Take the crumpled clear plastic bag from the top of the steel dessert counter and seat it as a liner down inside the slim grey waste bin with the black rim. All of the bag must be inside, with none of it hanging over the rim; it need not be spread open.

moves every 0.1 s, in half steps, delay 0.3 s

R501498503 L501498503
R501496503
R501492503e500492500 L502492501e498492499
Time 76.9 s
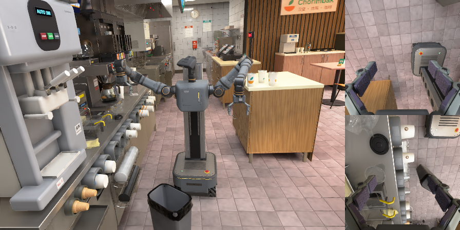C519 R401595655500600500599500485106e417575725 L606632605500600500401500515106e638553677

R502484501e500484500 L502484501e499486497
R502476501e500476500 L502476501e499476497
R502466501e500468500 L501468503e501468498
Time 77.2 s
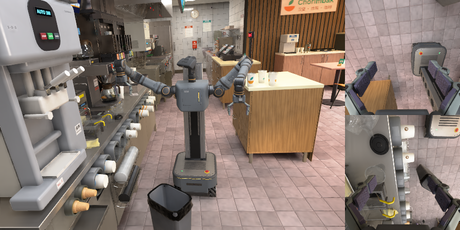C519 R401595655500600500599500485106e417575725 L606631605500600500401500515106e638553677

R501458503e500460500 L501460503e501460498
R501450503e500452500 L501450503e501452498
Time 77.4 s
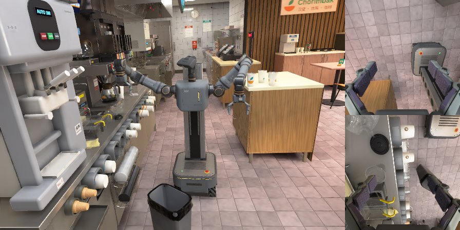C519 R401593655500600500599500485106e417573725 L606630605500600500401500515106e638551677

R501442503e502444501 L502444501e498446499
R501436503e506434501 L502436501e496440500
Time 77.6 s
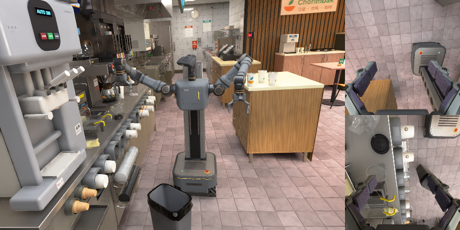C519 R401590655500600500599500485106e417570725 L606627605500600500401500515106e638548677

R502432501e509426500 L502432501e493438501
R504434502e509430500 L501434503e495438502
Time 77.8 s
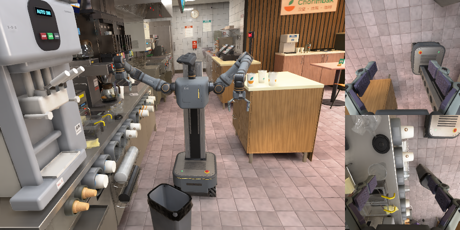C519 R401586655500600500599500485106e417566725 L606622605500600500401500515106e638544677

R504438502e504438500 L501438503e497442501
R501442503e500444500 L501444503e500444500
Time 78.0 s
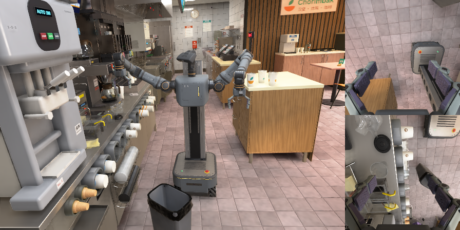C519 R401579655500600500599500485106e418560725 L606616605500600500401500515106e637539678

R501440503e500442500 L502442501e498444499
R501440503e501442498 L502442501e498442499
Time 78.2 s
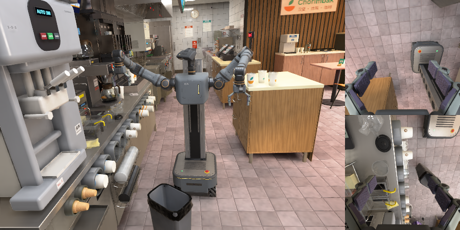C519 R401574655500600500599500485106e418554725 L606611605500600500401500515106e637534678

R501442503e500444500 L502444501e499444497
R501444503e500444500 L501444503e500444500
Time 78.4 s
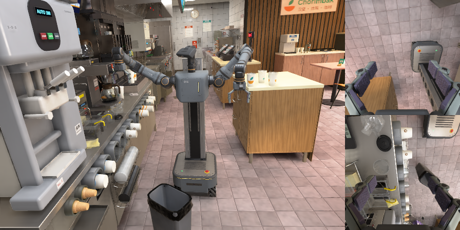C519 R401571655500600500599500485106e418550725 L606607605500600500401500515106e637529678

R501446503e498448499 L501446503e501446498
R502442501e500442500 L501442503e498444499
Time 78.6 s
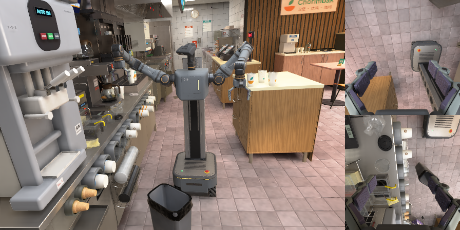C519 R401566655500600500599500485106e418545725 L606603605500600500401500515106e637525678

R504442502e498444499 L501444503e501444498
R504440502e500442500 L501440503e498442499
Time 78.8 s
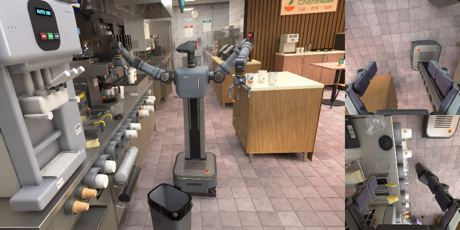C519 R401560655500600500599500485106e418541725 L606597605500600500401500515106e637520678

R503442504e498444499 L502444501e499442497
R501440503e501440498 L502440501e498442499
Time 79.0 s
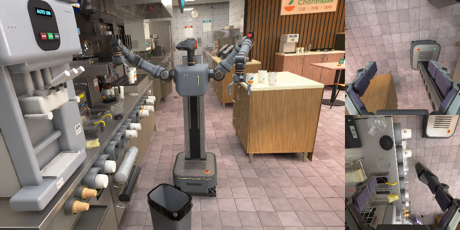C519 R401556655500600500599500485106e418536725 L606592605500600500401500515106e637516678

R501442503e500442500 L502442501e498444499
R501442503e501442498 L501442503e500444500
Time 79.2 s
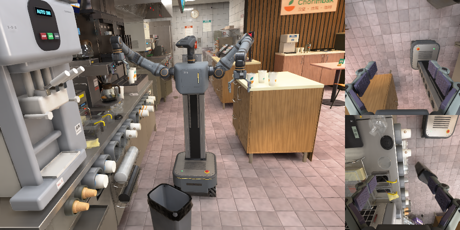C519 R401552655500600500599500485106e418532725 L606589605500600500401500515106e637511678

R501442503e503442499 L503442504e498444499
R501446503e498446499 L503446504e501446498
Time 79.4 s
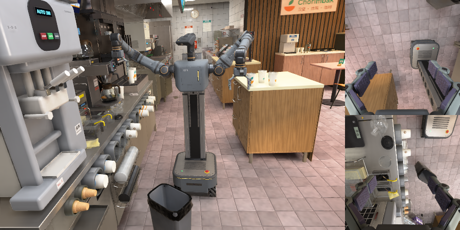C519 R401547655500600500599500485106e418527725 L606584605500600500401500515106e637506678

R501442503e500444500 L501444503e498444499
R504444502e498446499 L501446503e499444497
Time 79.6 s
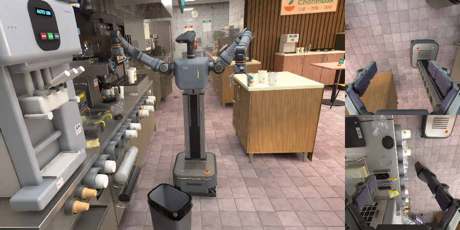C519 R401543655500600500599500485106e418522725 L606580605500600500401500515106e637502678

R501440503e500440500 L502442501e498442499
R501444503e500444500 L502444501e499444497
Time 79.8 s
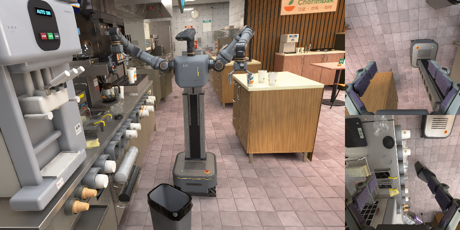C519 R401537655500600500599500485106e418518725 L606574605500600500401500515106e637497678

R501442503e503442499 L502442501e498444499
R503444504e500444500 L501444503e498444499
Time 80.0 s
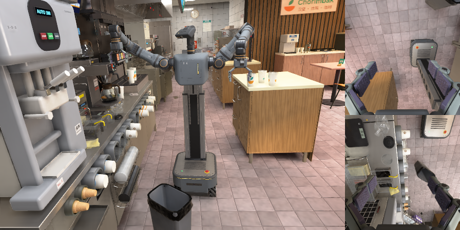C519 R401534655500600500599500485106e418513725 L606571605500600500401500515106e637493678

R503442504e500442500 L501442503e498444499
R503442504e500444500 L503444504e500444500
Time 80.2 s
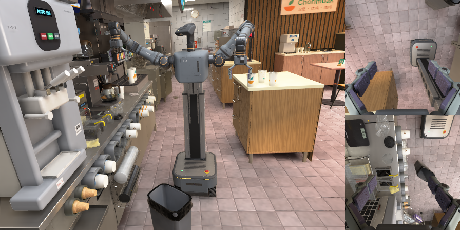C519 R401528655500600500599500485106e418509725 L606565605500600500401500515106e637488678

R501442503e500444500 L503444504e501444498
R502442501e501440498 L503442504e498442499
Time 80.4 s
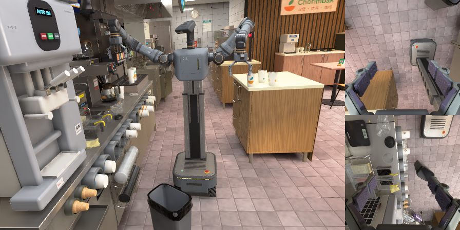C519 R401524655500600500599500485106e418504725 L606561605500600500401500515106e637484678

R502444501e500444500 L501442503e498442499
R504444502e501444498 L502442501e498442499
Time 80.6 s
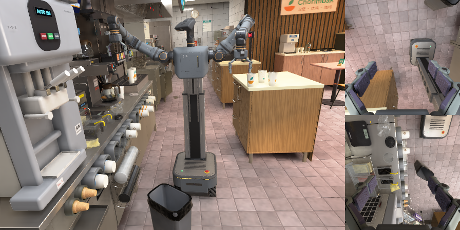C519 R401520655500600500599500485106e418500725 L606557605500600500401500515106e637479678

R503444504e500446500 L502444501e499444497
R503442504e500444500 L502444501e499444497
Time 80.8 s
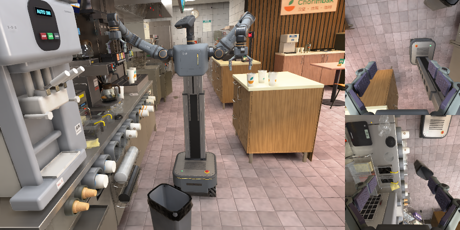C519 R401516655500600500599500485106e418495725 L606553605500600500401500515106e637475678

R501440503e501442498 L501444503e498444499
R501442503e501442498 L501444503e498444499
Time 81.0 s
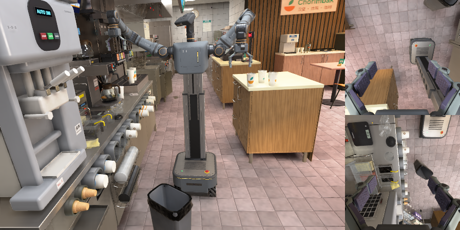C519 R401511655500600500599500485106e418491725 L606548605500600500401500515106e637470678

R501444503e500444500 L503444504e498444499
R503450504e496452498 L503448504e502448496
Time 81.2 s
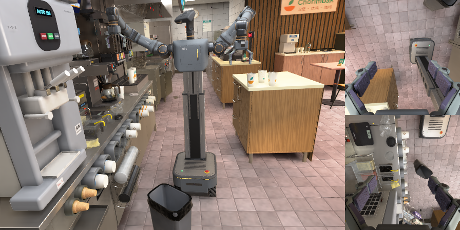C519 R401507655500600500599500485106e418486725 L606544605500600500401500515106e637466678

R503456504e492462498 L503456504e504450495
R503464504e492470498 L501464503e504458495
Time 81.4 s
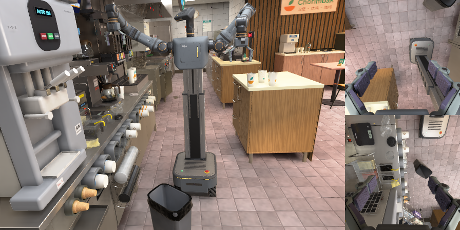C519 R401501655500600500599500485106e418482725 L606538605500600500401500515106e637461678

R501472503e494476499 L501474503e503468495
R502480501e498482499 L502482501e499480497
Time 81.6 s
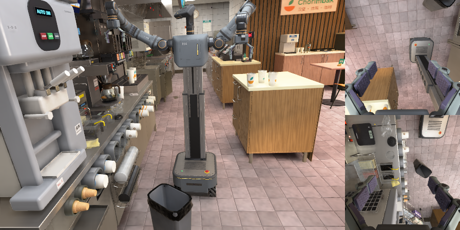C519 R401499655500600500599500485106e418478725 L606535605500600500401500515106e637457678

R501488503
hold
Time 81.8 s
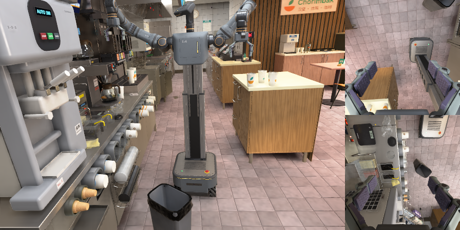C519 R401496655500600500599500485106e417476725 L606533605500600500401500515106e638454677

L503496504
hold
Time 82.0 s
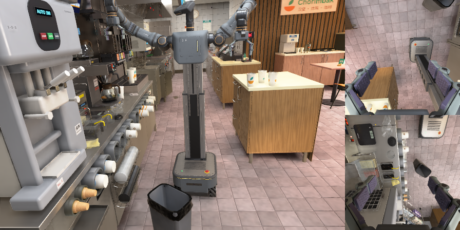C519 R401495655500600500599500485106e417475725 L606532605500600500401500515106e638453677

hold
hold
hold
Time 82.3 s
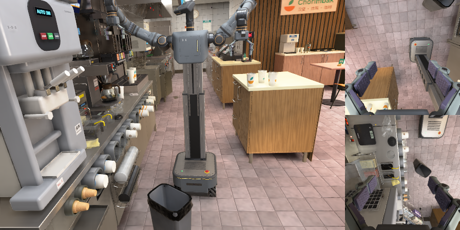C519 R401495655500600500599500485106e417475725 L606532605500600500401500515106e638453677

R498502499
R485520489499500497500
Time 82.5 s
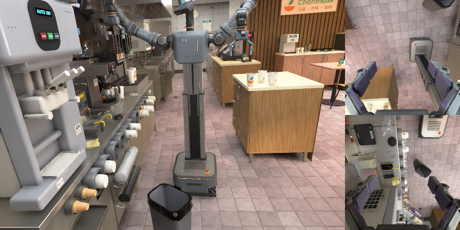C519 R401495655500600500599500485106e417475725 L606532605500600500401500515106e638453677

R463552474501502494500
R437596460501504487500
R410648452505506485500
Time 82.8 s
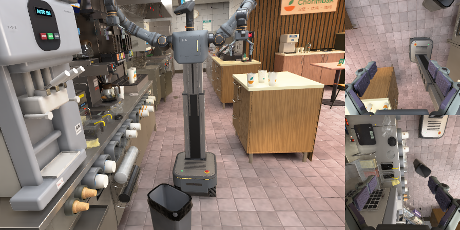C519 R400496654500600500599500485106e417476725 L606532605500600500401500515106e638453677

R390706456508508482500
R381762480515512483500
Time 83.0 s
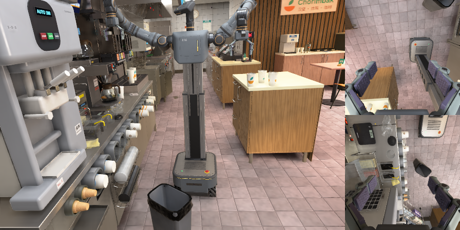C519 R398499652502600500599498485106e414479722 L607532605500600500401500515106e638453677

R386808522522516481500e472652461
R405840575529520485500e483666475 Le499498497
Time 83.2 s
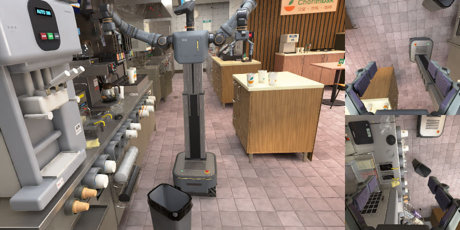C519 R390511648507600501598493483106e411486717 L607532605500600500401500515106e638453677

R430850631537520486500
R461834678543518489500
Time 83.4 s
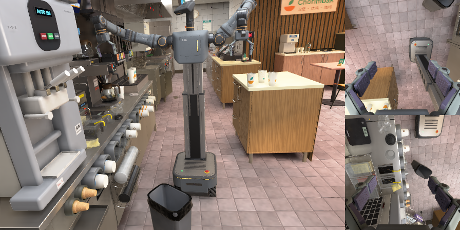C519 R378539646515599507597487478106e408498713 L606532605500600500401500515106e638453677

R491796705542514491500
R512742706540510494500
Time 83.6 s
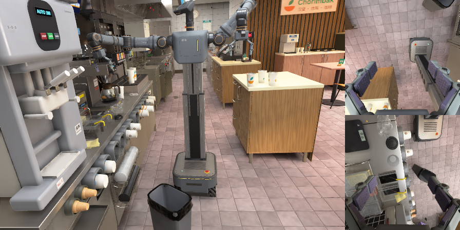C519 R371568654521597515594484471106e407511711 L606532605500600500401500515106e638453677

R522678680533506496500
R521612631525502498500
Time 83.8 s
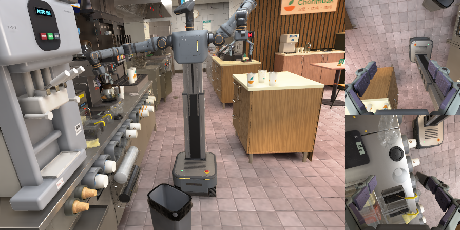C519 R368594669526593525592484465106e409524713 L606532605500600500401500515106e638453677

R514556575
R507520532
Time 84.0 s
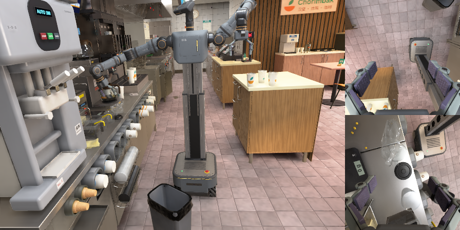C519 R370612685529590533591485461106e411531716 L606532605500600500401500515106e638453677

hold
hold
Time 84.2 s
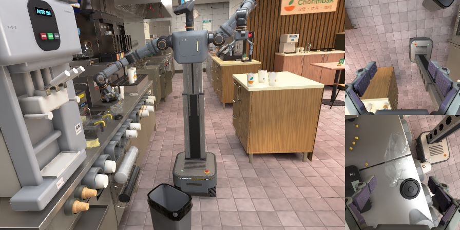C519 R371618693529588538591487460106e413534717 L606532606500600500401500515106e638453677

hold
hold
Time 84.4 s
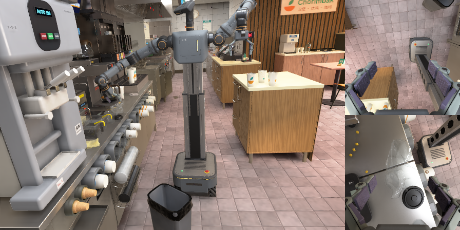C519 R371619694529587539591488460106e413535718 L606532605500600500401500515106e638453677

hold
hold
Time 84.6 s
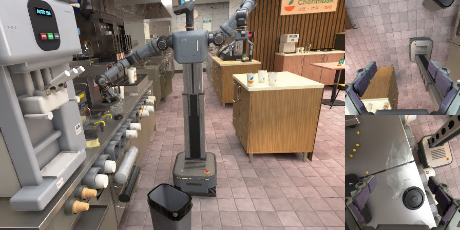C519 R371619694529587539591488460106e413534718 L606532605500600500401500515106e638453677

R505496503
R505494503
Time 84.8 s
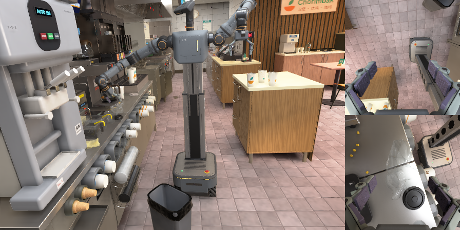C519 R371619694529587539591488460106e413534718 L606532605500600500401500515106e638453677

hold
hold
hold
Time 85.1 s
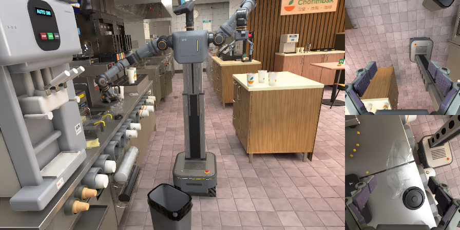C519 R372619694529587539591488460106e413534718 L606532605500600500401500515106e638453677

R506512507
R508528511
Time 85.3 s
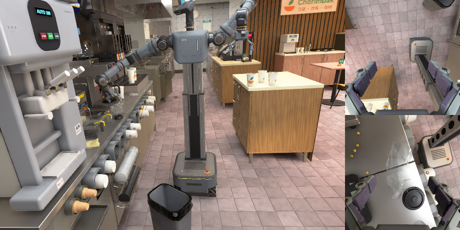C519 R372619694529587539591488460106e413533718 L606532605500600500401500515106e638453677

R512550517
R514566522500502500500
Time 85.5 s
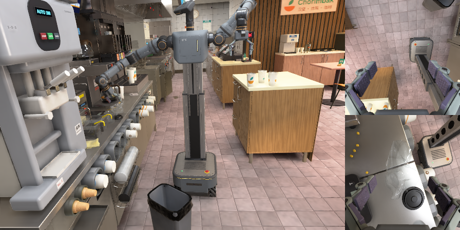C519 R372619694529587539591488460106e413534718 L606532605500600500401500515106e638453677

R515580525
R516582527500502500460
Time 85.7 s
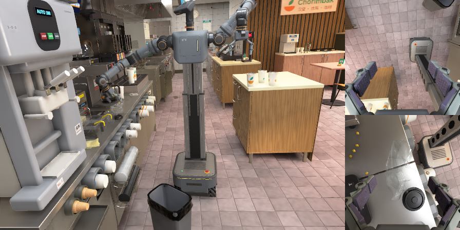C519 R372621695529587539591488460106e414536718 L606532605500600500401500515106e638453677

R514572522500500500460
R512556517499498502460
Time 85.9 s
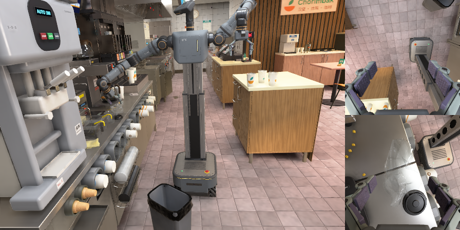C519 R373629698530587539591487459106e416542717 L606532605500600500401500515106e638453677

R508534511499498502460
R506516507499500502490
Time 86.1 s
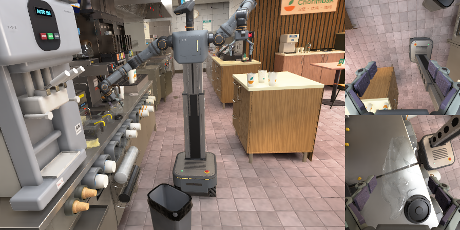C519 R374634699530587539590487459106e418546715 L606532605500600500401500515106e638453677

R505506504500500500490
R503502504500500500490
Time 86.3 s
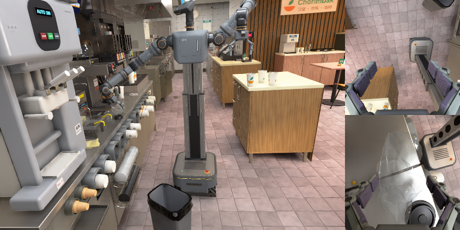C519 R375638700530587539591487459091e420549713 L606532605500600500401500515106e638453677

R504502502500500500490
R503502504500500500490
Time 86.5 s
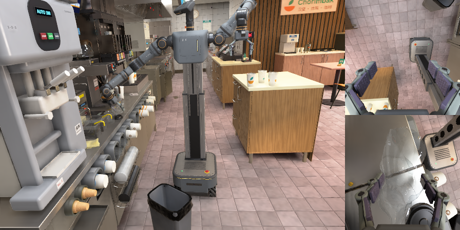C519 R375639701529587539591488460068e420549713 L607532605500600500401500515106e638453677

R504502502500500500490
R503502504498500499490
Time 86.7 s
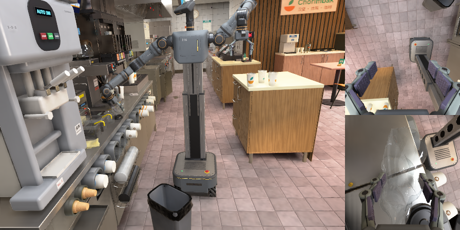C519 R375639701529587539591488460067e420549713 L607532605500600500401500515106e638453677

R504500502499500497490
R503500504499500497490
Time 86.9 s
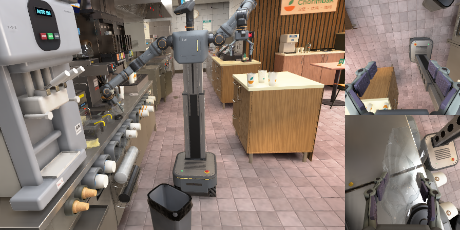C519 R375639701529587539591488460063e420549713 L606532605500600500401500515106e638453677

R505502503501502498490
R504502502500502500490
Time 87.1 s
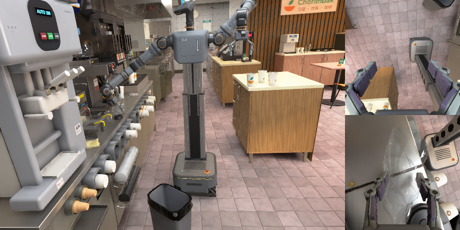C519 R375639701529587539591488460055e420549713 L606532605500600500401500515106e638453677

R504502502500502500490
R504502502498500499490
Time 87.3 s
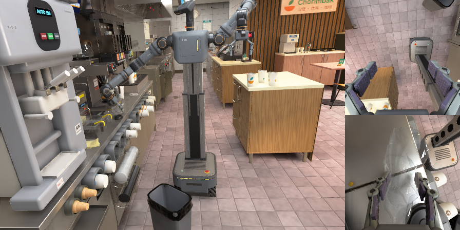C519 R375639701529587539591488460052e420549713 L607532605500600500401500515106e638453677

R504502502498500499490
R504502502498500499490
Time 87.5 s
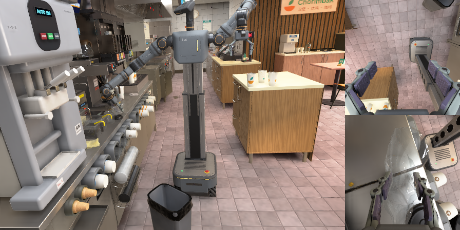C519 R375639701529587539591488459043e420549713 L607532605500600500401500515106e638453677

R504502502498500499490
R504502502498500499490
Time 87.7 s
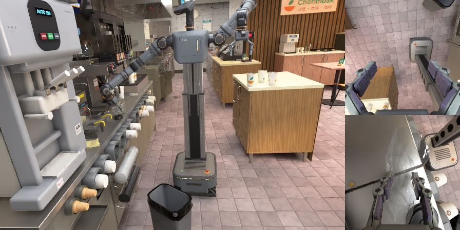C519 R375639701529587539591488460037e420549713 L607532605500600500401500515106e638453677

R504504502500500500490
R504504502500500500490
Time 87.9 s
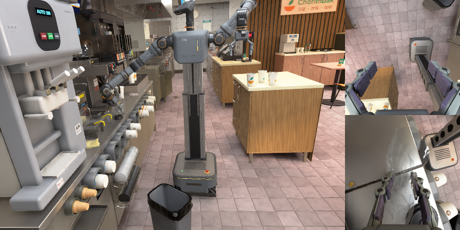C519 R375639701529587539591488460035e420549713 L607532605500600500401500515106e638453677

R504504502500502500490
R504502502498502499490
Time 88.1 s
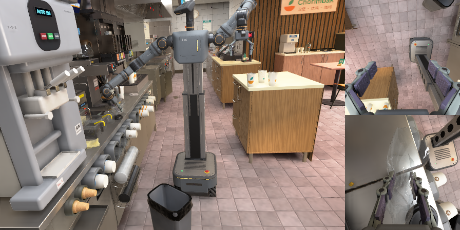C519 R375639701529587539591488460029e420549713 L607532605500600500401500515106e638453677

R504502502498502499490
R504504502498500499490
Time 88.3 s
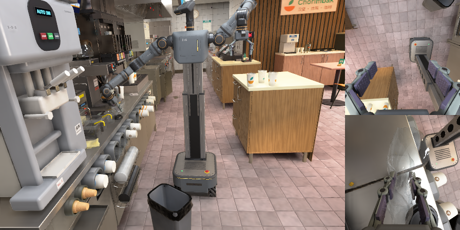C519 R375639701529587539591488460027e420549713 L607532605500600500401500515106e638453677

R504500502498500499490
R504486502498500499490
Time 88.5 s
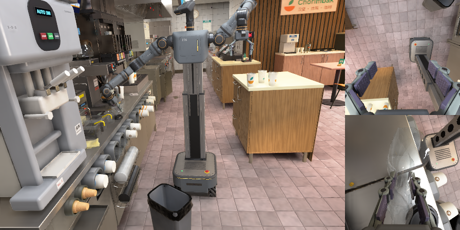C519 R375639701529587539591488459025e420549713 L607532605500600500401500515106e638453677

R504466495498502499490
R512442470498512499500
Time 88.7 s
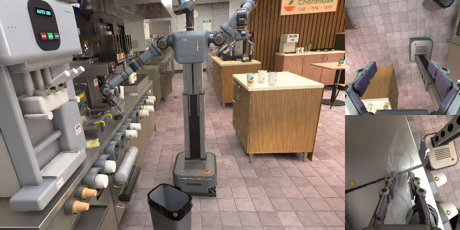C519 R375639701529587539591488460024e420549713 L607532605500600500401500515106e638453677

R518422442497524501500
R526408415497534501500
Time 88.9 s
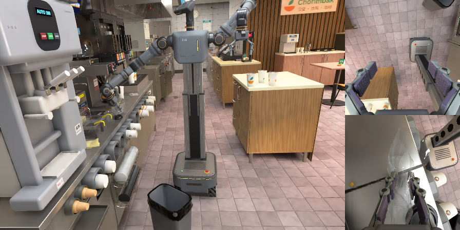C519 R375638701529588539591488460023e419547715 L607532605500600500401500515106e638453677

R531402400496540503500
R538406390496544503500
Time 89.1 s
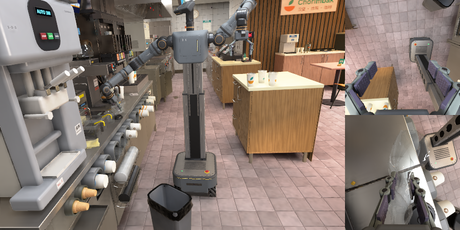C519 R376632697530588537589488455023e417543718 L606532605500600500401500515106e638453677

R544414386496546503500
R555426382495546502500
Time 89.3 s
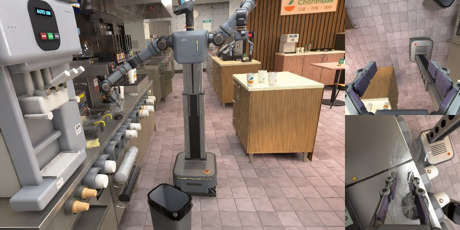C519 R377627691532588534585489449023e415538718 L606532605500600500401500515106e638453677

R565436380495544502500
R574448378495542502500
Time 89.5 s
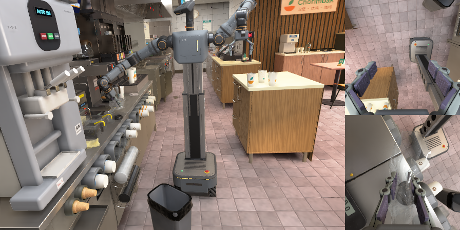C519 R380619682535589529579489439023e413534718 L606532605500600500401500515106e638453677

R582458377495542502500
R583466378495542502500
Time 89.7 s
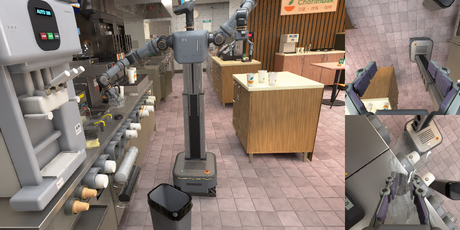C519 R385613670537590522568489428022e412532717 L606532605500600500401500515106e638453677

R583470378494542504500
R586472377494542504500
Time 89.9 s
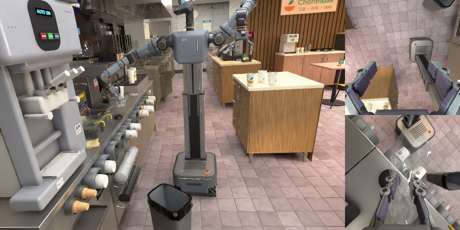C519 R390610663539590518562489422022e412533715 L606532605500600500401500515106e638453677

R586472377494544504500
R586472377494544504500
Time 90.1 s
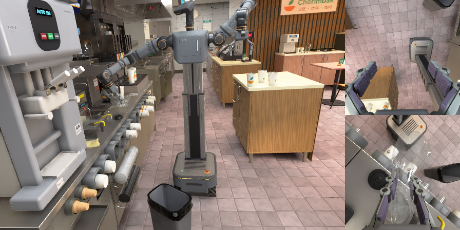C519 R398607650540591511550489414022e413536714 L606532605500600500401500515106e638453677

R583472378494542504500
R583472378494542504500
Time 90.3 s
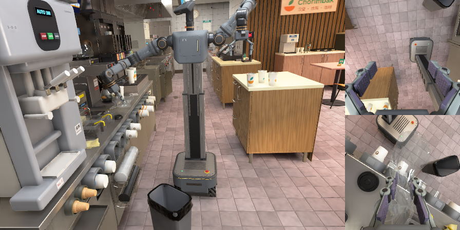C519 R403606643539592507543488410022e415541711 L606532605500600500401500515106e638453677

R583472378494542504490
R583472380494542504500
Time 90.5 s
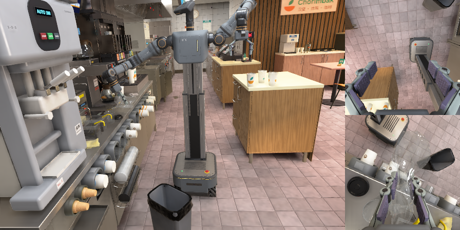C519 R412603630539592500529488405022e418546707 L606532605500600500401500515106e638453677

R584474380496542505500
R583474380496542505490
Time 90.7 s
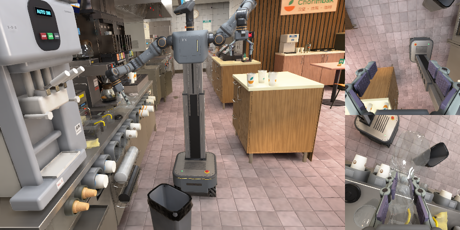C519 R418601620537593494518487402022e422552701 L606532605500600500401500515106e638453677

R584474380496542505490
R583472380494542504490
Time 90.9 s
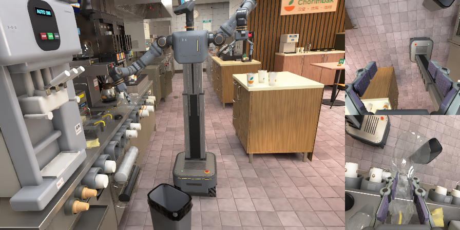C519 R425599610535593489506486401021e427557694 L606532605500600500401500515106e638453677

R582472381494542504500
R582472381494542504500
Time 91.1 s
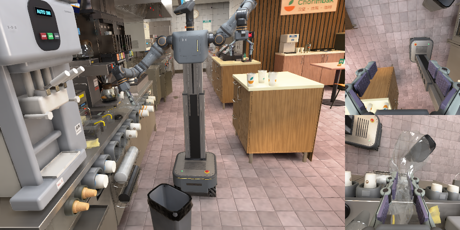C519 R430598603533593485498485401020e434561686 L606532605500600500401500515106e638453677

R582474381494542504500
R582474381496540505500
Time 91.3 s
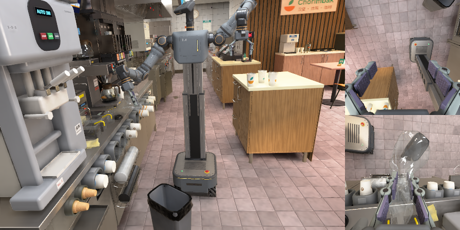C519 R437596593530593480486484402020e441563679 L606532605500600500401500515106e638453677

R582474381496540505500
R579474382495542506500
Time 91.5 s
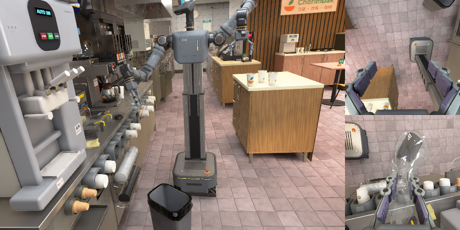C519 R443594583527593476475483405020e449563671 L607532605500600500401500515106e638453677

R579474382493542506500
R579474382493542506500
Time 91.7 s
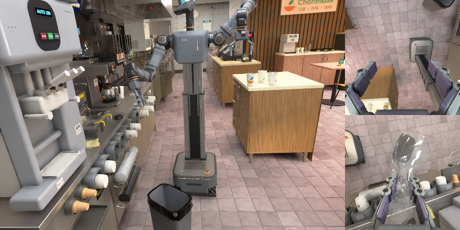C519 R450592573523593472464482408020e457562663 L607532605500600500401500515106e638453677

R581474383494540504500
R577474386494540504500
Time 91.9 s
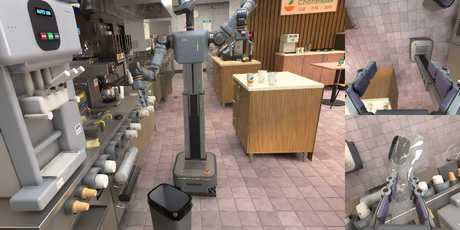C519 R458589560517593468452480415020e464558656 L607532605500600500401500515106e638453678

R571476394494538504500
R558480414496532505500
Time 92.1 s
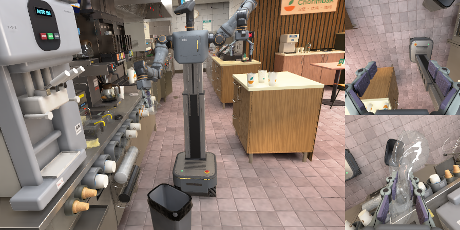C519 R463588553513593466444478420020e471552649 L607532605500600500401500515106e638453678

R542486438496524505500
R522492466
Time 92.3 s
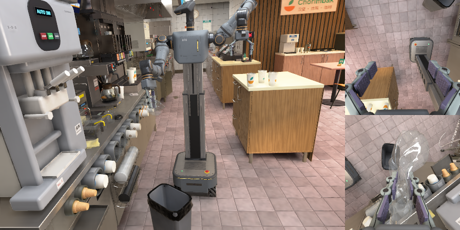C519 R469586543508593464436477427020e476543643 L607532605500600500401500515106e638453678

R508496488
hold
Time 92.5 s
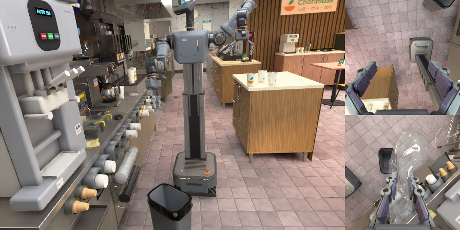C519 R475584536504593463430476433020e479534638 L607532605500600500401500515106e638453678

hold
hold
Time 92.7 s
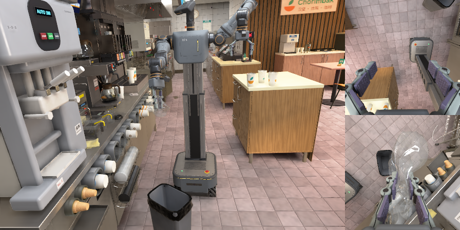C519 R477583532501592462428474436020e480529636 L607532605500600500401500515106e638453678

hold
hold
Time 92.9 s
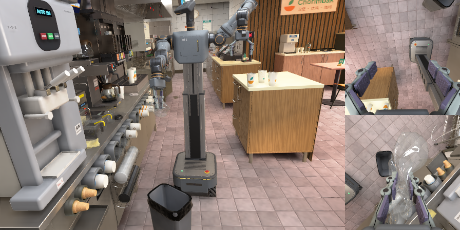C519 R477583532501592461427474436020e480528636 L607532605500600500401500515106e638453678

hold
R498500508 L498502504
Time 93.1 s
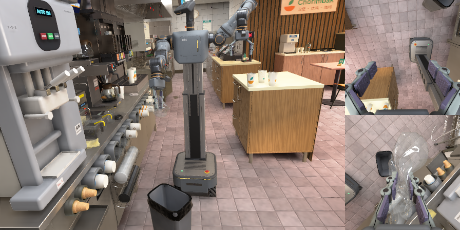C519 R477584532501592461427474436020e480528636 L607532605500600500401500515106e638453678

R498506508e498510499 L498506504e493506497
R498516508e498518499 L498516504e493516497
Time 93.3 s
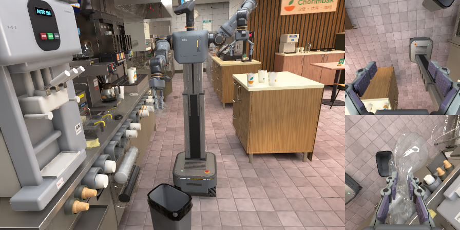C519 R477584532501592461427474436020e479528636 L607532605500600500401500515106e638453678

R499526506e498526499 L498524504e493526497
R499532506e499530497 L498532504e493532497
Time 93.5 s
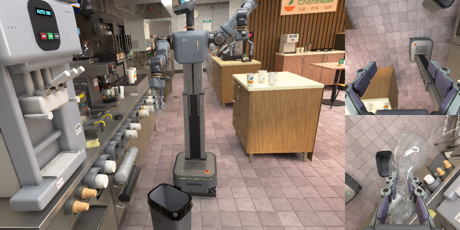C519 R477584532501592461427474436020e480529636 L607532605500600500401500515106e638453677

R499540506e499536497 L498540504e494538495
R497548505e499542497 L498548504e496546494
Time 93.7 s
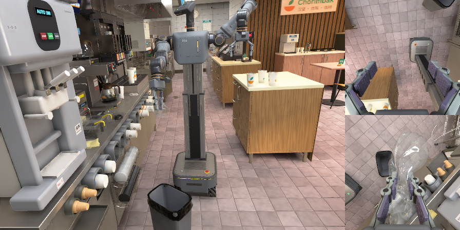C519 R477587532501592461427474436020e480532636 L607535605500600500401500515106e638456678

R497556505e499546497 L500556504e496552494
R497564505e499548497 L500564504e499558493
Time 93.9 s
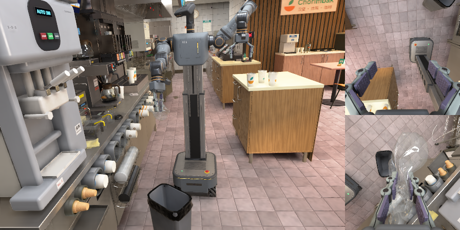C519 R477589532501592461427474436020e480535636 L607537605500600500401500515106e638459678

R499564506e499550497 L498566504e500560491
R499560506e499550497 L498564504e497556492
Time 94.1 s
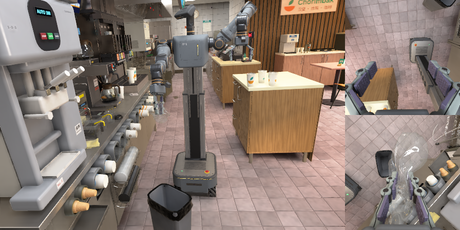C519 R477594532501592461427474436020e480539636 L607542605500600500401500515106e638463678

R499554506e498550499 L498556504e496554494
R499552506e498550499 L498552504e495552496
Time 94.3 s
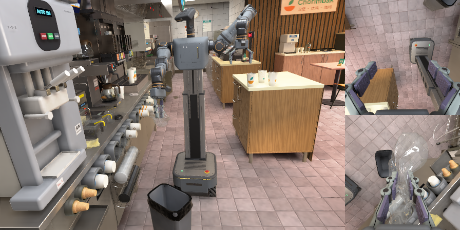C519 R477601532501592461427474436020e479543636 L607549605500600500401500515106e639468677

R499552506e498550499 L498552504e494552495
R497552505e499550497 L498554504e494552495
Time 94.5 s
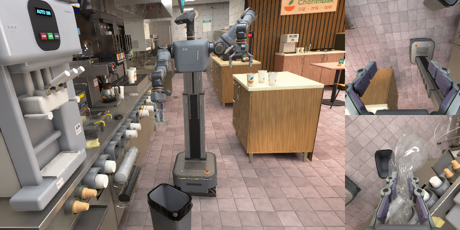C519 R477606532501592462427474436020e479548636 L607554605500600500401500515106e639473677

R497554505e499550497 L500554504e494554495
R497556505e498552499 L501556503e495554496
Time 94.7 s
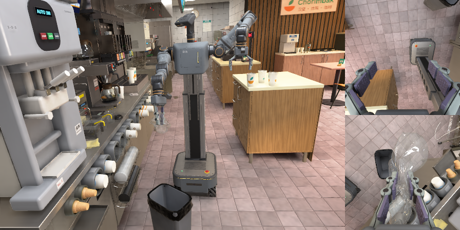C519 R477609532501592461427474436020e479553636 L607557605500600500401500515106e639478677

R499558506e498552499 L501556503e496554494
R499554506e498552499 L498556504e495552496
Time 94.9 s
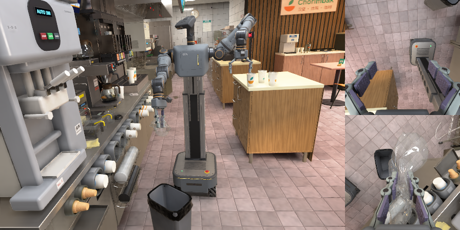C519 R477615532501592461427474436020e479557636 L607563605500600500401500515106e639482677

R499552506e498552499 L498552504e494552495
R499552506e498550499 L498554504e494552495
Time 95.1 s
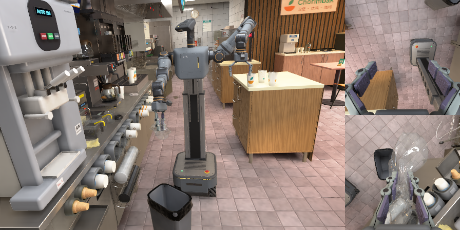C519 R477620532501592461427474436020e479562636 L607568605500600500401500515106e639487677

R499552506e498550499 L498552504e495552496
R497552505e498550499 L498554504e495552496
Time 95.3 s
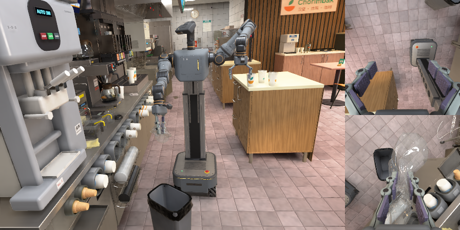C519 R477623532501592461427474436020e479566636 L607571605500600500401500515106e639492677

R497554505e498550499 L498556504e495554496
R497554505e498552499 L498554504e495554496
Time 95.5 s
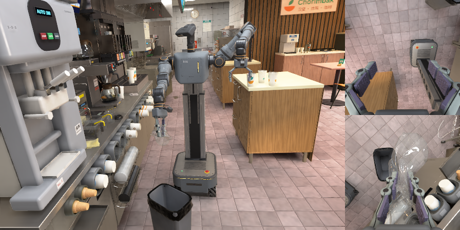C519 R477629532501592461427474436020e479571636 L607577605500600500401500515106e639496677

R499554506e498552499 L498554504e495552496
R499550506e498550499 L498550504e495550496
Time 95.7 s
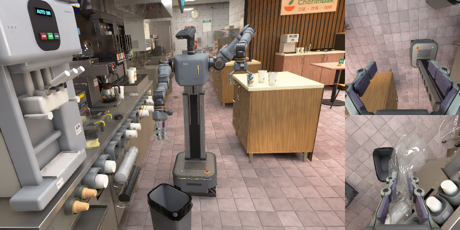C519 R477632532501592461427474436020e479575636 L607580605500600500401500515106e639501677

R499550506e498548499 L500550504e495550496
R499548506e499548497 L500550504e495550496
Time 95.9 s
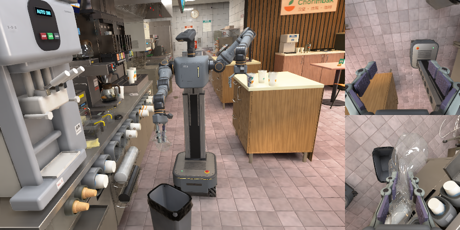C519 R477638532501592461427474436020e479580636 L607586605500600500401500515106e639505677

R500552504e499546497 L501554503e495552496
R500554504e499550497 L499556502e495554496
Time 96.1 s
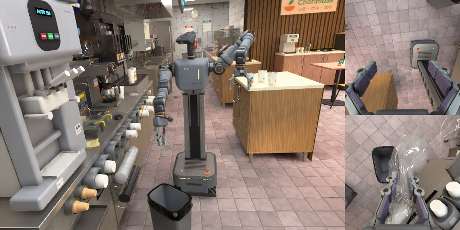C519 R477641532501592461427474436020e479585636 L607589605500600500401500515106e639510677

R498558504e499552497 L499558502e495556496
R497558505e498556499 L498556504e495556496
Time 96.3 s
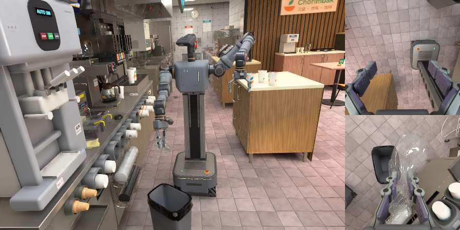C519 R477645532501592461427474436020e479589636 L607593605500600500401500515106e639514677

R497556505e498554499 L498556504e495554496
R499554506e498554499 L498554504e495552496
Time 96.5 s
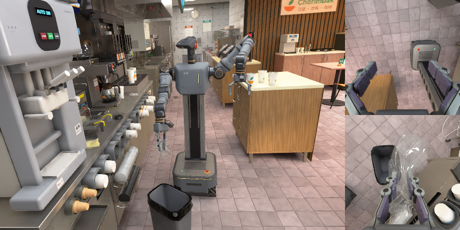C519 R477650532501592461427474436020e479593636 L607598605500600500401500515106e639519677

R499552506e498552499 L498552504e495552496
R499550506e498550499 L499552502e495550496
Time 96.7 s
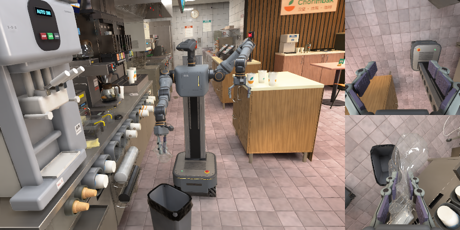C519 R477655532501592461427474436020e479598636 L607603605500600500401500515106e639524677

R500548504e498548499 L499550502e495550496
R498550504e498548499 L499550502e495550496
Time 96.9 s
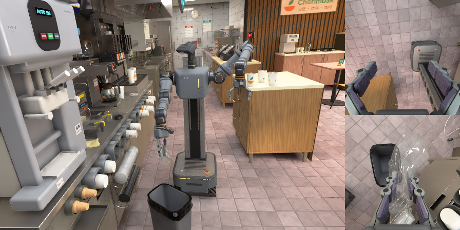C519 R477661532501592461427474436020e479603636 L607609605500600500401500515106e639528677

R498552504e498550499 L498552504e495552496
R497554505e498552499 L498552504e495554497
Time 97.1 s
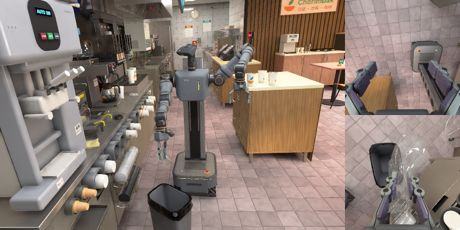C519 R477664532501592461427474436020e479607636 L607612605500600500401500515106e639532677

R499556506e498554499 L498556504e497556496
R499554506e498552499 L500556504e497554496
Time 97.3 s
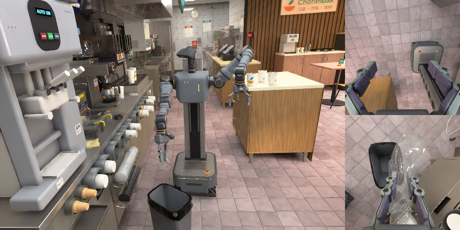C519 R477668532501592461427474436020e479612636 L607616605500600500401500515106e639537677

R500550504e498550499 L501552503e495552496
R500544504e500552500 L501544503e492548498
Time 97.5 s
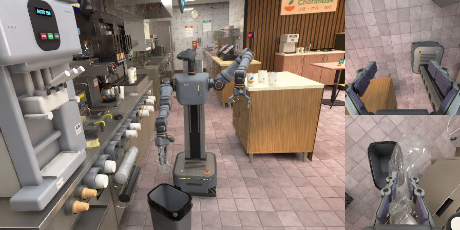C519 R477673532501592461427474436020e479616636 L607621605500600500401500515106e639541677

R500536504e500550500 L499536502e488542501
R498528504e498538499 L498528504e491532500
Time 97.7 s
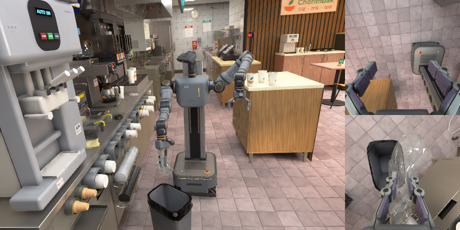C519 R477678532501592462427474436020e479621636 L607626605500600500401500515106e639546677

R498518504e498522499 L498520504e494522499
hold
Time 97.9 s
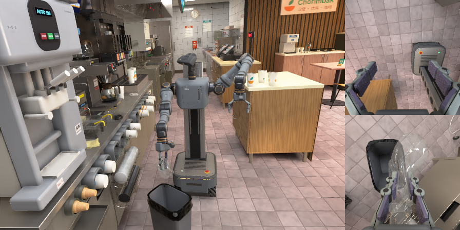C519 R477681532501592461427474436020e479626636 L607629605500600500401500515106e638550677

hold
hold
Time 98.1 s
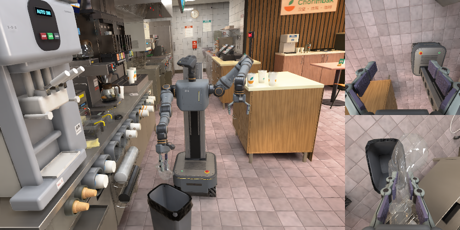C519 R477683532501592461427474436020e479628636 L607631605500600500401500515106e638552678

hold
R499502506 L499502502
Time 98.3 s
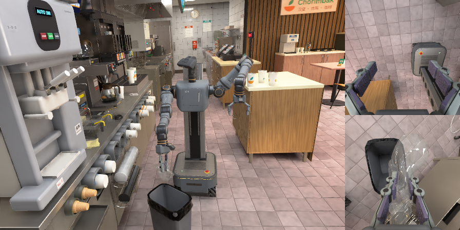C519 R477683532501592461427474436020e479629636 L607632605500600500401500515106e638553678

R500508504e498506499 L499508502e495506496
R500518504e498514499 L499518502e495516496
R498528504e498524499 L498528504e497526496
R498536504e498534499 L498536504e497536496
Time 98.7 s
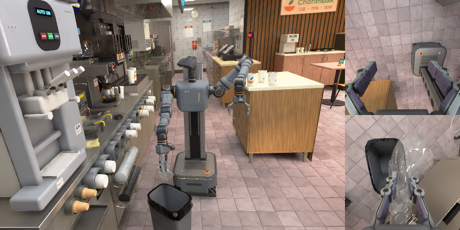C519 R477684532501592461427474436020e480629636 L607632605500600500401500515106e638553678

R498544504e498544499 L498544504e497544496
R498554504e498550499 L499554502e498552495
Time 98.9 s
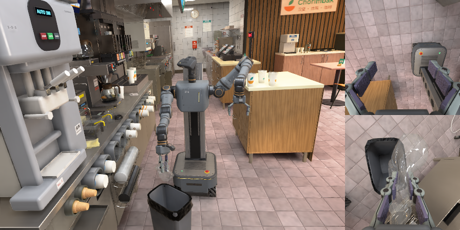C519 R477686532501592461427474436020e480631636 L607634605500600500401500515106e638555677

R498562504e498550499 L499562502e499558493
R500568504e499550497 L499568502e502562492
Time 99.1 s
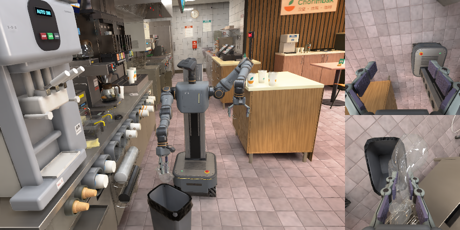C519 R477689532501592461427474436020e479635636 L607637605500600500401500515106e638559678

R500562504e498552499 L499564502e501560494
R500558504e498552499 L498560504e500558496
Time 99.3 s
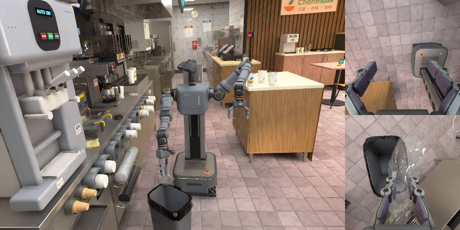C519 R477693532501592461427474436020e479639636 L607641605500600500401500515106e638564677

R500554504e498552499 L498556504e497554496
R498552504e498552499 L498552504e496552498
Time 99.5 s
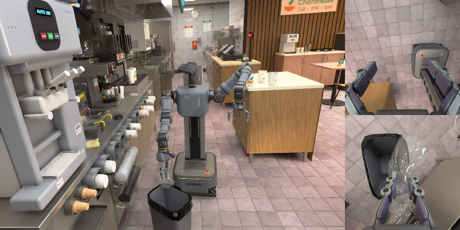C519 R477700532501592461427474436020e479644636 L607648605500600500401500515106e639569677

R498552504e498554499 L499552502e495552497
R498554504e498554499 L499552502e495554496
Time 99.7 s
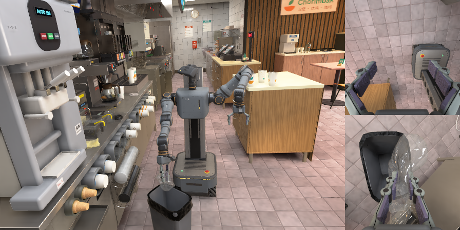C519 R477705532501592461427474436020e479648636 L607653605500600500401500515106e639574677

R498556504e498554499 L499556502e497556496
R500558504e498554499 L501558503e498558495
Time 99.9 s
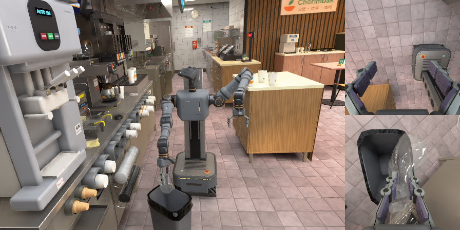C519 R477708532501592461427474436020e479653636 L607657605500600500401500515106e639578677

R500556504e498554499 L501556503e497556496
R500552504e500554500 L499554502e497554496
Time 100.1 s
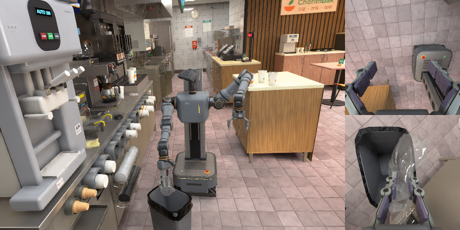C519 R477714532501592461427474436020e479657636 L607662605500600500401500515106e639583677

R500554504e498552499 L499554502e497554496
R498552504e498552499 L499554502e497552496
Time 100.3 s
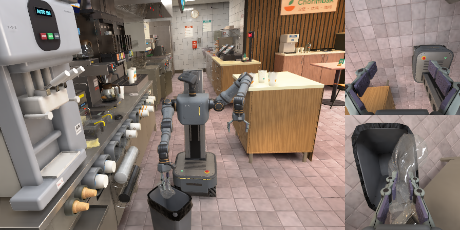C519 R477719532501592461427474436019e479662636 L607667605500600500401500515106e639588677

R498552504e498552499 L499552502e497552496
R498550504e498552499 L499550502e496552498
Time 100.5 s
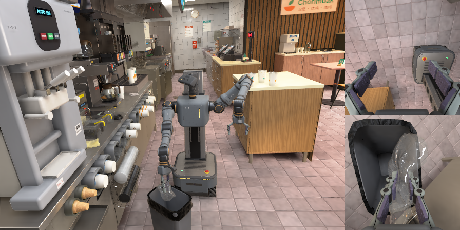C519 R477722533501592461427474436019e479667636 L607671605500600500401500515106e639592677

R500554504e498552499 L499552502e496552498
R500552504e500552500 L498552504e496554498
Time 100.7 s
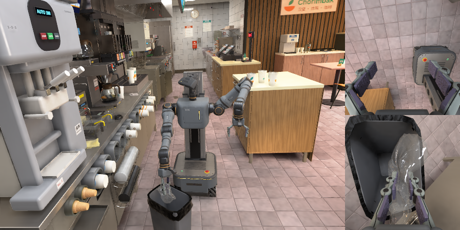C519 R477727533501592461427474436019e479671636 L607675605500600500401500515106e639597677

R501554503e498552499 L499554502e497554496
R499554502e498552499 L499556502e497556496
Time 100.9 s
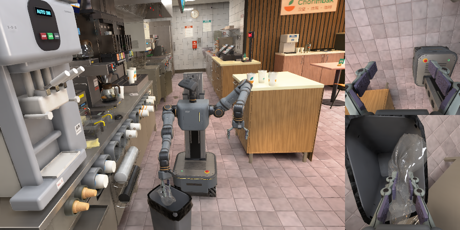C519 R477731533501592461427474436019e479676636 L607679605500600500401500515106e639601677

R498556504e498556499 L499556502e497556496
R498554504e498556499 L499556502e497556496
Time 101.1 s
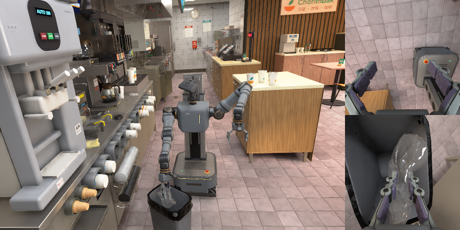C519 R477737533501592461427474436019e479680636 L607685605500600500401500515106e639605677

R498556504e500556500 L499556502e497556496
R500556504e498554499 L499556502e497556496
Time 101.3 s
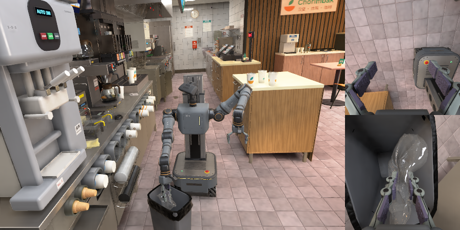C519 R477741533501592461427474436019e479685636 L607689605500600500401500515106e639610677

R501554503e500554500 L499554502e497554496
R501554503e500554500 L499554502e499554497
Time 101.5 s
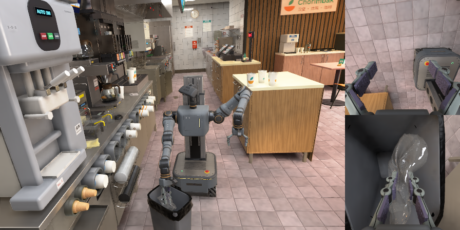C519 R476746533501592461427474436019e479690636 L607695605500600500401500515106e639615677

R499552502e500554500 L499552502e496554498
R498554504e498554499 L499554502e498556499
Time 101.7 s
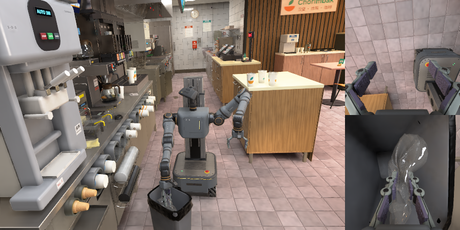C519 R477751533501592461427474436019e479694636 L607699605500600500401500515106e639619677

R498554504e498554499 L499554502e496556498
R498550504e500556500 L499550502e496554498
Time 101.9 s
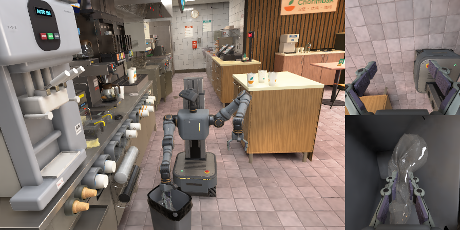C519 R477756533501592461427474436019e479699636 L607704605500600500401500515106e639624677

R501544503e500556500 L499544502e493550501
R499534502e500548500 L499534502e493542501
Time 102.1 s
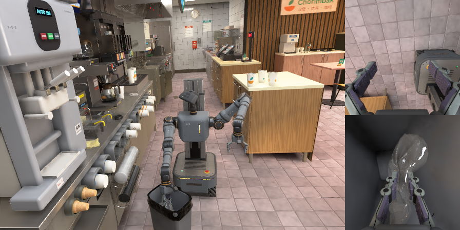C519 R477760533501592461427474436019e479703636 L607708605500600500401500515106e638629677

R501524503e500534500 L501524503e496530500
L501514503
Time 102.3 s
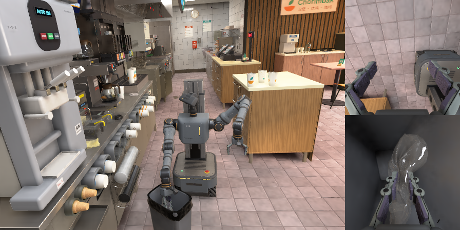C519 R476764533501592461427474436019e479708636 L607712605500600500401500515106e638633677

hold
hold
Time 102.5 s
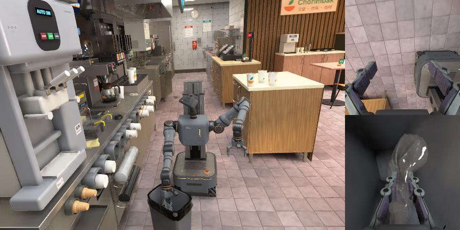C519 R477767533501592461427474436019e479712636 L607715605500600500401500515106e638636678

L499500502
hold
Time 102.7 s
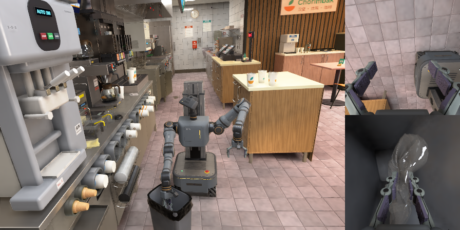C519 R477767533501592461427474436019e479713636 L607716605500600500401500515106e638637678

hold
R498500504500500500540
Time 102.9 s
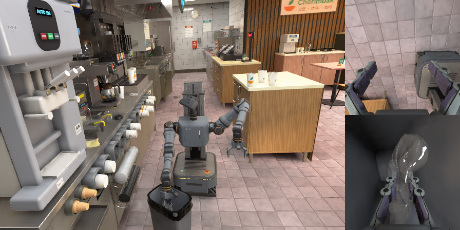C519 R477768533501592461427474436019e480713636 L607716605500600500401500515106e638637677

R499500502500500500540
R499500502500500500540
R499498502498500499540
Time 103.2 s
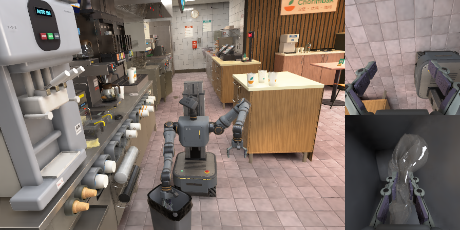C519 R477768533501592461428474436033e480713636 L607716605500600500401500515106e638637677

R498498504498500499534
hold
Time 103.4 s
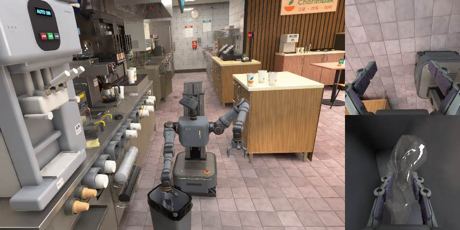C519 R477768533501592462428474436047e479712636 L607716605500600500401500515106e638637677

hold
hold
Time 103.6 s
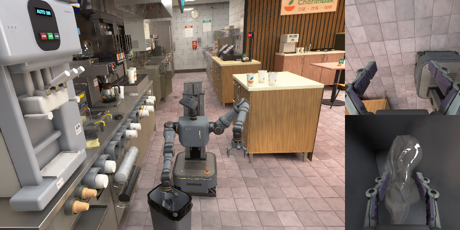C519 R477768533501592461427474436070e479713636 L607716605500600500401500515106e638637677

R501494503
R501482503
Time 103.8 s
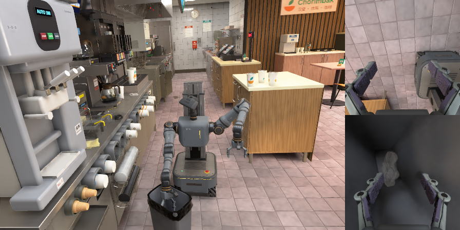C519 R476768533501592461427474436081e479714636 L607716605500600500401500515106e638637677

R501462503
R499434502
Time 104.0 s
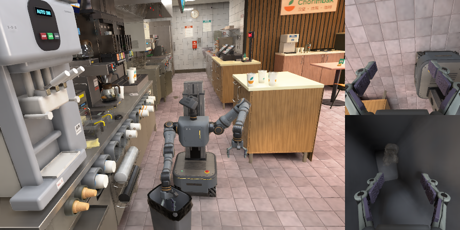C519 R476768533501592461427474436081e479714636 L607716605500600500401500515106e638637677

R498408504
R500386504
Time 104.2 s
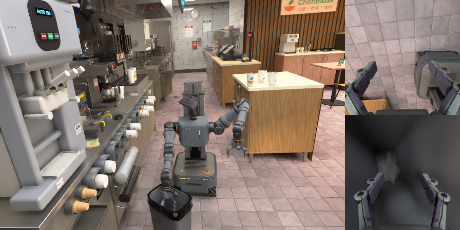C519 R477766533501592461427474436081e480714636 L607716605500600500401500515106e638637677

R501372507
R503366508
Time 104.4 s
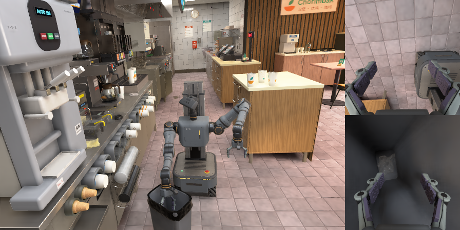C519 R476759533501592461427474436081e480713636 L607716605500600500401500515106e638637677

R504368511502500501525
R504372511
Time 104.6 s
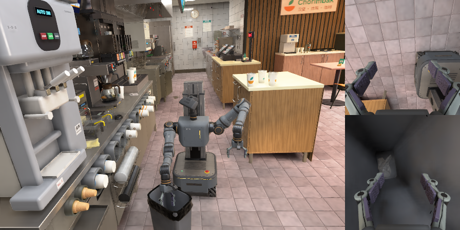C519 R477750533501592461427474436081e480711635 L607716605500600500401500515106e638637677

R504384511
R504406511501500498500
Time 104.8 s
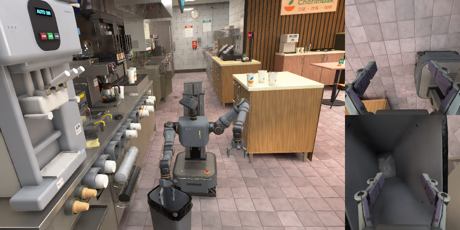C519 R477736534501592461427474436082e480707634 L607716605500600500401500515106e638637677

R503432508
R501462507
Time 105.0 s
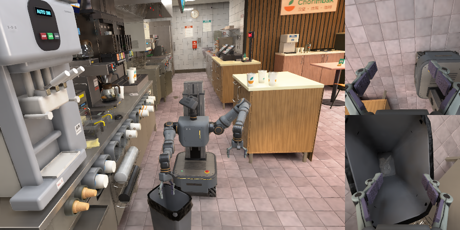C519 R477729534501592461428474436096e480701634 L607716605500600500401500515106e638637677

R498482504
hold
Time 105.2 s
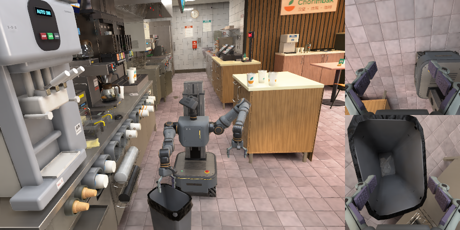C519 R478722535501592461427474436106e480698633 L607716605500600500401500515106e638637677

hold
hold
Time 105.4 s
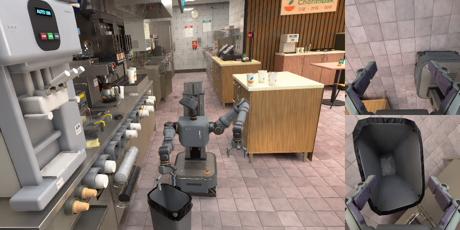C519 R478720535502592461427475436106e480696633 L607716605500600500401500515106e638637677

hold
hold
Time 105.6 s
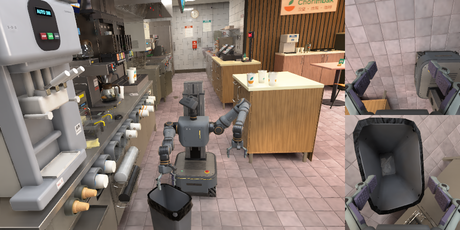C519 R478720535502592461427475436106e480696633 L607716605500600500401500515106e638637677

R498500504
R496500503
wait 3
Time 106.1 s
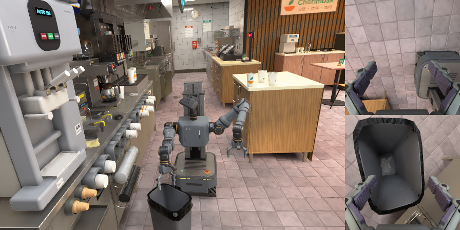C519 R477720535502592461427475436106e479696633 L607716605500600500401500515106e638637677

hold
hold
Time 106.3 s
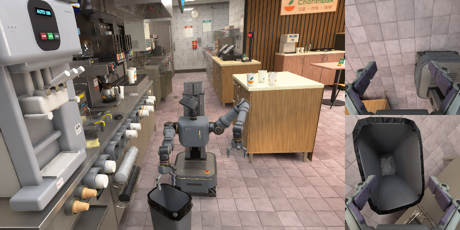C519 R477720535502592461427475436106e479696633 L607716605500600500401500515106e638637677

hold
hold
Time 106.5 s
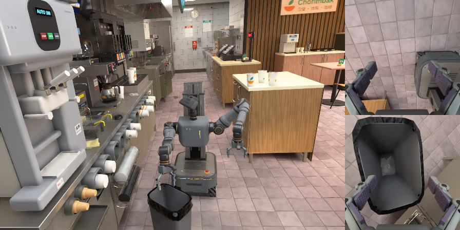C519 R477720535502592461427475436106e479696633 L607716605500600500401500515106e638637677

hold
hold
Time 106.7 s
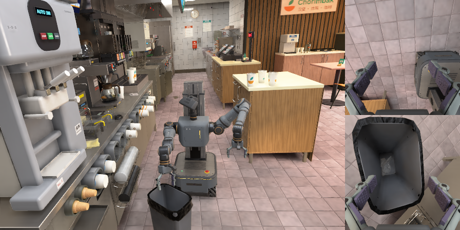C519 R477720535502592461427475436106e479696633 L607716605500600500401500515106e638637677

hold
hold
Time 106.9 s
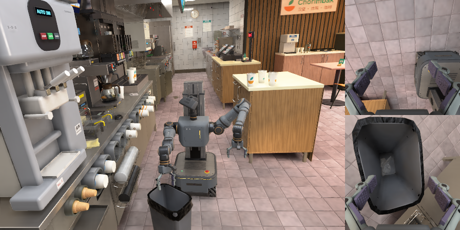C519 R477720535502592461427475436106e479696633 L607716605500600500401500515106e638637677

hold
hold
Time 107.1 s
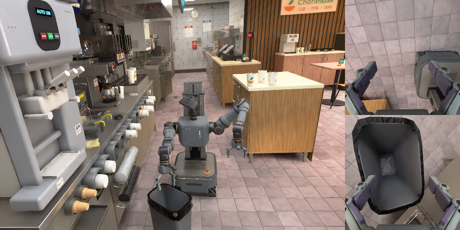C519 R477720535502592461427475436106e479696633 L607716605500600500401500515106e638637677

done
